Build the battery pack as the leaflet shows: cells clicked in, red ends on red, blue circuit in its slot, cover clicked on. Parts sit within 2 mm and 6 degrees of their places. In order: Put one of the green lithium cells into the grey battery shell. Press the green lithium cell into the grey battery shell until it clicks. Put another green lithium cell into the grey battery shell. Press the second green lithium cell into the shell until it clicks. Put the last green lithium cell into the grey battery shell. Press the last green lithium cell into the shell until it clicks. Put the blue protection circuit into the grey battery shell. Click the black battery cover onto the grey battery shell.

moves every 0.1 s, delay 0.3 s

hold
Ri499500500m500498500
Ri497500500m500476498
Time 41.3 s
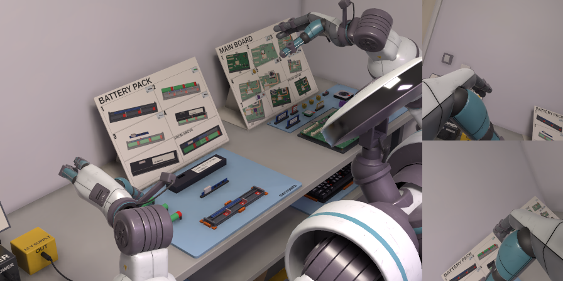C529 R544659668410544502499494600119t521486652i530630654m506630655e660729664 L441686539498547588590540481119t521513652i530370654m506370654e475779444

Ri494500500m501446482
Ri493500499m502433454
Rm502451448
Rm502478462
hold
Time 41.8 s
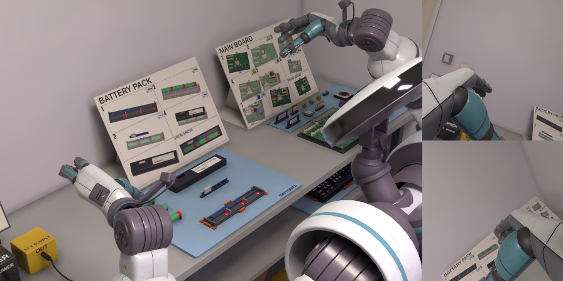C529 R544659668410544502499494600103t521486652i526629653m506589645e660729664 L441686539498547588590540481119t521513652i530370654m506370654e475779444

Rm501498492
Ri499499500m500500495
R500499500t500503501i499496500
Rt500507501i500493500
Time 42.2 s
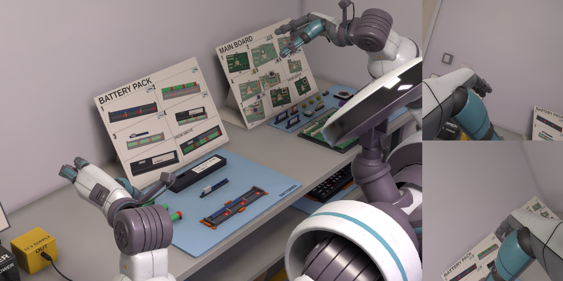C529 R544659668410544502499494600083t521486652i522625654m508554598e660729664 L441686539498547588590540481119t521513652i530370654m506370654e475779444

R500499500t500510501i500493499m500500499
R500499500t500511501i500493499
Rt500510500i500493499
Rt500510500i500492500
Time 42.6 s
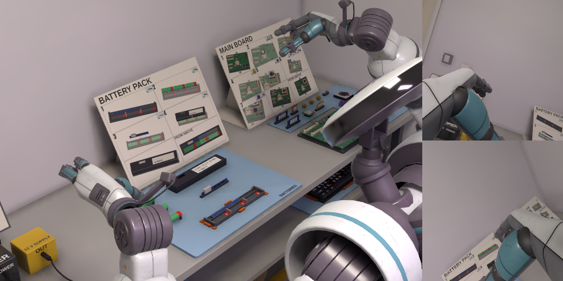C529 R544659668410544502499494600074t522491653i521617656m508554594e660728664 L441686539498547588590540481119t521513652i530370654m506370654e475779444

Rt500511500i500490500
Rt500511500i500489500
R499501499499499500500t500511500i500489500
R496503497498498501500t500510500i500489500
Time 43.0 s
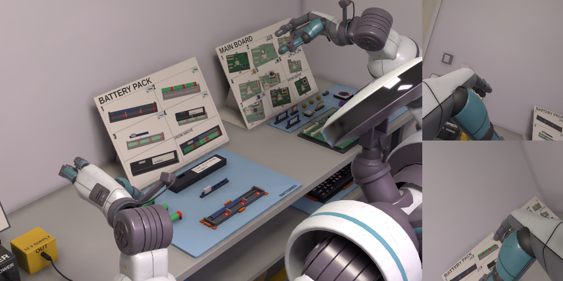C529 R544659668410544502499494600056t522504653i522608655m508554593e660728664 L441686539498547588590540481119t521513652i530370654m506370654e475779444

R492505494496497501500t500510500i501489500e500499500
R488507491494496501500t500509500i501489500e502498501
R486508487492495502500t500510500i501495500e501499501
R483511484490493502500t500510500i500496500e500500500
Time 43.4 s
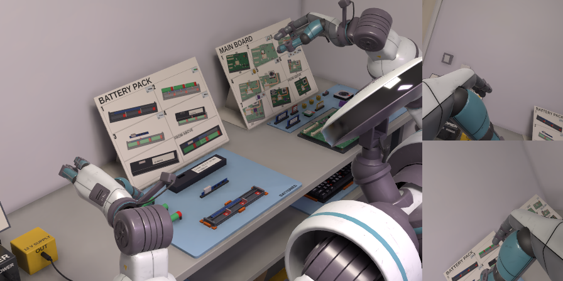C529 R543660667410543499497496600036t522517653i522594655m508554593e659729664 L442686539498547588590540481119t521513652i530370654m506370654e475779444

R481512481487492503500t500503499i500494499e500499500
R480515478484491503500t500499500i499500500e500500500
R479517474481490503500t500501500i500499500e499500500
R478517471478489502500t500505499i500496499e499499500
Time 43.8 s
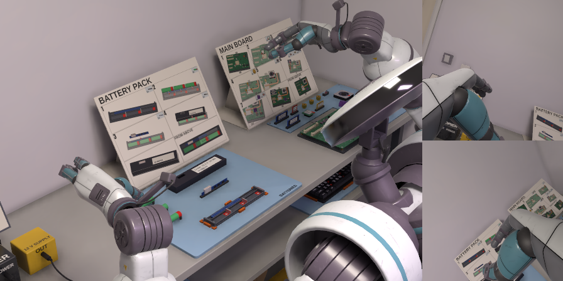C529 R536664660409540486489509599021t522529654i523586655m508554593e659728664 L441686539498547588590540481119t521513652i530370654m506370654e474779444

R478517468475489502500t501518496i502483496m500500497e499498500
R479518466473490501500t500501500i500501500m500501500e499499501
R480519465470490500500m500500501e499499501
R482518464466491499500t499493502e499499500
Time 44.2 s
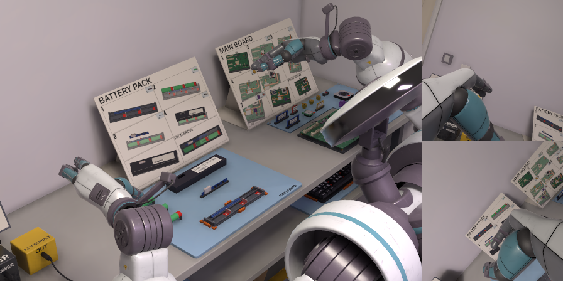C529 R527670647412529463475537589016t522531653i523582654m509554593e659728665 L441686539498547588590540481119t521513652i530370654m506370654e474779444

R484515463463492497500e499499500
R484511462460492496500e497498501
R484505463456493495500e495498502
R484500466453495493500e493498503
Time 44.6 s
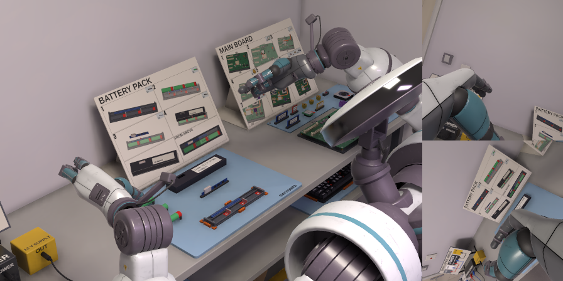C529 R519677631418507444466573559017t521532653i523584654m509554593e658727665 L441686539498547588590540481119t521513652i530370654m506370654e474779444

R485495470451496491500e492497503
R485495475450496488500e493497504
R485495480448497486500e492497503
R483497485447498483500e493498503
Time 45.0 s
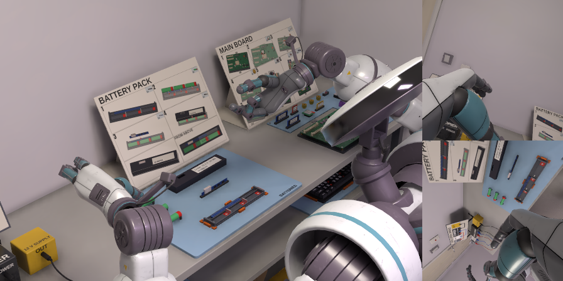C529 R513677615421476443472596499017t521532653i523584654m509554593e656726666 L441686539498547588590540481119t521513652i530370654m506370654e475779444

R482498490447498480500e492498503
R480500495446498477500e490498503
R478503500446499475500e489498503
R476505504446500474500e489497503
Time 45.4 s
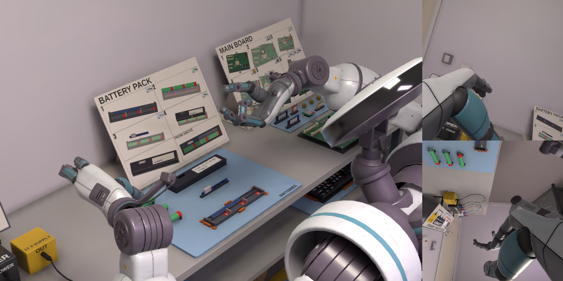C529 R506675608414460468494571430017t521532653i523584654m509554593e653725667 L441686539498547588590540481119t521513652i530370654m506370654e474779444

R475509508446500474500e489497503
R474514511447501473500e490496503
R473520513448502472500e489496503
R473524513449503472500e489496503
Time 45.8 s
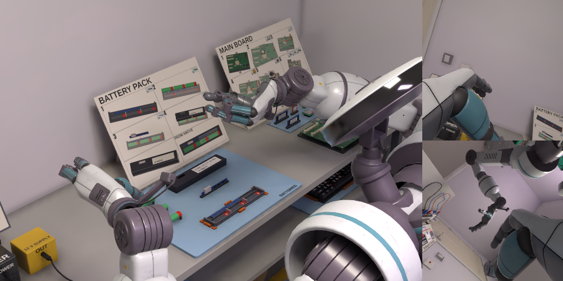C529 R495677609402482493508498400017t521532653i523584654m509554593e649723669 L441686539498547588590540481119t521513652i530370654m506370654e475779444

R475529514450504472500
R477533515452505473500
R479537515454506473500
R482541514456508474500
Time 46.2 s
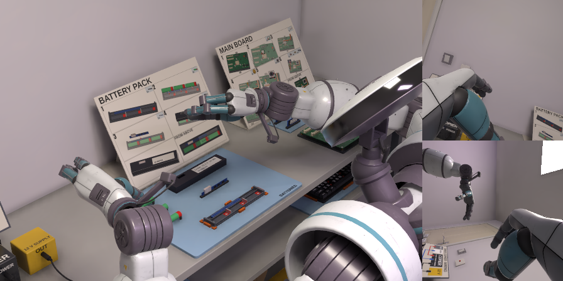C529 R484688614403522495488430430017t521532653i523584654m509554593e644720670 L441686539498547588590540481119t521513652i530370654m506370654e475779444

R485542513459509475500
R488543512462510476500e493494502
R491543512465511477500e493491502
R494543511468511478500e494493502
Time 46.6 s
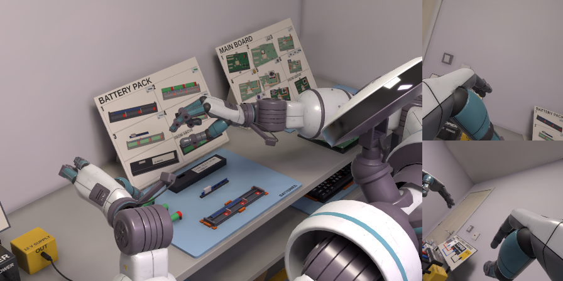C529 R476705619417551477450414489017t521532653i523584654m509554593e641718671 L441686539498547588590540481119t521513652i530370654m506370654e475779444

R497541509471511479500e495493502
R499539508474511481500e496493502
R501535507477511483500e495494501
R503532506481511484500e496495501
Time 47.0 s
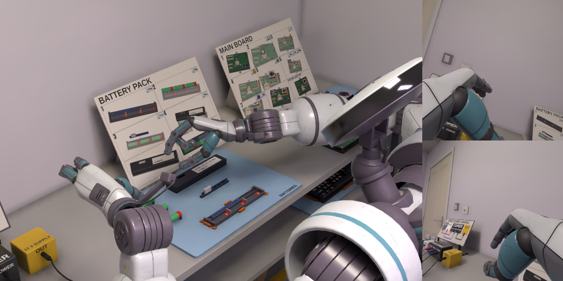C529 R473724623432561459427442536017t521532653i523584654m509554593e638715672 L441686539498547588590540481119t521513652i530370654m506370654e474779444

R504528504484509486500e496495501
R504525503487508488500e496496501
R503520503489507490500e497496501
R503515502492505492500e498496501
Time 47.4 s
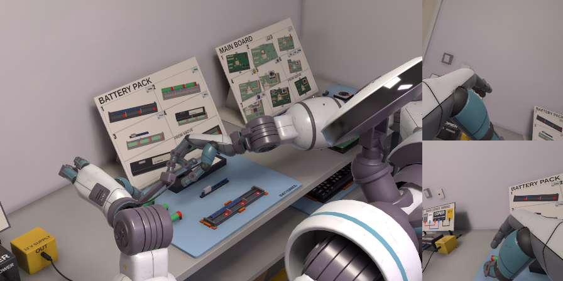C529 R474739625440562449424478561017t521532653i523584654m509554593e637713672 L441686539498547588590540481119t521513652i530370654m506370654e475779444

R503510501495504495500e499496501
R502506500498502497500e498500500
Re499500500
hold
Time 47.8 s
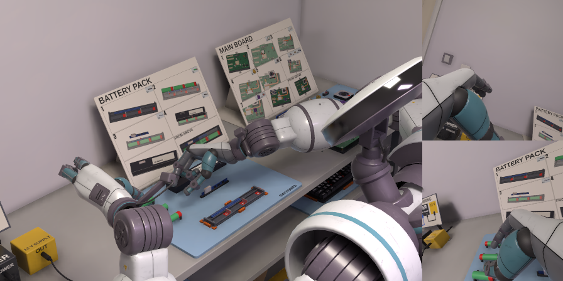C529 R476747626444561444429498570017t521532653i523584654m509554593e635712672 L441686539498547588590540481119t521513652i530370654m506370654e475779444

R500500500500500500500
hold
R499501500
R495506495500498500500
R491513489499497499500
R487520484
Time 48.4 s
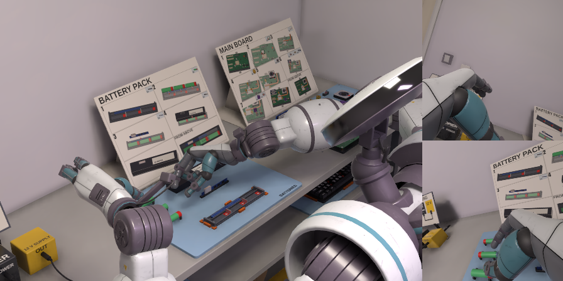C529 R476748626444561444429500571017t521532653i523584654m509554593e635712673 L441686539498547588590540481119t521513652i530370654m506370654e475779444

R486523481
R487523482e481519497
R490520486e485515497
R493514490
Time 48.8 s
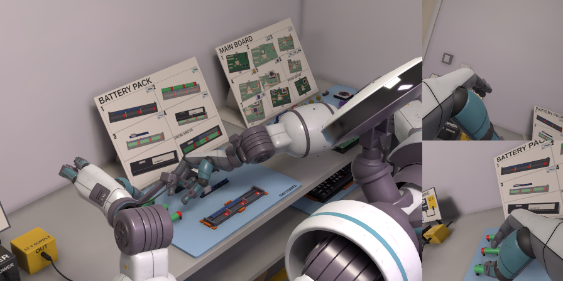C529 R473753622446561442428501569017t521532653i523584654m509554593e630715672 L441686539498547588590540481119t521513652i530370654m506370654e475779444

R496509494
hold
R500502500
hold
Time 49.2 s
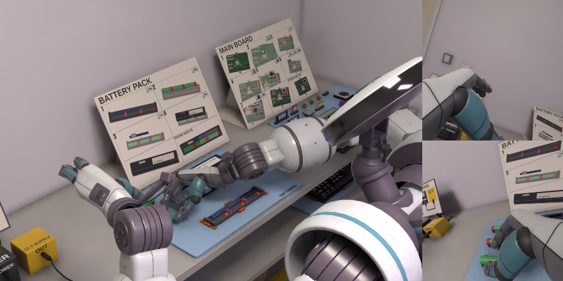C529 R468762616446561442428501569017t521532653i523584654m509554593e624722671 L441686539498547588590540481119t521513652i530370654m506370654e475779444

R500500500
hold
R501502500500499500500
R501504500
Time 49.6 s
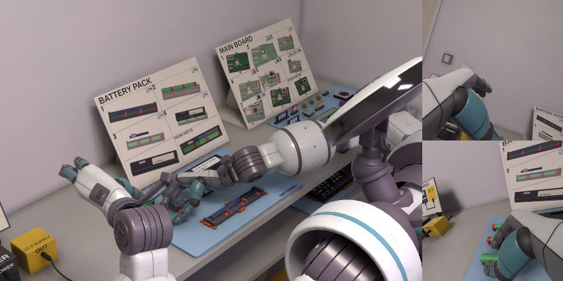C529 R468763615446561442428501569017t521532653i523584654m509554593e623723671 L441686539498547588590540481119t521513652i530370654m506370654e475779444

R501505500
R500506500
R500500500
hold
hold
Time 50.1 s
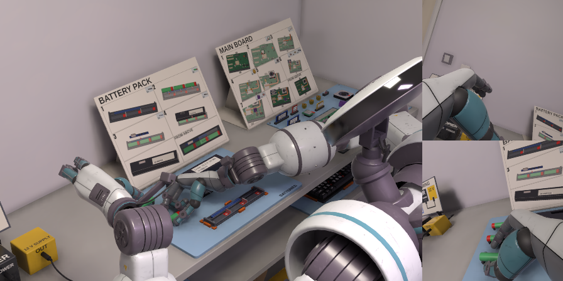C529 R468764615447561442427501568017t522532653i523584654m509554593e624724671 L442686539498547588590540481119t521513652i530370654m506370654e475779444

hold
hold
hold
R502500500501500500500t500502500
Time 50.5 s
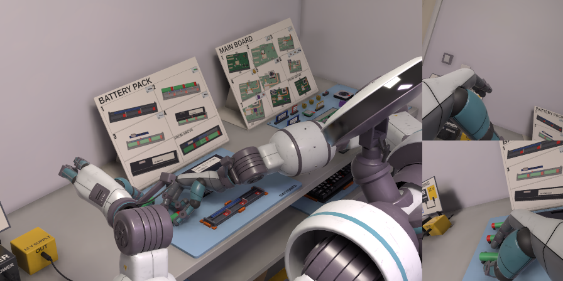C529 R468764615447561442427501568017t521532653i523584654m509554593e624724671 L441686539498547588590540481119t521513652i530370654m506370654e475779444

R503500500t500505500i500497500
Rt500505500
Rt499504500i500497500
Rt499504500i500497500
Rt499504500i500497500
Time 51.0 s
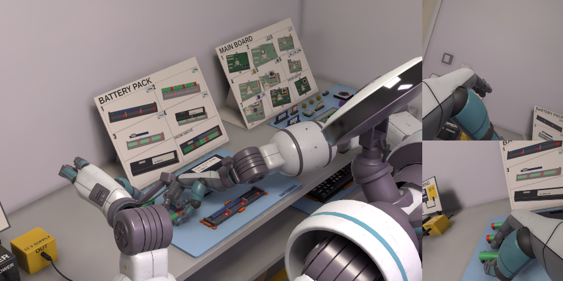C529 R469764615447562442427501568014t522535653i523583654m509554593e624724671 L441686539498547588590540481119t521513652i530370654m506370654e475779444

Rt500504500i501496500
Rt500505500
Rt499505500i500496501
Rt499500500
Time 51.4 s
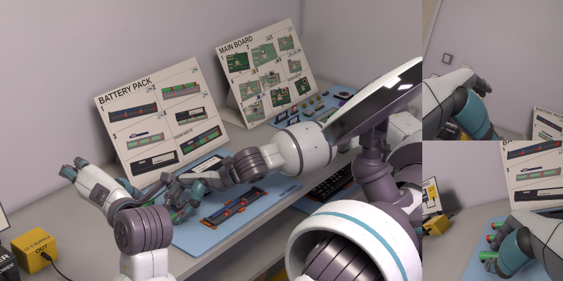C529 R469764615447562442427501568008t522539653i523579655m509554593e625724671 L441686539498547588590540481119t521513652i530370654m506370654e475779444

Ri500495500
Ri501493499
Rt500507498i501495498
Rt501514496i502490497m500500497
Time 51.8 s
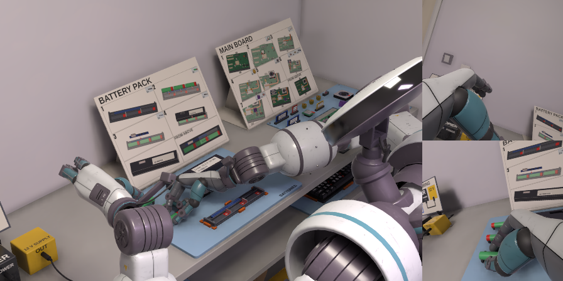C529 R469764615447562442427501568004t522540654i524576656m509554593e625724671 L442686539498547588590540481119t521513652i530370654m506370654e475779444

R500498499t502521494i503485495m500499496
R500492500t502521494i503483494
R505485500t501519494m500500496
R514479501t501513496i501488496m500500496
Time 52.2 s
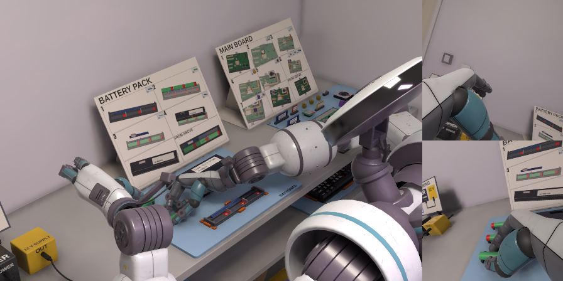C529 R469764615447562442427501568002t522541653i524573655m509554592e624724671 L442686539498547588590540481119t521513652i530370654m506370654e475779444

R527479501500501501500t501508498i500492498m500500496
R542484502500502500500t502509497i501491497m500500496e541486499
R551492502500502500500m500500496e551486496
R553499503500502500500t502509498m500500496e555488493
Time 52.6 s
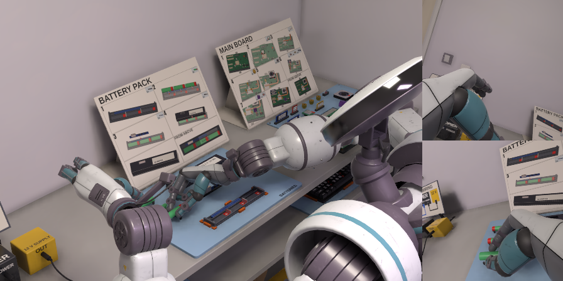C529 R473757615446562443427500569001t521543653i524574655m509554586e627721671 L441686539498547588590540481119t521513652i530370654m506370654e475779444

R546506502500502500500t502511497i502489496m500500496
R535509501t502513497i502487496m500501497
R523509501499500499500t502515495i502485495
R512507501t502513496i501487496m500502499
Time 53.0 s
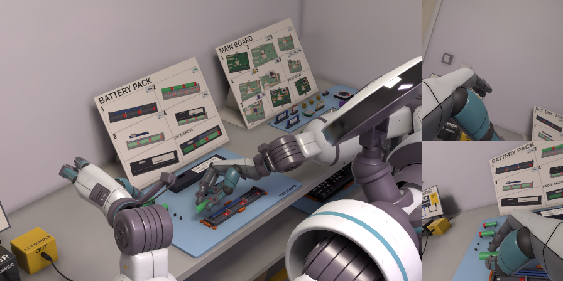C529 R494754617444562445430500572001t521542653i524574655m509554582e648716670 L442686539498547588590540481119t521513652i530370654m506370654e475780444

R504504500500500500500t502508498i501492498m500501499
R500502500500500500500
hold
R500500500i501491497
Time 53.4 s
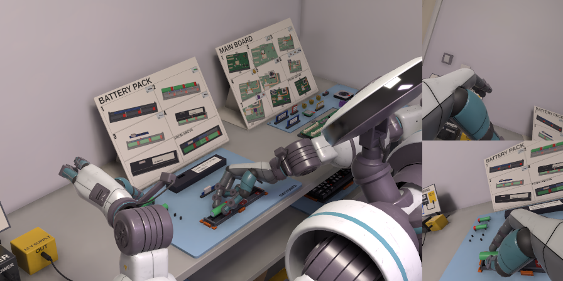C529 R503757617443562445431500572002t521543653i524574655m509555579e660715667 L442686539498547588590540481119t521513652i530370654m506370654e475780444

hold
R500502500
R500504499500501500500
R500506499
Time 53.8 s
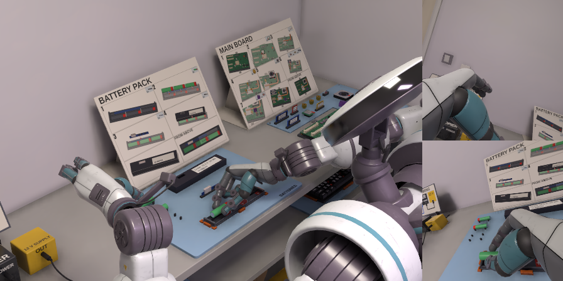C529 R503758617443562445431500572002t522542653i524574655m509556579e660715667 L441686539498547588590540481119t521513652i530370654m506370654e475779444

R500508499
R500507499t501504499i501496499
R500504500t500499500i500501500
R500501500
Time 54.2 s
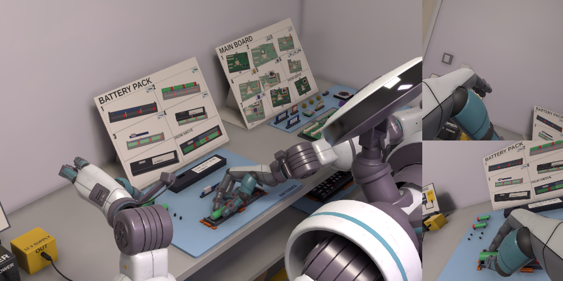C529 R503760617443562446431500573002t522543653i524573655m509556579e660716667 L441686539498547588590540481119t521513652i530370654m506370654e475779444

R500500500t500499500i500501500
R500497500t500499500i500501500
R500494500t500498500i500502500
R500492500t500504499i500497499m500499514
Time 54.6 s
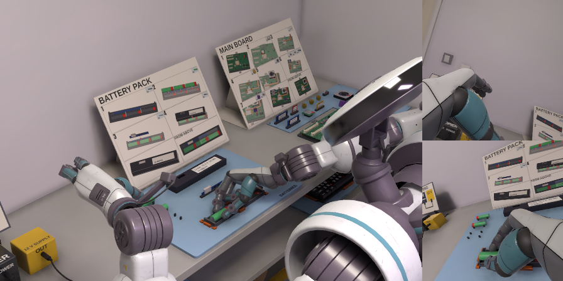C529 R503761617443562446431500573004t522541653i524575655m509556579e660717667 L442686539498547588590540481119t521513652i530370654m506370654e475779444

R500492500t500508498i501493498m500499511
R500493500t499502500i499499500m500500512
Rt499502501i500499501
Rt500501501i500500501
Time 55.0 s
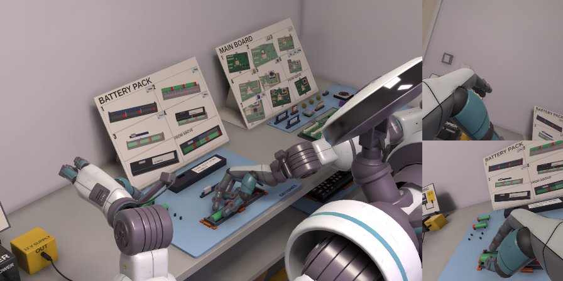C529 R503758617443562446431500573002t522542653i524574655m509554585e660716667 L441686539498547588590540481119t521513652i530370654m506370654e475779444

R500502500t500504500i500496500
R500504500t500506500i500495500
R500506500
R500507500t500504500i501495500
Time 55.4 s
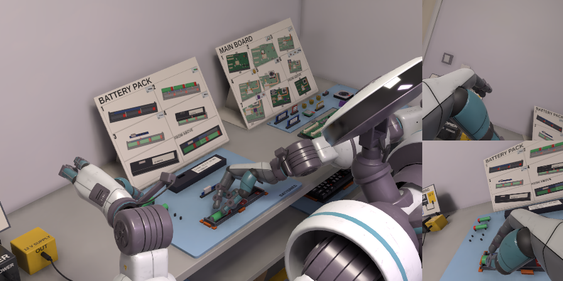C529 R503757617443562446431500573000t521546653i524572655m509555593e660716667 L441686539498547588590540481119t521513652i530370654m506370654e475779444

R500508500t500503499i501496499m500500499
R500509500t500506498i501494498m500499497e498500500
R499509500t500508498i501493498m500499496
R499507500m500500496
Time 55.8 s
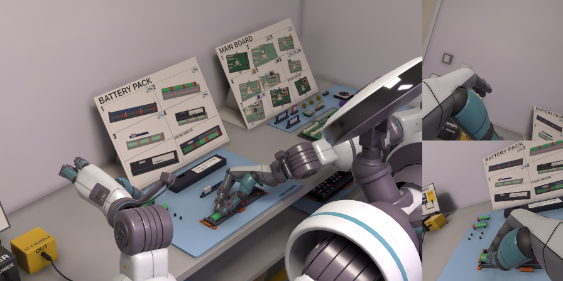C529 R503759617443562446431500573000t522550654i525568655m509555593e660717667 L442686539498547588590540481119t521513652i530370654m506370654e475779444

R500506500
hold
R499506500
hold
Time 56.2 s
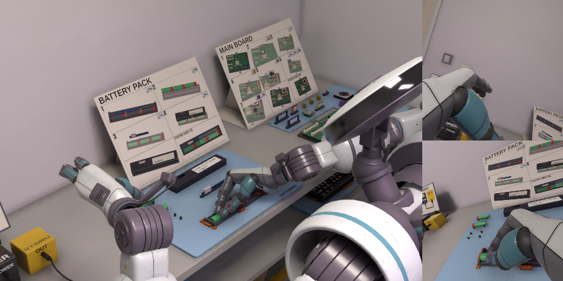C529 R503761617443561446431500573000t523550654i525567655m509554589e660717667 L442686539498547588590540481119t521513652i530370654m506370654e475779444

R498503500t499504499i500497499
R497498501501500498500t500501500i500501500
R489489502504500495500t500499500
R478480503508500491500
R466477504512499486500t500496499i500503499m500500502
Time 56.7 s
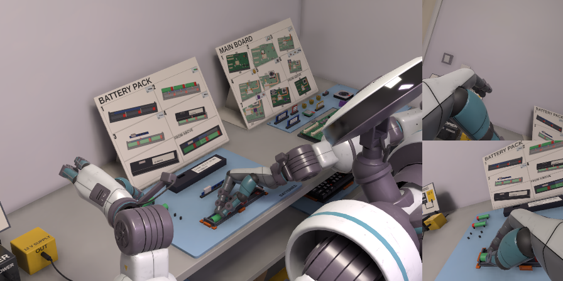C529 R503761617443562446431500573000t523550654i525567655m509555588e660717667 L442686539498547588590540481119t521513652i530370654m506370654e475779444

R457481505516499482500t499493499i499506499m500500503e424475516
R452487506519499479500t499491500i498509500m500500504e413470513
R451492506520498479500t499489500i498511500e407470504
R451497505520498479500t499490500i498510500e407471496
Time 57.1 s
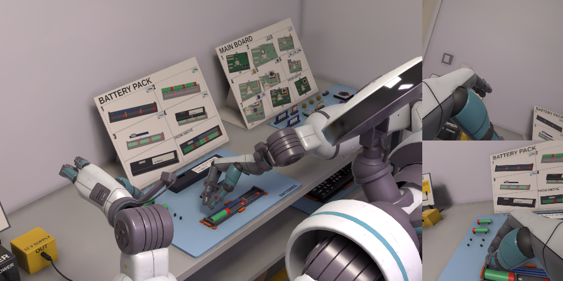C529 R493754619454576455431501572000t523548654i525569655m509555589e646712671 L442686539497547588590540481119t521513652i530370654m506370654e475779444

R452501505520499480500m500500501e411472489
R457506504519500482500e420476484
R465508504516500485500i500501500e437483483
R476508503511499490500e457490486
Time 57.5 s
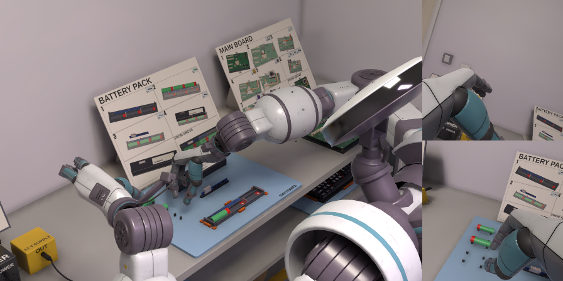C529 R473753622481596479429502570012t521535654i523581655m509555592e609700673 L441686539497548588590540481119t521513652i530370654m506370654e475779444

R487506502506500495500
R495505502503500498500
hold
hold
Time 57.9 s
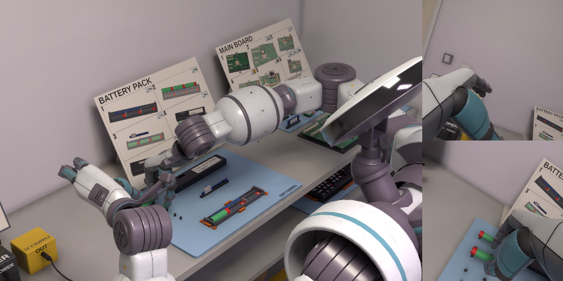C529 R460756624500600498429501570015t521533653i523583655m509555593e582692666 L441687539498547588590540481119t521513652i530370654m506370654e475779444

R500501499
hold
hold
R498503499
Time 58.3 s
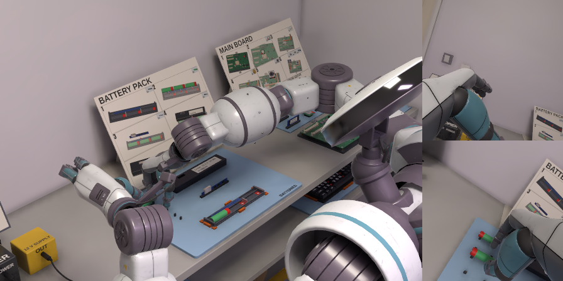C529 R460757625501600499429501570015t521533653i523583655m509555593e579692665 L442686539498547588590540481119t521513652i530370654m506370654e475779444

R496507497
R496511496
R496512496t500503500i500499500
R498510498t500506500i500496500
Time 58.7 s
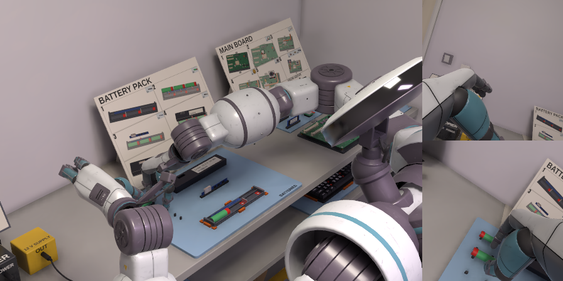C529 R459758624501600499429501570015t521533653i523583655m509555593e579693665 L442686539498547588590540481119t521513652i530370654m506370654e475779444

R499508499
R500505500t500505500i500495500
R500504500t500505500i500495500
Rt500505500i501495500
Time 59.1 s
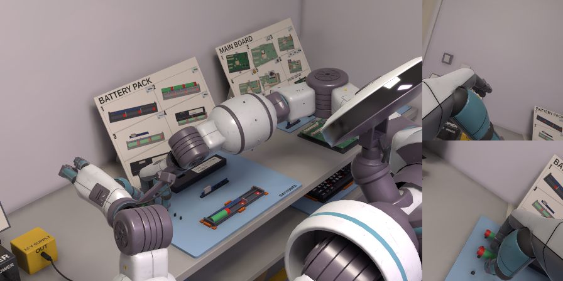C529 R458762623501600499429501570010t521537653i523581655m509555593e577696664 L441686539498547588590540481119t521513652i530370654m506370654e475779444

Rt500505500i501495500
Rt501504499i501496499
Rt501510496i501490496m500500497
Rt502516494i503484494m500499496
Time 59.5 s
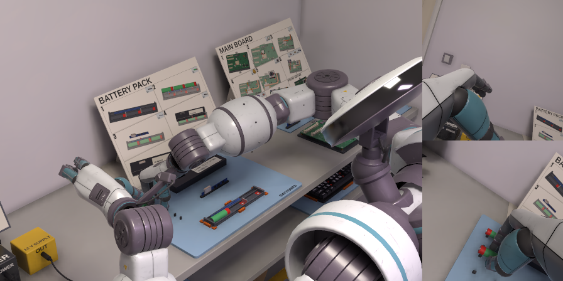C529 R458763623500600499429501570004t521542654i524577655m509555593e576697664 L442686539498547588590540481119t521513652i530370654m506370654e475779444

Rt502517494i503484494
Rm500500496
Ri502484495m500500496
R500499500m500500496
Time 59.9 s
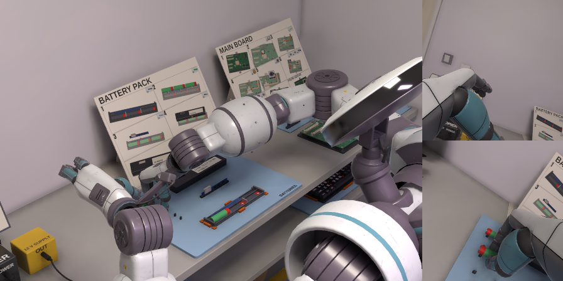C529 R458763623501600499429501570001t522543653i524575654m509554590e576697664 L441686539498547588590540481119t521513652i530370654m506370654e475779444

R500494500m500500496e500494500
R501488500500499500500e501490500
R506481500500493500500m500500496e511488504
R513477500500486500500
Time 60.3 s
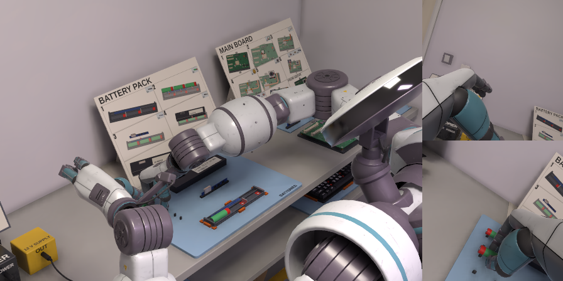C529 R458763623501600499429501570001t522543653i524575655m509554585e576697664 L441686539498547588590540481119t521513652i530370654m506370654e475779444

R524480502500475500500m500500497
R532486503500465500500e556494517
R537492505499460500500m500501498e560498515
R537496504499460500500e557493511
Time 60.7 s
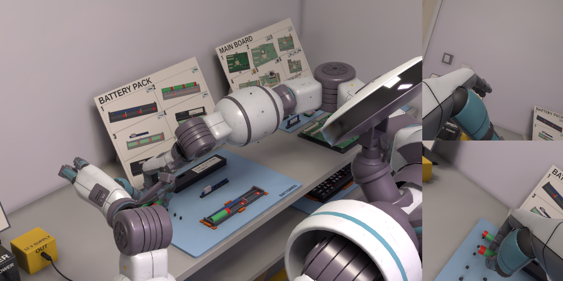C529 R462755623501600500419500559001t521543653i524575655m509554581e581692666 L441686539498547588590540481119t521513652i530370654m506370654e475779444

R534499503499462500500e547481506
R530499502498466500500e538477503
R528500503498468500500e531491502
R528500504498468499500e526504502
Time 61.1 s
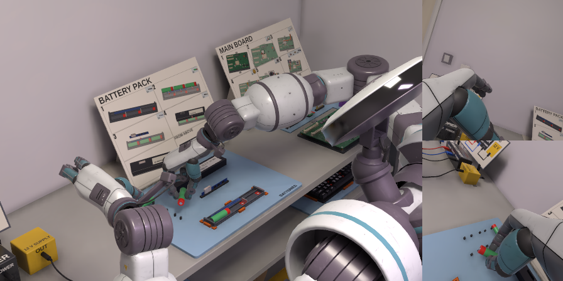C529 R477752625500600502400500505002t521543653i524575655m509555579e604690672 L442686539498547588590540481119t521513652i530370654m506370654e475780444

R529500504499468499500
R530501503499467499500
R531500503499464499500
R532500503498462499500e507516501
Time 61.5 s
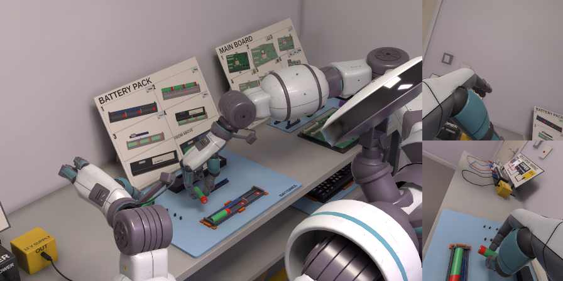C529 R489752626500600501409500458002t521543653i524575655m509555579e618685673 L441686539498547588590540481119t521513652i530370654m506370654e475779444

R533501503499460498500e499511500
R531500503499458498500e490508500
R523499501499456498500e478506500
R516502501499456498500e470505500
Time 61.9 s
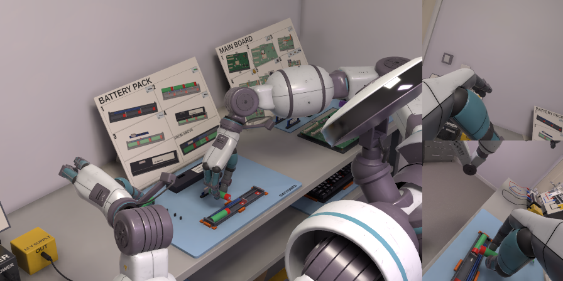C529 R503752627499600501443500418002t521543653i524575655m509555579e625692674 L441686539498547588590540481119t521513652i530370654m506370654e475780444

R507501500500457498500e460502498
R502502500500458498500e455501496
R499504500501459498500
R499508500501463498500
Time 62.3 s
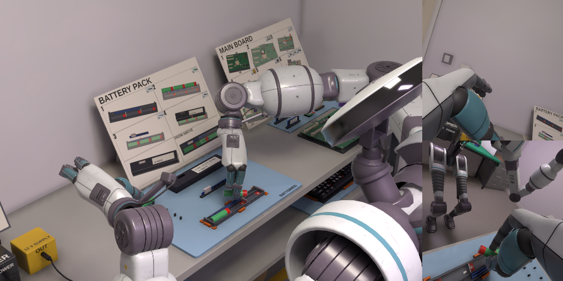C529 R513752628498600499504499400002t521543653i524575655m509555579e619695674 L441686539498547588590540481119t521513652i530370654m506370654e475780444

R499510499501470498500e470502495
R500510499501479498500e479500496
R500508500501488498500
R500505500501495499500
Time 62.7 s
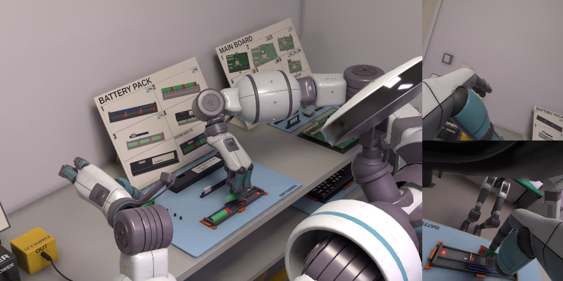C529 R512754628499600498557499418002t521543653i524575655m509555579e603696672 L441686539498547588590540481119t521513652i530370654m506370654e475779444

hold
hold
hold
R500503502
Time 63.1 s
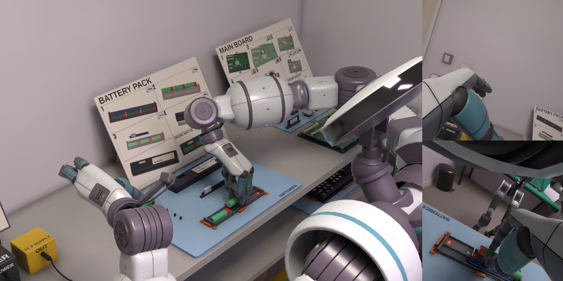C529 R513757628500600499569499428002t521543653i524575655m509555579e597697671 L441686539498547588590540481119t521513652i530370654m506370654e475779444

R500506504
R500508503
R500507501t502512496i502488496
R500505500t501504499i501496499
Rt500499500i500501500
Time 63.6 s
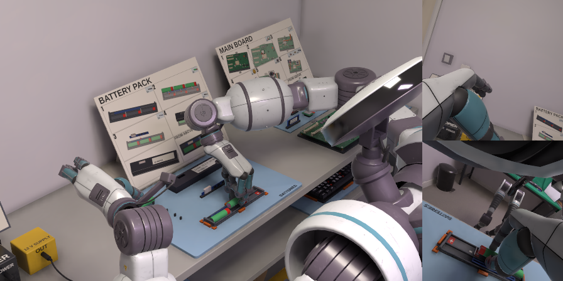C529 R513759629501600500569499427002t521543653i524575655m509555579e597698671 L441686539498547588590540481119t521513652i530370654m506370654e475779444

hold
R500499500t500499500i500501500
R500495500t500499500
R500492500t500502500i500498500m500499514
R500491500t501509498i501491498m500499511
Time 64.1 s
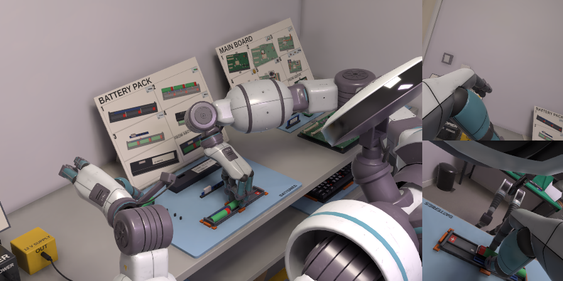C529 R513761629501600499569499427004t521541653i524577655m509555579e597699671 L442686539498547588590540481119t521513652i530370654m506370654e475779444

R500493499t502515495i502485495m500500505
R500496500t500499500i500501500m499501504e500495500
R500498500t499497502i499503502
R500500500
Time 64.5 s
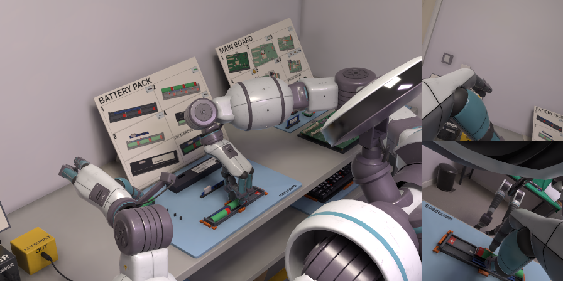C529 R513758629500600500569499427000t521543653i524574655m509554589e597698671 L441686539498547588590540481119t521513652i530370654m506370654e475779444

R500503500t500501501i500499501
R500506500t500504500i500496500
R500507500t500505500i500495500
R500507500i500497500
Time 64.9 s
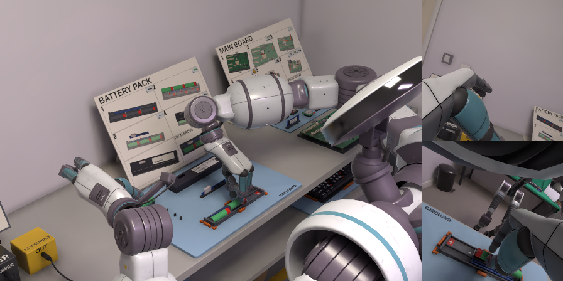C529 R513757629500600499569499427000t521545653i524572655m508554592e597697671 L441686539498547588590540481119t521513652i530370654m506370654e475779444

R500508500t500504498i501494498m500500499
R500510500m501500497
R499510500t501504498m501500496
R499508501
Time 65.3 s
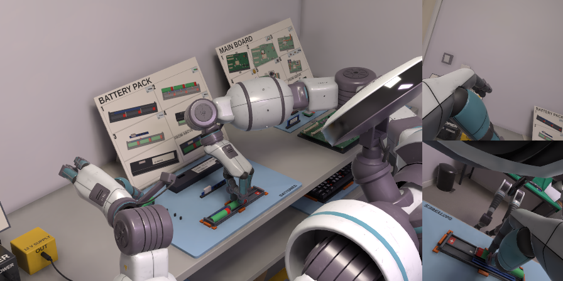C529 R513759629500600500569499427000t521548654i524570656m508555593e597698671 L442686539498547588590540481119t521513652i530370654m506370654e475779444

Rm500500498
hold
hold
R500502501500502500500t500502499i500497499
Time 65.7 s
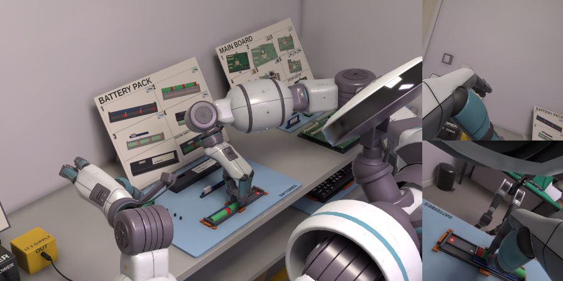C529 R513760629500600500569499427000t521548652i524570655m509555589e597699671 L442686539498547588590540481119t521513652i530370654m506370654e475779444

R500496501500505500500t500499500i500499500
R500487501500514501500i500501500e513492503
R500480500500524501500e520489504
R501481500500534501500t500496500i499505500m500500502e530492505
R500487500500541501500t500492501i499507500m500500503e541496506
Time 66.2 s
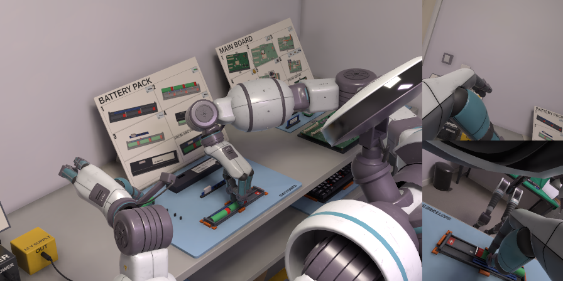C529 R513759629501600500565499424000t521548652i524569655m509555588e597699671 L441686539498547588590540481119t521513652i530370654m506370654e475780444

R500493501499544501500t500488501i499510500m500500504e546498505
R499497501499545501500t500489501i499509500e546498503
R492499501499545501500
R483500502499545502500e530496500
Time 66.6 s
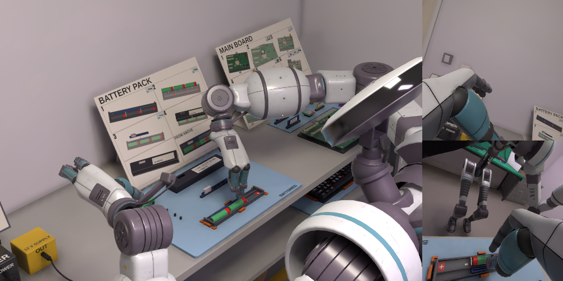C529 R512752629500600501518501402002t521543653i524575655m509555590e609695673 L442686539498547588590540481119t521513652i530370654m506370654e475780444

R469499503499545502500m500500501e517492500
R459499504500545502500e500488499
R456500504500541502500e491486499 Le501500500
R458498504500538502500e485483499
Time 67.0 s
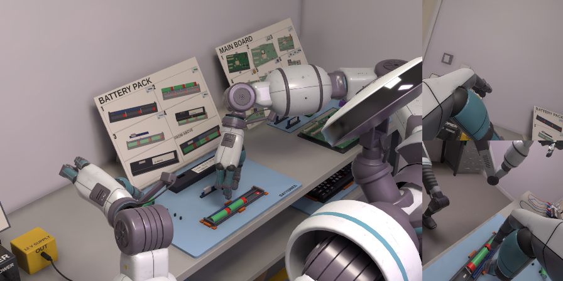C529 R507752630501600501453501412014t521534653i523582655m509555592e624694674 L442686539498547588590540481119t521513652i530370654m506370654e475780444

R461500503500536502500e483485499
R462498504501534503500e477481497
R463500503501534502500e473489497
R461499503501535502500e469509498
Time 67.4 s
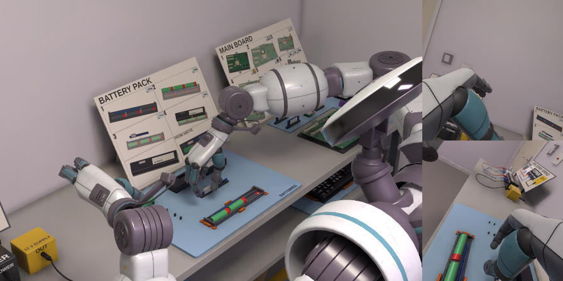C529 R489752631502600500411502454015t521533653i523582655m509555593e620688674 L441686539498547588590540481119t521513652i530370654m506370654e475780444

R459501504501536501500e461527497
R457502505501538501500e454530494
R455505505502541501500
R457508504502539501500
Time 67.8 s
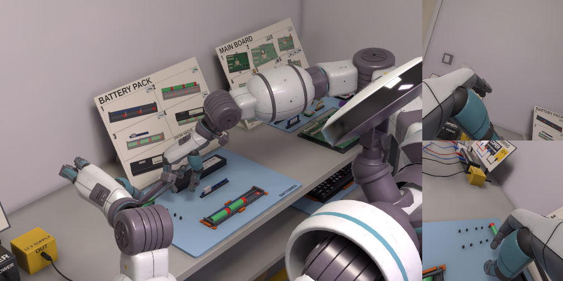C529 R473752633502600499400502503015t521533653i523582655m509555593e608685673 L442686539497547588590540481119t521513652i530370654m506370654e475779444

R463508502502532501500
R474508501502524501500e462501486
R485506501502514501500
R493504501502506501500
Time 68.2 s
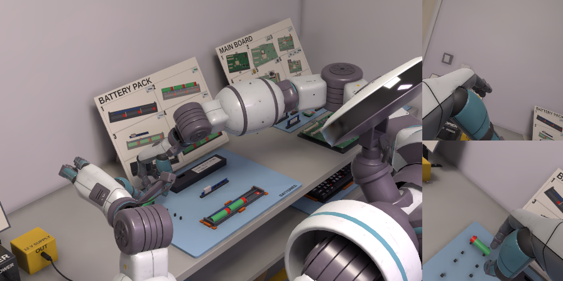C529 R455755634501600498417502556015t521533653i523582655m509555593e586693668 L441686539497548588590540481119t521513652i530370654m506370654e474779444

hold
R500501500501501500500
R500500500
hold
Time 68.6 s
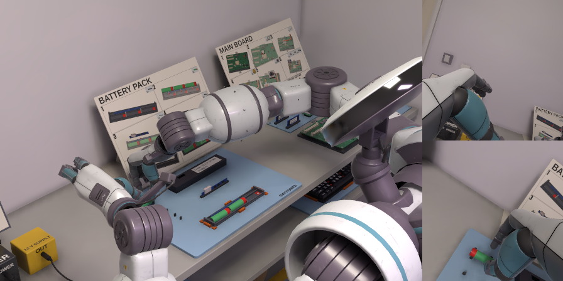C529 R449757635500600499428501570015t521533654i523582655m509555593e575694664 L441686539498547588590540481119t521513652i530370654m506370654e475779444

R499501499
R498505497
R497508495500499500500
R497511495
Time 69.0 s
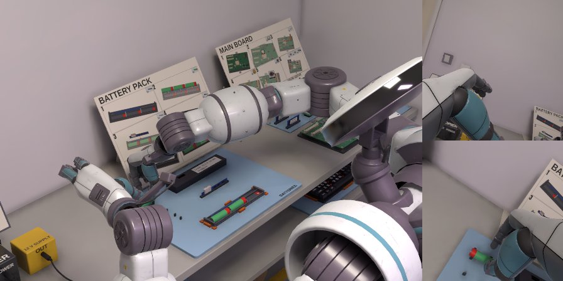C529 R449757635500600500429500570015t521533654i523582655m509555593e575694663 L441686539498547588590540481119t521513652i530370654m506370654e475779444

R497511496t500504500i500497500
R498509498t500506500i500495500
R499505499t500506500
R500504500t500505500i501495500
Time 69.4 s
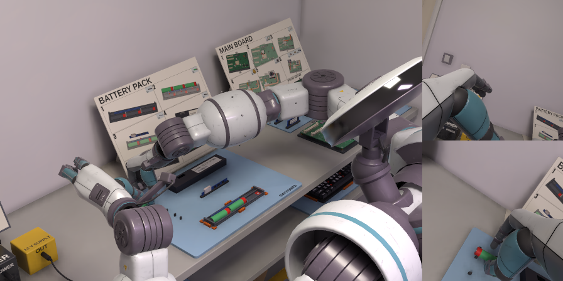C529 R448761633501600500428501569015t521533654i523582655m509555593e573696663 L441686539498547588590540481119t521513652i530370654m506370654e475779444

Rt500505500i501495500
Rt500500499i501495500
R500501500t500500499i501495500
Rt501507498i501494498m500500499
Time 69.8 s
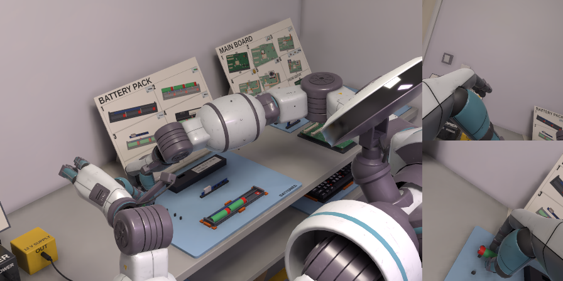C529 R448763633500600500428500569006t521540654i524577655m509555593e572698662 L442686539498547588590540481119t521513652i530370654m506370654e475779444

Rt501515496i501489496m500499496
Rt502521494i503484493
Rt502519494m500500496
Rm500500496
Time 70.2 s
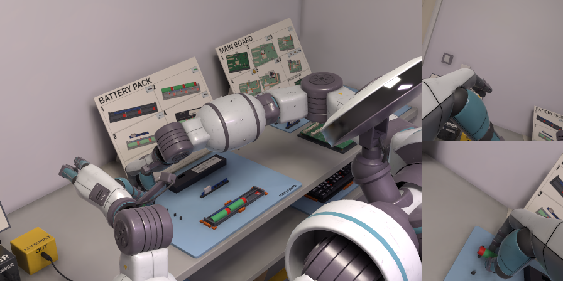C529 R448763633500600500428500570004t522540653i524574655m509555593e572698662 L441686539498547588590540481119t521513652i530370654m506370654e475779444

Rm500500496
R500498500m500500496
R500492500
R503485501500497500500m500500496e506490503
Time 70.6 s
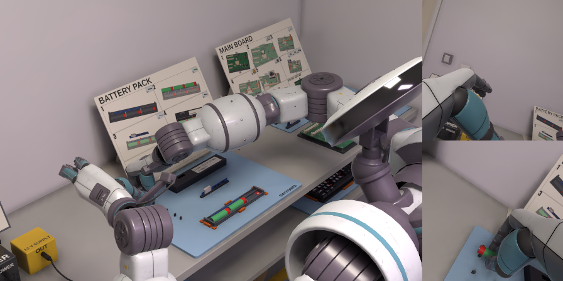C529 R448764633500600500428500570002t522542653i525574654m509554587e573698662 L442686539498547588590540481119t521513652i530370654m506370654e475780444

R511478502500490500500e518486508
R524477503500481500500t502517495m500500496e535488514
R539481504500471500500e554493519
R549489505499463500500e568497520
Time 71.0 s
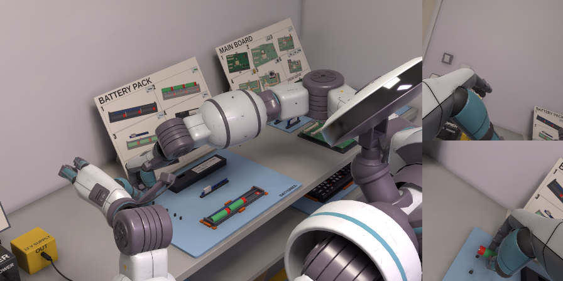C529 R449759633500600500426500567001t521542653i525574654m509554583e573696663 L441686539498547588590540481119t521513652i530370654m506370654e475780444

R552495506499460500500t503517495m500502499e569495516
R550498506499460500500e562482510
R545500504498463499500e551477505
R541498504498467499500e543491503
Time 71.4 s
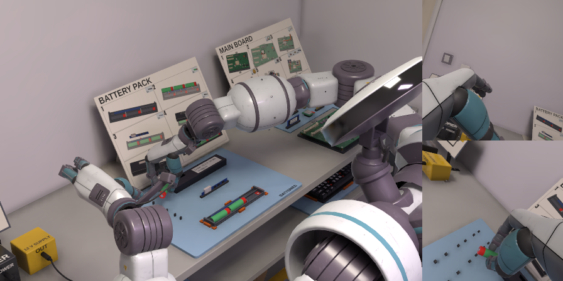C529 R466753635500600501404500527001t521542653i525574654m509554580e594692670 L442686539498547588590540481119t521513652i530370654m506370654e475780444

R541500504498468499500e536506502
R542502505498467499500
R542500506498466499500
R545501505499464499500t504517495i501484495
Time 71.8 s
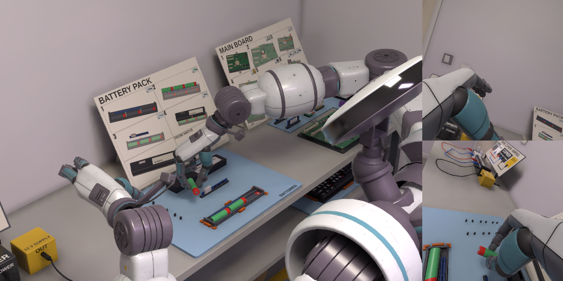C529 R485752636500600502403500475002t521542653i525574654m509556579e617686673 L441686539498547588590540481119t521513652i530370654m506370654e475779444

R548500505499462499500e519512499
R548500505499460498500e513508499
R546500505499458498500e504506500
R537501504499457498500e492504501
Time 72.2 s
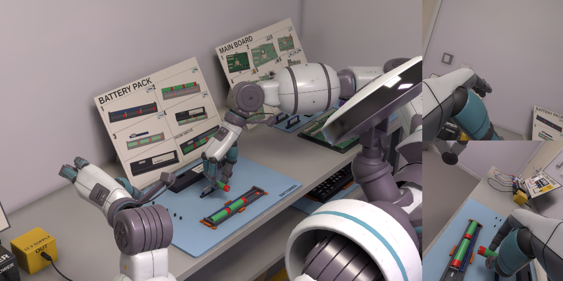C529 R504752639498600501428500431002t521543653i524574655m509556579e631693674 L441686539498547588590540481119t521513652i530370654m506370654e475780444

R526501503499457497500e479503502
R514500501500457497500e466501502
R506502500500457497500e457501501
R501504500501458498500e457500500
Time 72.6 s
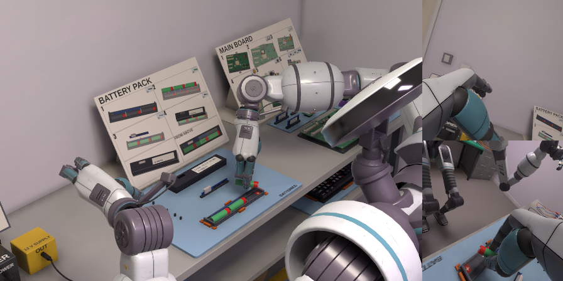C529 R521752641497600500481500402002t521543653i524574655m509556579e635696674 L442686539498547588590540481119t521513652i530370654m506370654e474780444

R499507499501460498500e460500499
R499509499501467498500e468502499
R499509500501476498500e475502498
R500509500501485498500
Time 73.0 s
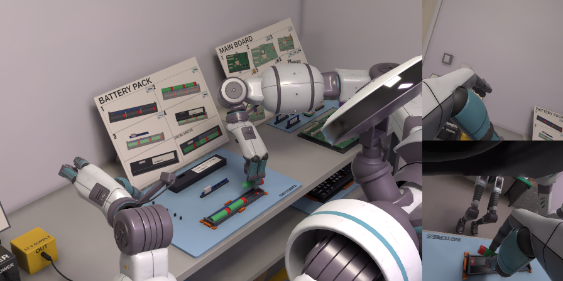C529 R524753641498600499542500409002t521543653i524574655m509556579e621696674 L441686539498547588590540481119t521513652i530370654m506370654e475779444

R500506500501493499500
hold
R499501500
hold
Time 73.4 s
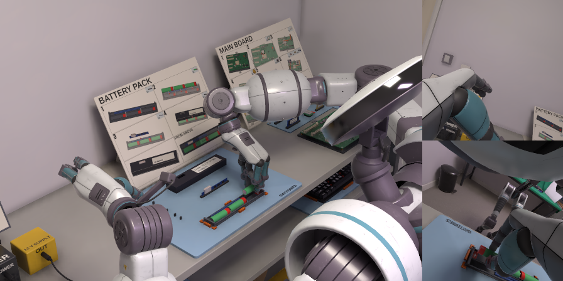C529 R524757641500600499568500427002t521543653i524574655m509556579e611697673 L441686539498547588590540481119t521513652i530370654m506370654e475779444

hold
R500503501500499500500
R500506502
R500508501
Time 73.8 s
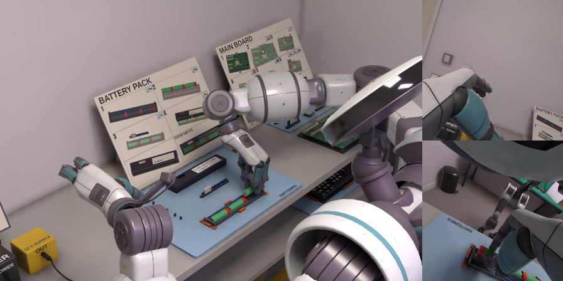C529 R524758641500600500569500427002t521543653i524574655m509556579e610698673 L441686539498547588590540481119t521513652i530370654m506370654e475779444

R500507500t503513496i502487496
R500505500t501504499i501496499
Rt500499500i500501500
hold
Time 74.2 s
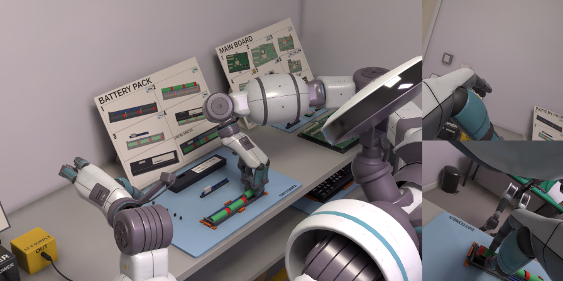C529 R524760642500600500569500428002t521543653i524574655m509556579e610699673 L441686539498547588590540481119t521513652i530370654m506370654e475779444

R500499500t500499500i500501500
R500496500t500499500
R500492500t500503499i500497499m500498514
R500491500t501510497i501490497m500498511
R500493500t501516495i502485495m500499505
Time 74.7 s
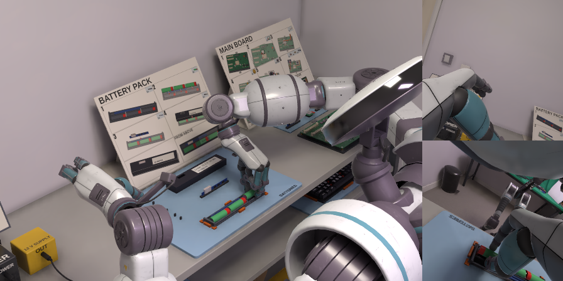C529 R524761642500600500569500428005t521541653i524576655m509556579e610699673 L441686539498547588590540481119t521513652i530370654m506370654e475779444

R500496500t500498501i500502501m499500504
R500498500t499496503i499504503
R500500500t499496503
R500503500t500502501i500497501
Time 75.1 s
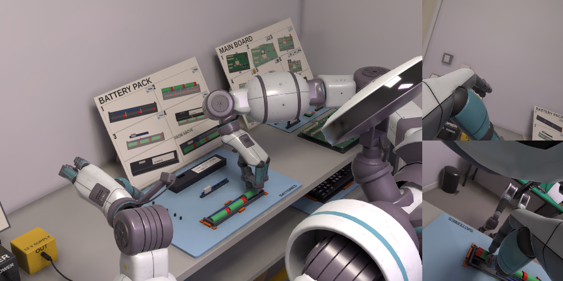C529 R524757642500600500569500428000t522549651i525568652m509554589e610698673 L442686539498547588590540481119t521513652i530370654m506370654e475779444

R500505500t501506500i501494500e498498500
R500507500t500506500i501493500
R500507500t500506498i501494498m500500499
R500509500i501493497m501500497
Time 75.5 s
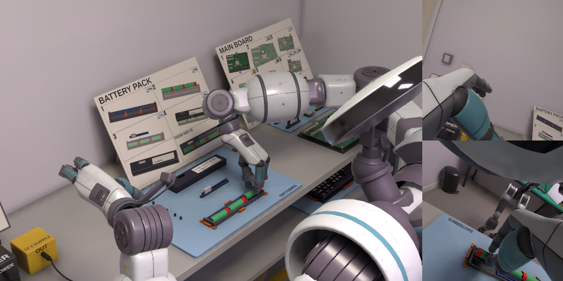C529 R524757642500600500569500428000t521545654i524571655m508554593e610698673 L441686539498547588590540481119t521513652i530370654m506370654e475779444

R499510500
R499510501t501505498m500500497
Rm500500497
R500508501
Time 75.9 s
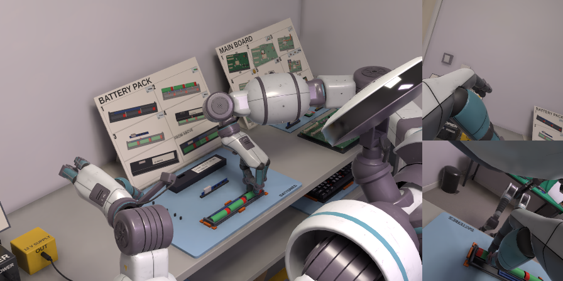C529 R524760642500600500569500428000t521549653i524569656m508554592e610698673 L442686539498547588590540481119t521513652i530370654m506370654e475779444

hold
hold
R499501501
R499493501
R497487501
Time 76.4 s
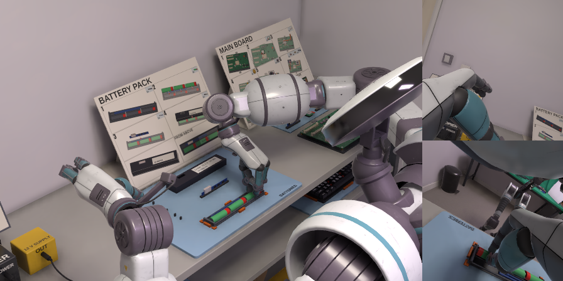C529 R524760642500600500569500428000t521548653i524569655m509554588e610699673 L442686539498547588590540481119t521513652i530370654m506370654e475780444

R494483501e495490500
R491486502t501504499i501495499m500500499e491487499
R490490503t501505498i501494498m500501498e489487498
R492495502t500507498i501493497m500501498e490487498
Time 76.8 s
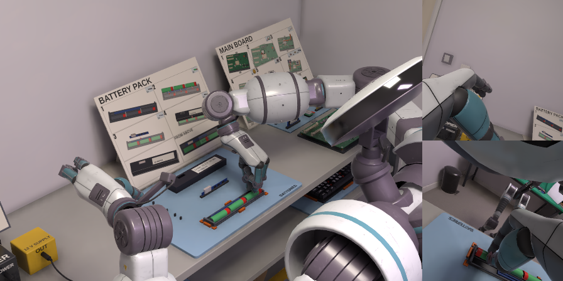C529 R524757642500600500569500428000t522550652i525567654m509554588e610698673 L441686539498547588590540481119t521513652i530370654m506370654e475780444

R495499501t500508498i501492497m500500498e493490499
R497499501t501509497m500500498
Rt501506498i501494498m500500496
Rt500500499i500499500
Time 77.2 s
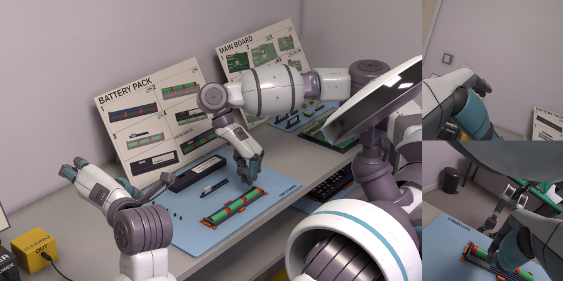C529 R520753643500600500569499428000t522550652i525566654m509555586e606692673 L441686539498547588590540481119t521513652i530370654m506370654e475779444

Rt500499500m500500499
Ri501500500m500500501
Rt500494502i499509502
Rt500477504i498523504m500500504
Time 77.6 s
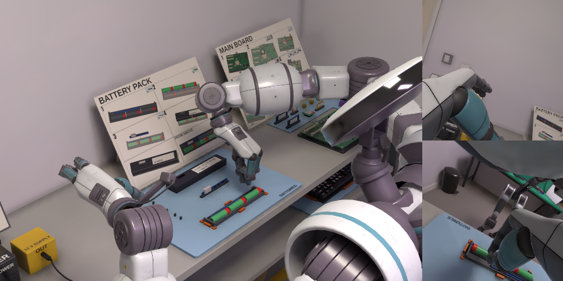C529 R519753643500600500569500428000t521550652i525567654m509555582e605691673 L441686539498547588590540481119t521513652i530370654m506370654e475779444

Rt500456503i497542502m500499507
Rt501448499i498546498m500500509
Rt501461497i499532497
Rt500479496i499523495
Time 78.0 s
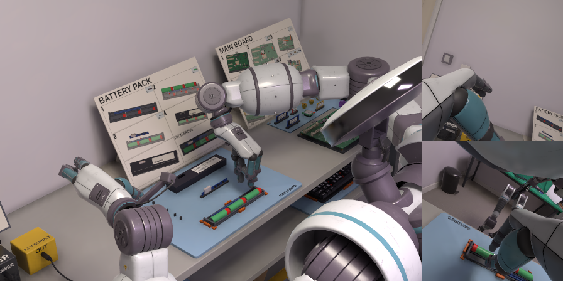C529 R519753643500600500569500428012t521536655i523583658m509555585e605691673 L441686539498547588590540481119t521513652i530370654m506370654e475779444

Rt500490497
hold
Ri500503499
Rt500506501i500497501
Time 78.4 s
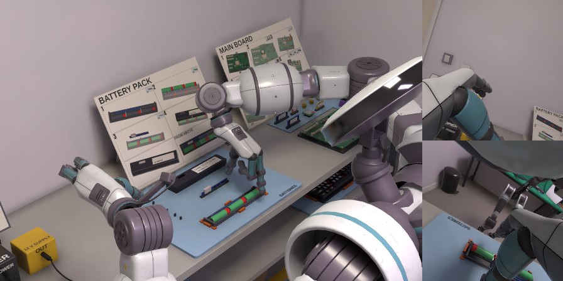C529 R519753643500600500569500428079t522490653i522624654m509555592e605691672 L441686539498547588590540481119t521513652i530370654m506370654e475779444

R500500500500504500500t500510501i500493501
R500499500500510500500t500513501i500490501
R500499500500518499500t499511500i500490500
R501499500500524499500t499511500i500491500e517499502
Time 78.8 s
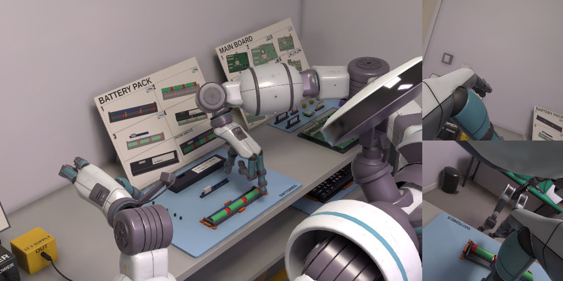C529 R519753643500600500569500428083t522488652i521628653m509555593e605691672 L441686539498547588590540481119t521513652i530370654m506370654e475779444

R501500500500528500500t500511500i500490500
R500499500500530500500t500510499i500490500
R500500501500531500500t501510493i500489495e529502502
R500500501500531500500t502512485i501489489
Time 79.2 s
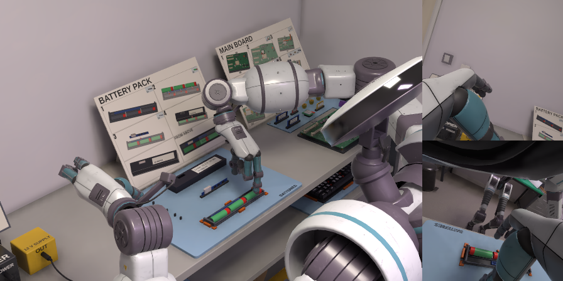C529 R519752643502600500545500411059t521505653i521613654m509555593e610691673 L441686539498547588590540481119t521513652i530370654m506370654e475780444

R501500500500531500500t502510482i502490484e533499500
R500499500499531501500i503491486
R499500500499531501500t500506494i502491492
R497501501499531501500t500508498i501491497e529499498
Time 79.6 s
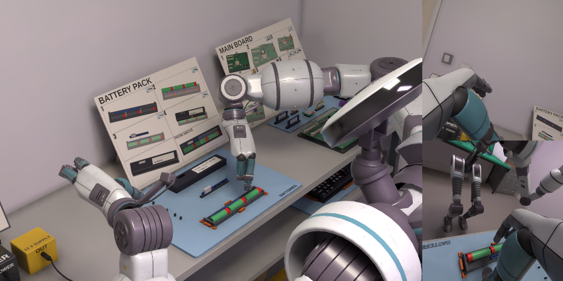C529 R519752643503600501501501400036t523520643i522597647m509555593e621692674 L441686539498547588590540481119t521513652i530370654m506370654e474780444

R492500503500531501500t500510499i501491499
R489500503500531500500
R488500503499531500500t501505500i501495500e518495498
R487500503499531501500t501506500i501495500e516492497 Le500500499
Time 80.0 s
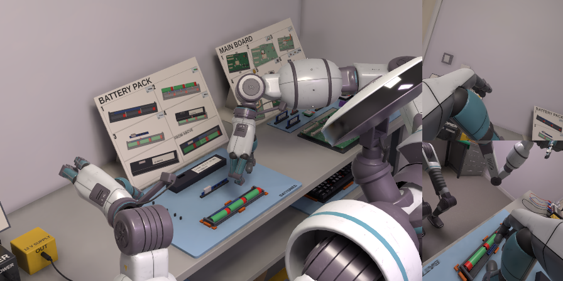C529 R518752643503600499456500410022t524528633i525586636m509555593e634691674 L442686539498547588590540481119t521513652i530370654m506370654e475780444

R486500503500531501500t500497499i500497499e514491497
R486498503500531501500t500504497i501491496m500500497 Le504499500
R487501503500531501500t500498500i500499500m500500501e508492499
R486502503500531501500t500502501m500500501e504490499 Le496501500
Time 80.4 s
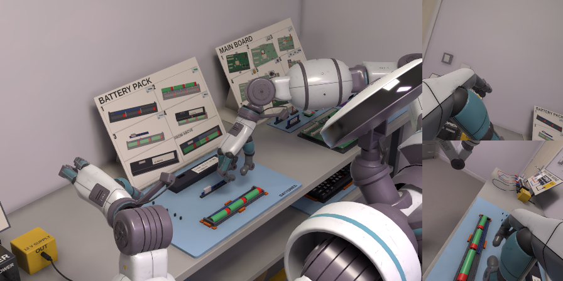C529 R512752645504600496420501439010t524536633i526579635m509555593e640689673 L441686539498547588590540481119t521513652i530370654m506370654e474780444

R484498504500531501500t500502502e499487499
R486499503500531501500t500500501i500499500
R487501502501531501500t500507497i501493497m500500497
R486500503501531501500t500502499i500501500m499500500
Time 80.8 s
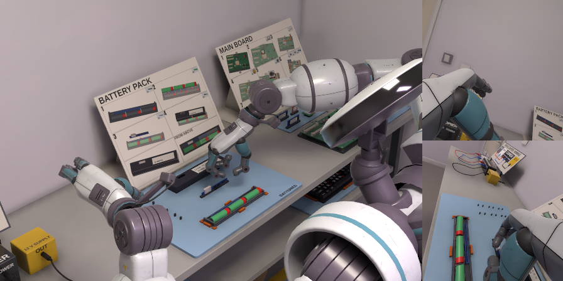C529 R506752646502600494402501481009t524536633i526577635m509555593e642685672 L441686539498547588590540481119t521514652i530370654m506370654e474780444

R485502504501531501500t500501500i500502501m500500501e481495502
R485505503500531501500i499504502e477496503
R486508503500531501500t500499501e472498503
R487512502501529500500
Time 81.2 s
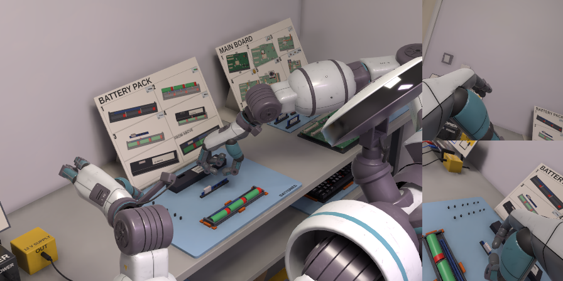C529 R500752647499600493404501527004t524540632i527575634m508555592e638682673 L441686539498547588590540481119t521514652i530370654m506370654e475779444

R489515502501524500500
R491515501501518500500
R495512501501511500500
R498508500501505500500
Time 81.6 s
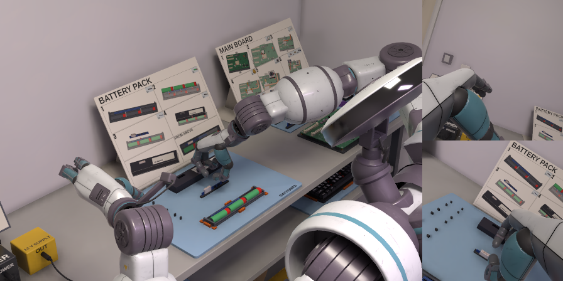C529 R494756648496600493424501565007t524539633i526577635m509555593e627681673 L442686539498547588590540481119t521514652i530370654m506370654e474779444

R500504500
hold
hold
hold
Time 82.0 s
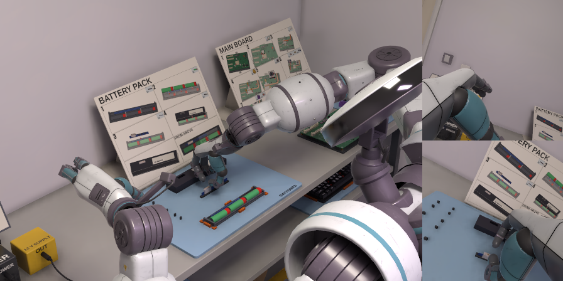C529 R492761649494600494434501575007t524539633i526577635m509555593e620684673 L441686539498547588590540481119t521514652i530370654m506370654e474779444

R500502500
R500505500
R500508500
R500509499e498501500
R500508499500499500500
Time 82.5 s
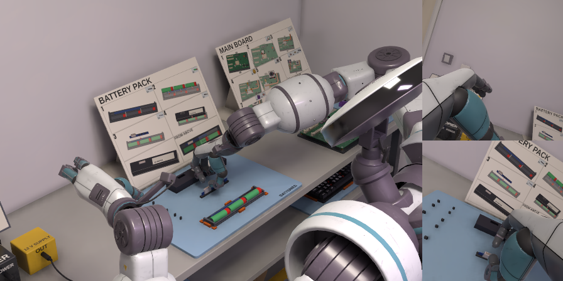C529 R493761649495600495434501575007t524539633i526577635m509555593e620684673 L441686539498547588590540481119t521514652i530370654m506370654e474779444

R500505500t500502500i500498500
R501504500t500506500i501495500
R500502500
R500501500i501495500
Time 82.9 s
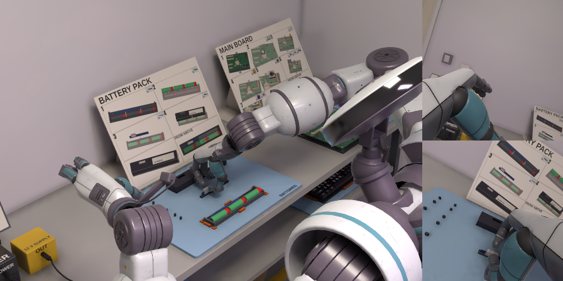C529 R493765648495600494433501575007t524539633i526577635m509555593e619685674 L441686539498547588590540481119t521514652i530370654m506370654e475779444

Rt500503500i500495500
Ri500495500
Rt500503500i501495500
Rt501504497i501495497m500500498
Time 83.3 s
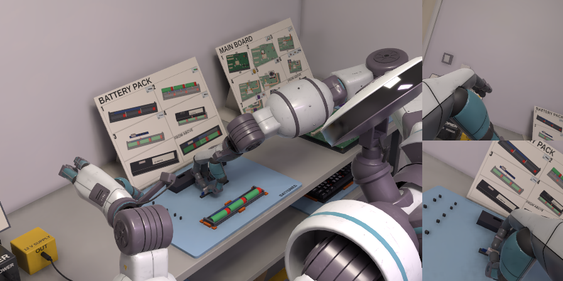C529 R493766648495600494434501575000t524545633i527571635m509555593e619686674 L441686539498547588590540481119t521514652i530370654m506370654e475779444

Rt501511493i502490493m500499496
R500501500t502516490i503485489
Rm500500496
R500499500t502516492i503483490m500500496
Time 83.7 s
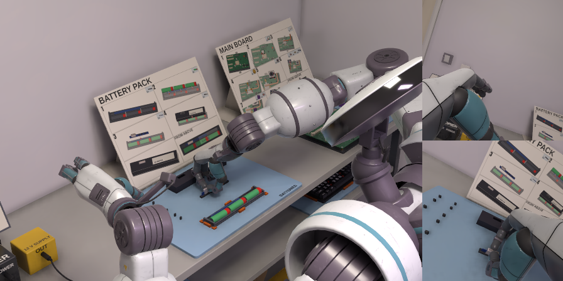C529 R493765648495600494434501575000t524546633i528568636m509555592e619686674 L441686539498547588590540481119t521514652i530370654m506370654e475779444

R500494500i503483490m500500496
R500488499m500500496
R501481495t502516491m500500496
R503478489501500500500e501487499
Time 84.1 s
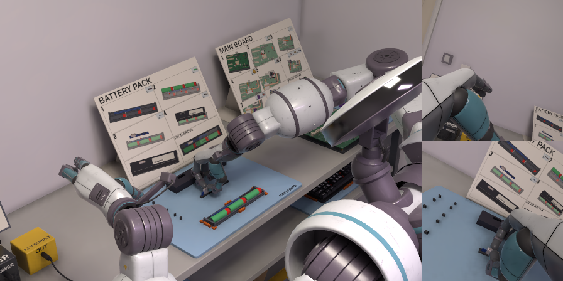C529 R493765649495600494434501575000t525547633i529568636m509554587e619686674 L441686539498547588590540481119t521514652i530370654m506370654e475779444

R507481477503501500500m500500496e497487499
R510487466505501499500e490490499
R511495458506501499500e482492499
R511501457506501499500i503483489m500501498e477494498
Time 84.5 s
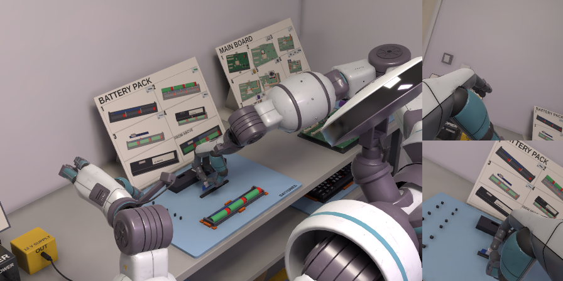C529 R494757645494600496434499575000t524547633i528568636m509554582e620682673 L441686539498547588590540481119t521514652i530370654m506370654e475779444

R510506464504500499500
R508507474503500499500
R505507485502500499500
R502505493
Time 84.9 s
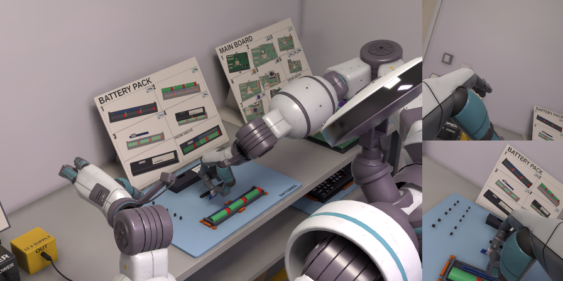C529 R498755630494600503435494576000t524547633i528568636m509555580e613679672 L441686539498547588590540481119t521514652i530370654m506370654e475779444

hold
hold
R500500500
hold
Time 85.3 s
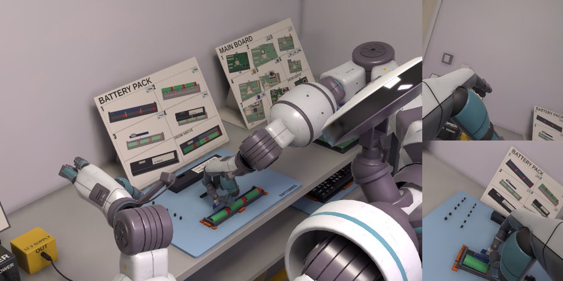C529 R501758623495600506435492575000t524547633i527568636m509555579e608680672 L441686539498547588590540481119t521514652i530370654m506370654e475779444

hold
R499502499500500499500
R499505499
R500506500500499499500
R500506500
R500505500
R500505500
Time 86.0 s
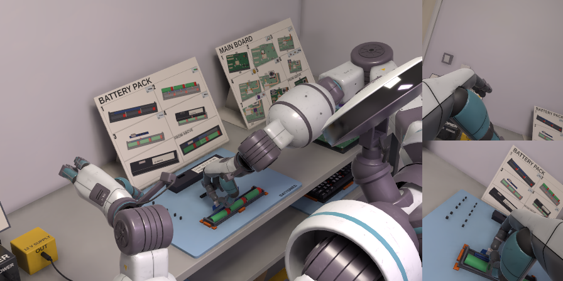C529 R501759623496600506435493575000t524547633i527568636m509555579e607681672 L442686539498547588590540481119t521514652i530370654m506370654e475779444

R500505500e499500500
R500505500e499500500
R500504500
R500502500499500501500
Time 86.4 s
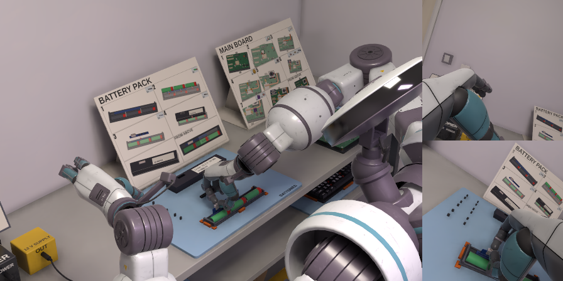C529 R500761623497600506434493575000t524547633i527568636m509555579e607682672 L441686539498547588590540481119t521514652i530370654m506370654e475779444

R500503499498500502500
R500502500497500503500
R500502500496500503500
R501501500496500503500
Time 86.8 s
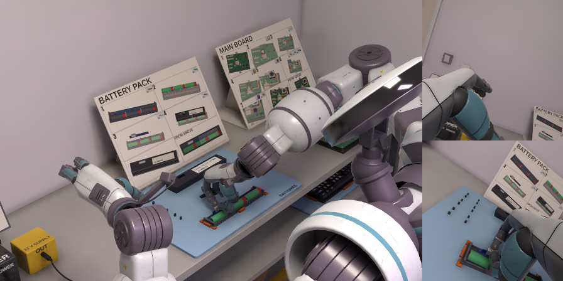C529 R501763623497600506434493575000t524547633i527568636m509555579e607683672 L441686539498547588590540481119t521514652i530370654m506370654e475779444

R501502501497500503500
R501502501498500503500
R500502501498500502500
R500503501
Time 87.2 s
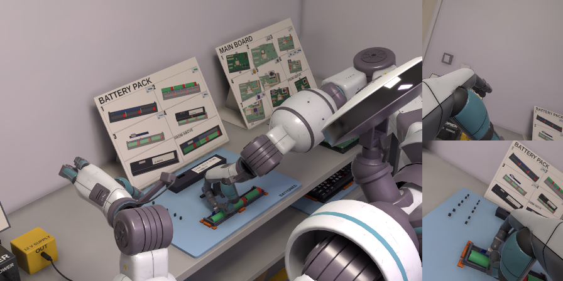C529 R500764622493600501434494575000t524547633i527568636m509555579e611685673 L442686539498547588590540481119t521514652i530370654m506370654e475779444

hold
R500500500
Rt504516492i504483488
hold
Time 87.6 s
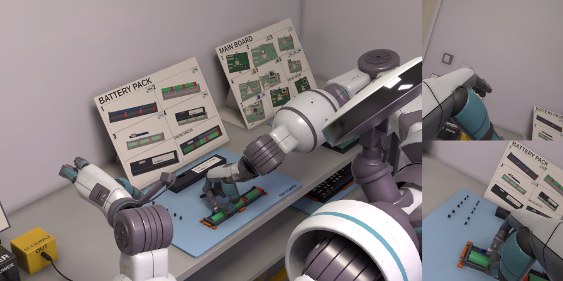C529 R500764622489599498435495575000t524547633i527568636m509555579e613686673 L442686539498547588590540481119t521514652i530370654m506370654e475779444

hold
hold
hold
R500501501t503511495i503488493
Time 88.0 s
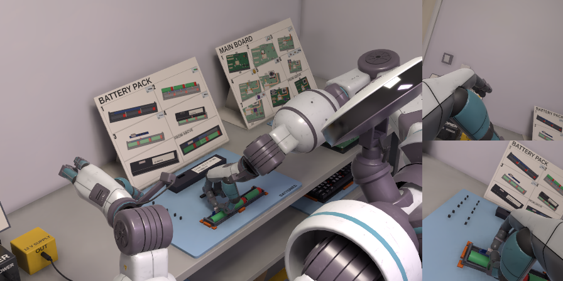C529 R500764622489599498435495576000t524547633i527568636m509555579e613686673 L441686539498547588590540481119t521514652i530370654m506370654e475779444

Rt501503499i501497499
R500501500t499499500i499500500
Rt499499500i498502500
R500499500t499498500
R500496500i500501499
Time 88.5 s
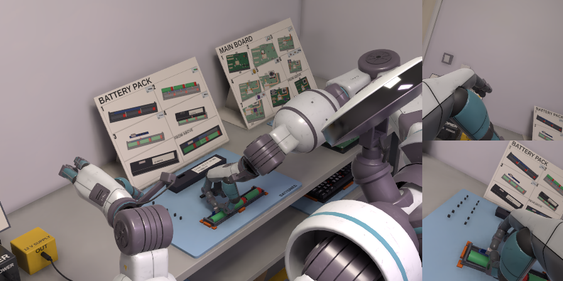C529 R501764623489599498435495576000t525546633i530568636m509555579e614686673 L442686539498547588590540481119t521514652i530370654m506370654e475779444

R500490500t500495500i499504499m500500501
R500486501t500494500i499507499m500499507
R499482506t500496500i499506500
R497480513m500500507e510488500
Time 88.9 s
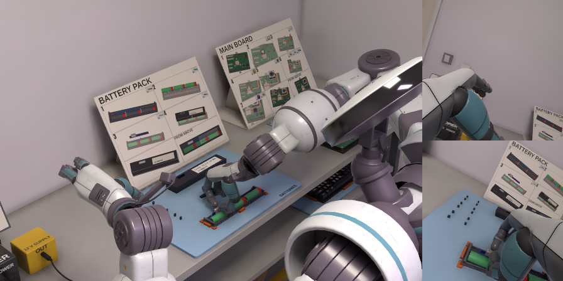C529 R500763623489599498435495575000t524545633i528570636m509555579e614686673 L441686539498547588590540481119t521514652i530370654m506370654e475779444

R496483519m500500507e510490499
R495488522m500500507e512493500
R496494519
R497497513
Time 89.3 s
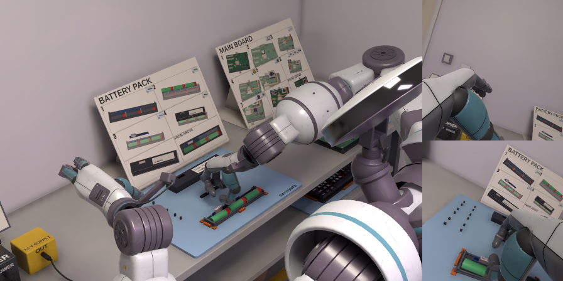C529 R500756625489599498435494575005t524540633i526576635m509554586e616683673 L441686539498547588590540481119t521514652i530370654m506370654e475779444

R499500506
hold
hold
hold
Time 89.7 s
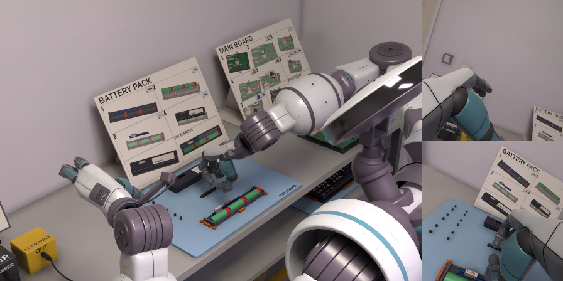C529 R498753633489599498435495575005t523540633i526577636m509554592e620681673 L442686539498547588590540481119t521514652i530370654m506370654e475779444

Rt501499502i500501502
Rt501491510i497512512
Rt501477519i495532519
Rt499459518i496544514
Rt498460510i498537505
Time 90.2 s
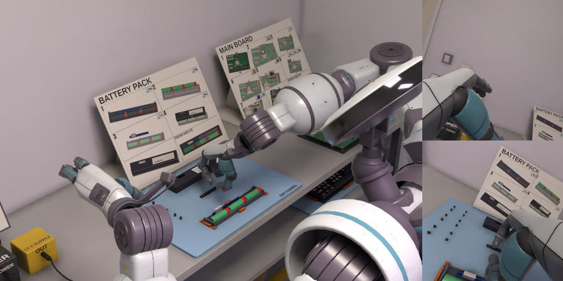C529 R498753634489599498435495575006t524540633i526577636m509554592e620681673 L441686539498547588590540481119t521514652i530370654m506370654e475779444

Rt498470500i500518499
Rt498486497i500508498
Rt499494498
hold
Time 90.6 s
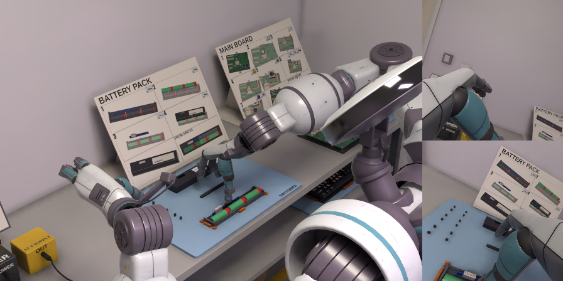C529 R498753633489599498435495575073t523496654i521624654m509554592e620681673 L441686539498547588590540481119t521514652i530370654m506370654e475779444

Rt499503501i500496501
R499500503499500501500t499510501i500489502
R499500508498499503500t500513501i500486502
R498500518495499505500t500513501i500487501
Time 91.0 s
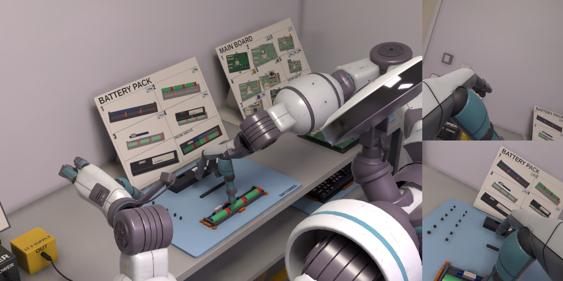C529 R498753633489599498435495575084t522487652i521629652m509554592e620681673 L441686539498547588590540481119t521514652i530370654m506370654e475779444

R497499527492498508500t500511500i500489500
R496499533490497511500t500511500i500489500
R495500536489497512500t500511500i500489500e538512498
R495501537488498512500t500511500i500489500
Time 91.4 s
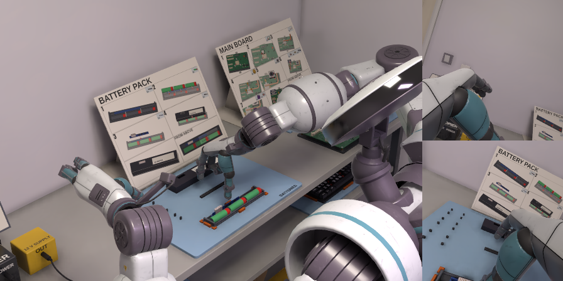C529 R497753638484598493434495575062t521501653i521613655m509554592e625683673 L441686539498547588590540481119t521514652i530370654m506370654e475779444

R494501537488498512500t500510500i500495500
R494501537488498512500t500503500i500496500
R495502537488497512500t500502500i500498500
R495505537488498512500t500499500e512508498
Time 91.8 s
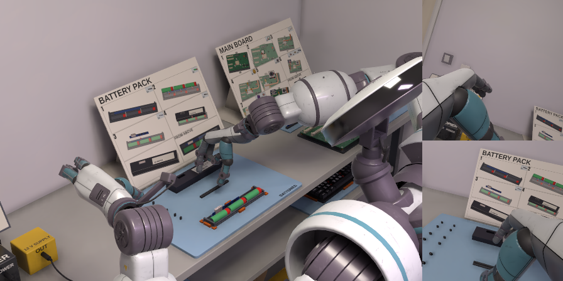C529 R494752653470592476432497573042t521514653i521599655m509554592e639688673 L442686539498547588590540481119t521514652i530370654m506370654e475780444

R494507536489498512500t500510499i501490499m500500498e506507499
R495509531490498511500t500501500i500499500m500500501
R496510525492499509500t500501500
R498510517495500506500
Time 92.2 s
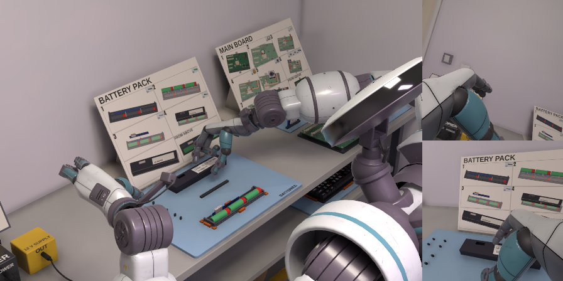C529 R490754667457581459429498571038t521517653i521597655m509554592e646693672 L442686539498547588590540481119t521514652i530370654m506370654e475779444

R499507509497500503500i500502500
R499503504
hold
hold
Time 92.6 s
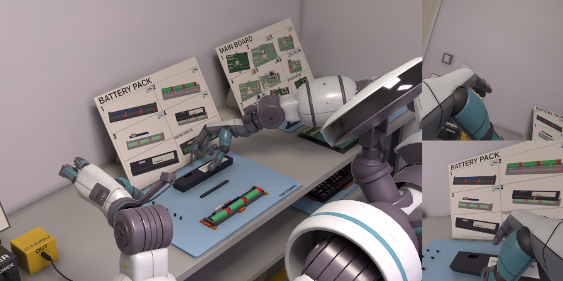C529 R488757676450571450428498569035t521520653i521596655m509554593e647697672 L441686539498547588590540481119t521514652i530370654m506370654e474779444

R504501500
R509500501
R523500504500501500500
R534500506500502500500e532497492
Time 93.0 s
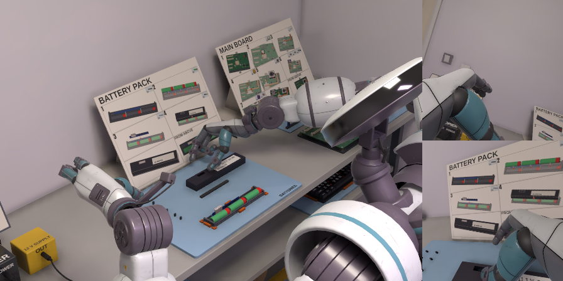C529 R488757677450571450428498570035t521520653i521596655m509554593e646698672 L441686539498547588590540481119t521514652i530370654m506370654e474779444

R530500505
R517500502
R506502500
R501501500
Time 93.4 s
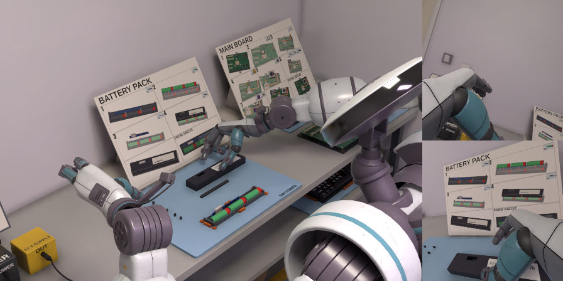C529 R499758679449571451430498571035t521520653i521596655m509554593e655697670 L442686539498547588590540481119t521514652i530370654m506370654e475780444

hold
hold
R498503496
R495507493
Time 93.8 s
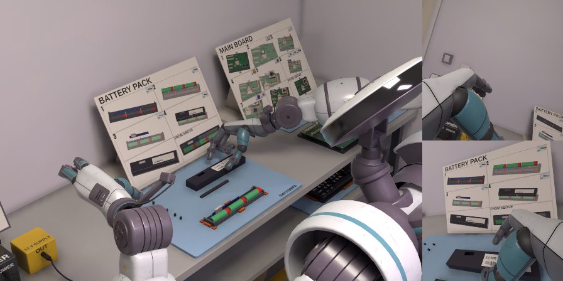C529 R501758679449571451430498571035t521520653i521596655m509554593e659697669 L441686539498547588590540481119t521514652i530370654m506370654e475779444

R494510492
R495510494t500502500i500498500
R497509496t500505500i500495500
R499507498t500509500i501492500
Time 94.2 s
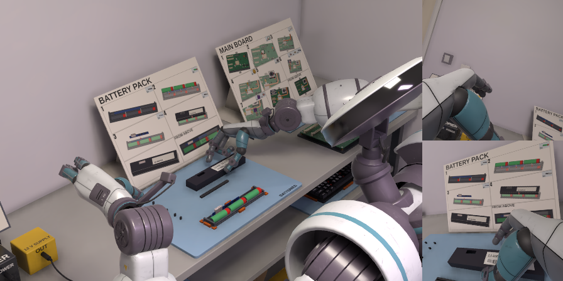C529 R500760677449571451429498571035t521520653i521596655m509554593e658698669 L441686539498547588590540481119t521514652i530370654m506370654e475779444

R500505500t500511500i501490500
R500503500t500503500i500497500m500500499
R500502500t501512497i502488497m500500497
Rt502524493i504476493m500499496
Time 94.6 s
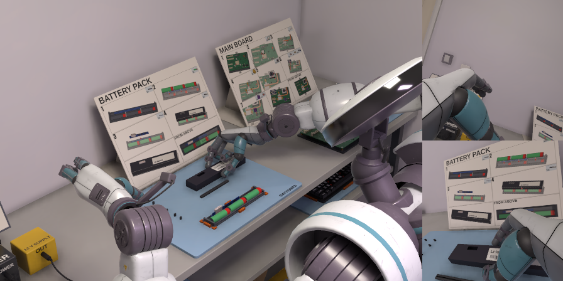C529 R499763675449571451429498571026t521526653i522590655m509554593e657699670 L441686539498547588590540481119t521514652i530370654m506370654e475779444

Rt503531490i505469490m500499496
Rt502530491m500500496
Rt502532490i505469490m500500496
Rt502531491m500500496
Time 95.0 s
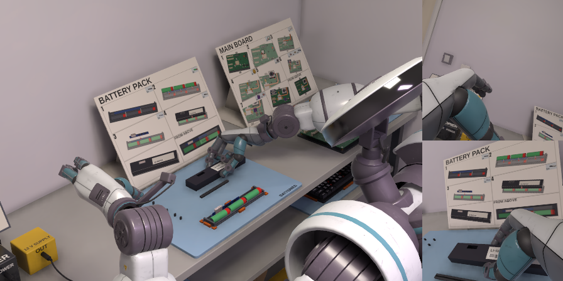C529 R499764676449571451429498571021t522529653i523587654m509554590e656699670 L441686539498547588590540481119t521514652i530370654m506370654e475779444

R500500500m500500496
R500495500
R500488499m500500496
R502481492
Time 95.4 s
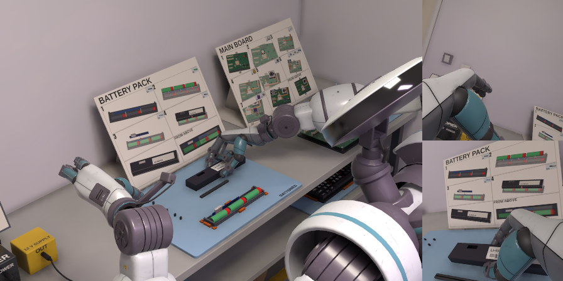C529 R499764675449571451429498571021t522529653i523587654m509554585e656699670 L442686539498547588590540481119t521514652i530370654m506370654e475779444

R505477483
R508479472m500501498e513491496
R510486463
R511492458500499500500
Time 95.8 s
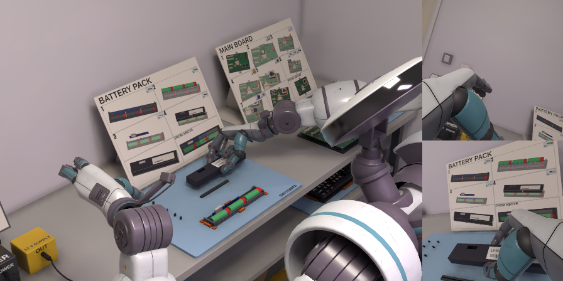C529 R500758673449571451430498571021t521529653i523587654m509554581e658698669 L441686539498547588590540481119t521514652i530370654m506370654e475779444

R512497457
R512500457
R512502457t504531490m500501499
R511503459
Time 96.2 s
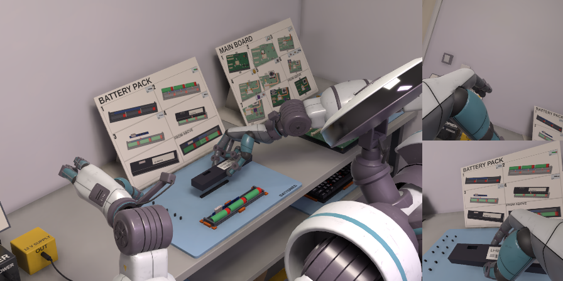C529 R505753657449571451429498571021t521529653i523587654m509555579e664696667 L441686539498547588590540481119t521514652i530370654m506370654e474780444

R511504462499498500500e506502497
R508506470e503502498
R506506478e502503499
R504506487e501501500
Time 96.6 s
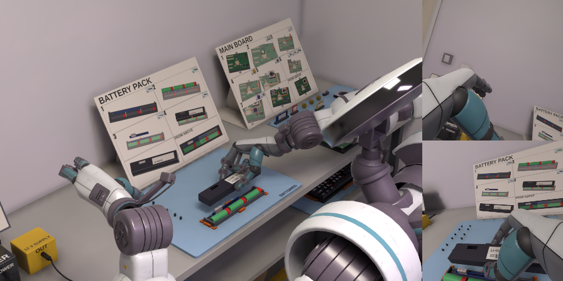C529 R510753639449571451429498570021t521530653i523587654m509556578e669699665 L441686539498547588590540481119t521514652i530370654m506370654e474779444

R501505494e499503500
Re498502500
hold
hold
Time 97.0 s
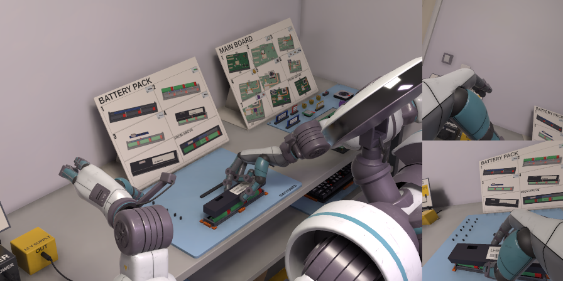C529 R513756631450570450428498570021t521530653i523587654m509556578e670700665 L442686539498547588590540481119t521514652i530370654m506370654e475780444

hold
R500501499
R500503499500502499500
R500504499499502498500t505531491
R500505499
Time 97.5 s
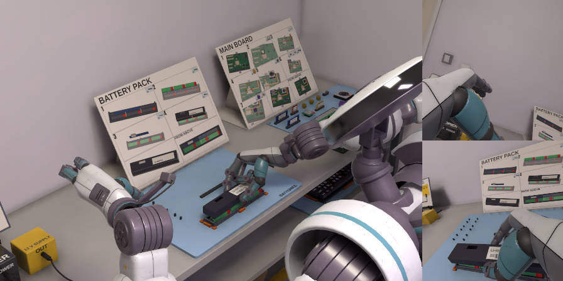C529 R513756631450570450428499569021t521530653i523587654m509556578e670700665 L441686539498547588590540481119t521514652i530370654m506370654e475779444

R500505500500500500500
R500506500
R500506500
R500506500
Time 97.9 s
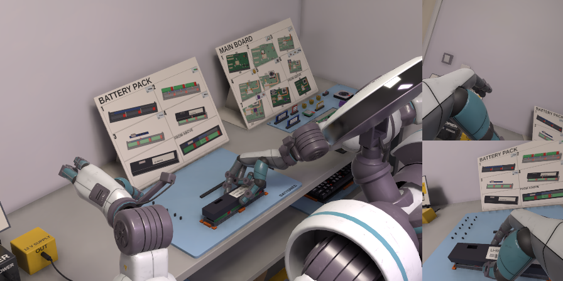C529 R513758630450571450429500571022t522530653i523587654m509556578e669701665 L441686539498547588590540481119t521514652i530370654m506370654e475779444

R500505500
R500506500
R500507501
R501507501
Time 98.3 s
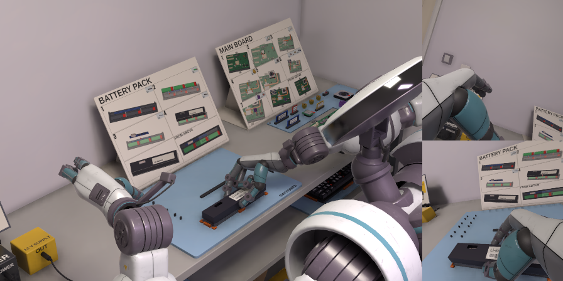C529 R513760630450571450429500571022t523529653i523587654m509556578e669702665 L441686539498547588590540481119t521514652i530370654m506370654e475779444

R501509501
R501511501
R500513501t502532490
R500515501
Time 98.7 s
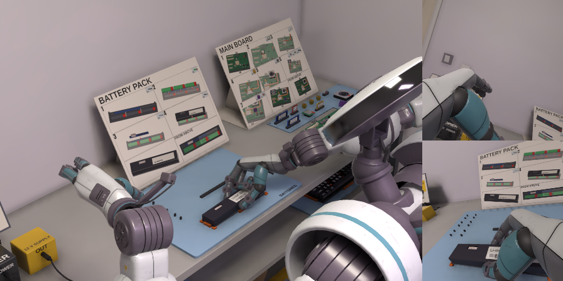C529 R512761630450571451429499570022t523529653i523587654m509556578e669703665 L442686539498547588590540481119t521514652i530370654m506370654e475779444

R500501501499500500500
R500501501498501500500
hold
hold
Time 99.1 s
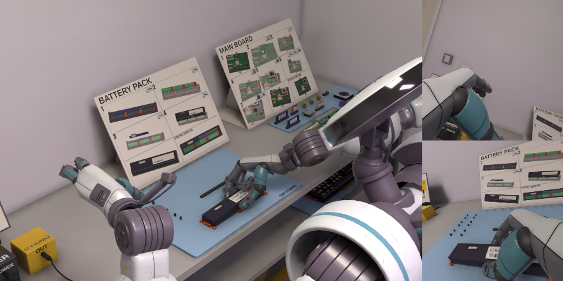C529 R513761630450572452428498570022t523530653i523587654m509556578e668703665 L442686538498547588590540481119t521514652i530370654m506370654e475779444

hold
hold
R500503500499501499500
R501506500
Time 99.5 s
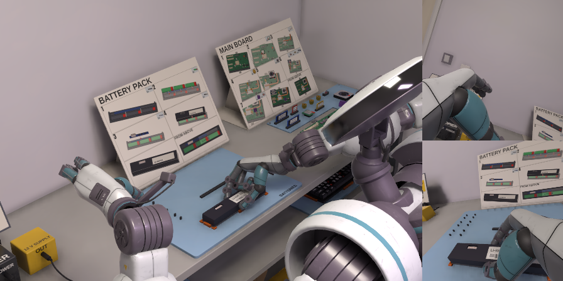C529 R513762631450571451429499571022t522530653i523587654m509556578e669703665 L442686539498547588590540481119t521514652i530370654m506370654e475779444

R501506500499500500500
R501508500
R500509500
R500510500
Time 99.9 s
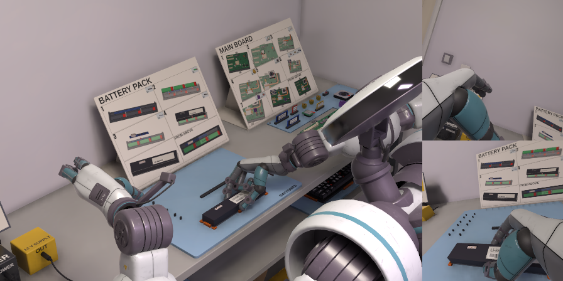C529 R513763631450571450430500571021t522530653i523587654m509556578e669703665 L441686539498547588590540481119t521514652i530370654m506370654e475779444

R500510499
R500510499
hold
hold
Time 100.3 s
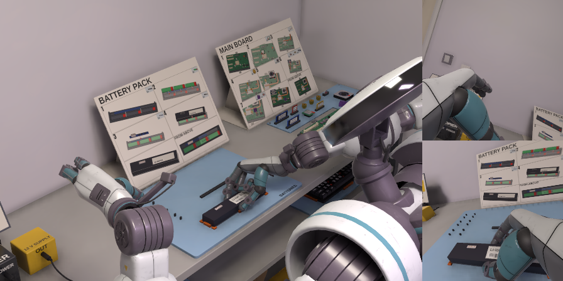C529 R513763631450570450429499571021t523530653i524587654m509556578e669704665 L442686539498547588590540481119t521514652i530370654m506370654e475779444

R500505499t500516496i501483496
R500501499t499500500i500499500
R500500499t500499500i500501500
hold
R500499499t501500500
R500496500t501499500i500501500
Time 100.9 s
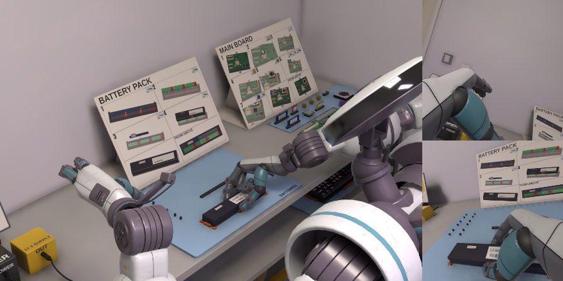C529 R513763631450571450429500571024t522528653i524588654m509556578e669704665 L441686539498547588590540481119t521514652i530370654m506370654e475779444

R500490500t501495500i500504500m500500501
R501483500t500489500i499510500m500499506
R507475502499500501500t499487500i498513500m500499507
R514468505498500502500t498488500i498512500m500500507
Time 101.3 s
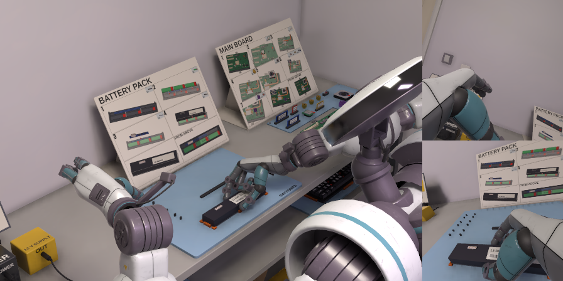C529 R513762631450571450429500571026t523527653i524590654m509556578e669704665 L441686539498547588590540481119t521514652i530370654m506370654e475779444

R523466507497500503500t499489500i499511500m500500507
R529467508496499504500t499489500i499510500m500500507
R534470510495499505500t500489500i500511500
R535474510494500505500t500489500i500511500m500500503
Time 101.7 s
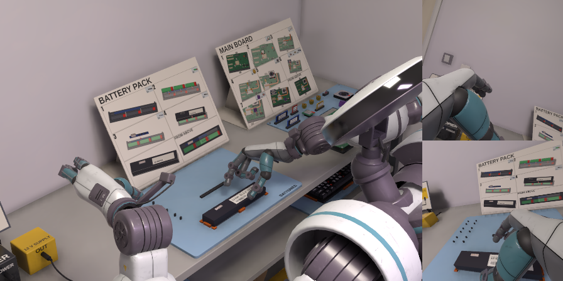C529 R517750632448569449430500571046t522513653i522604654m509555586e674700663 L441686539498547588590540481119t521514652i530370654m506370654e475779444

R530481508494500504500t500489500i500510500
R523488506496499503500t500491500
R512495504498499502500i500503500
hold
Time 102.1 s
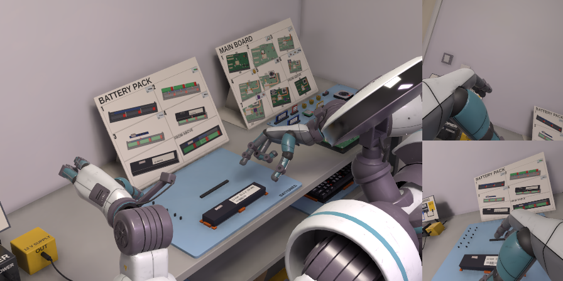C529 R531737636444561444430501571067t522499653i521619655m509555592e693697653 L442686539498547588590540481119t521514652i530370654m506370654e475780444

hold
R500500500
hold
hold
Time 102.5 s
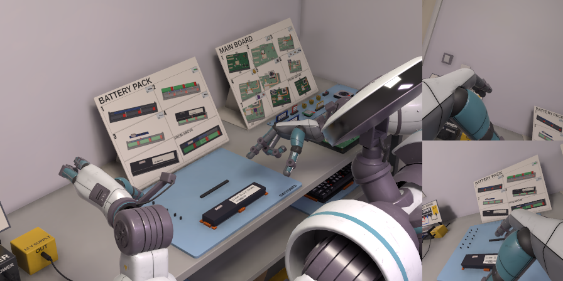C529 R535735637443558442429501571077t522492653i521624654m509555593e700696647 L441686539498547588590540481119t521514652i530370654m506370654e475779444

hold
hold
hold
hold
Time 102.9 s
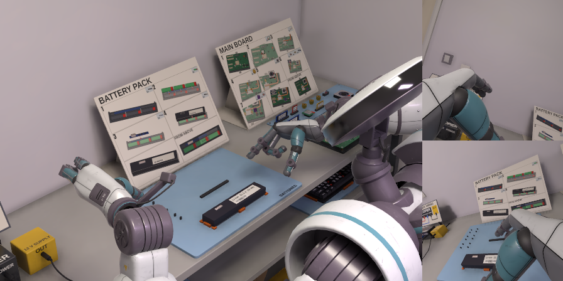C529 R535735637443558442429501571077t522492653i521624655m509555593e700696647 L442686539498547588590540481119t521514652i530370654m506370654e475779444

hold
hold
hold
hold
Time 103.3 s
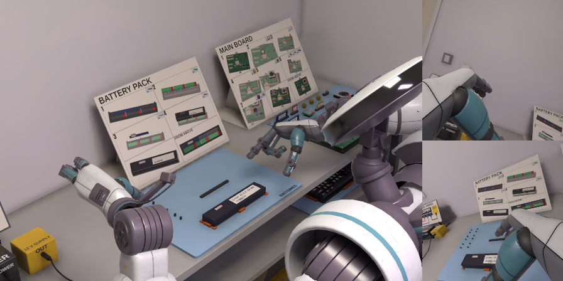C529 R535735637443558442429501571077t522492653i521624655m509555593e700696647 L441686539498547588590540481119t521514652i530370654m506370654e475779444

hold
hold
hold
hold
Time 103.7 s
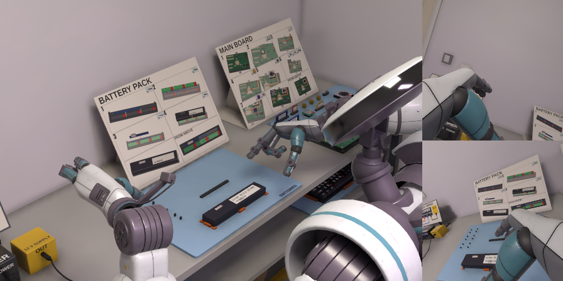C529 R535735637443558442429501571077t522492653i521624655m509555593e700696647 L441686539498547588590540481119t521514652i530370654m506370654e475779444

done
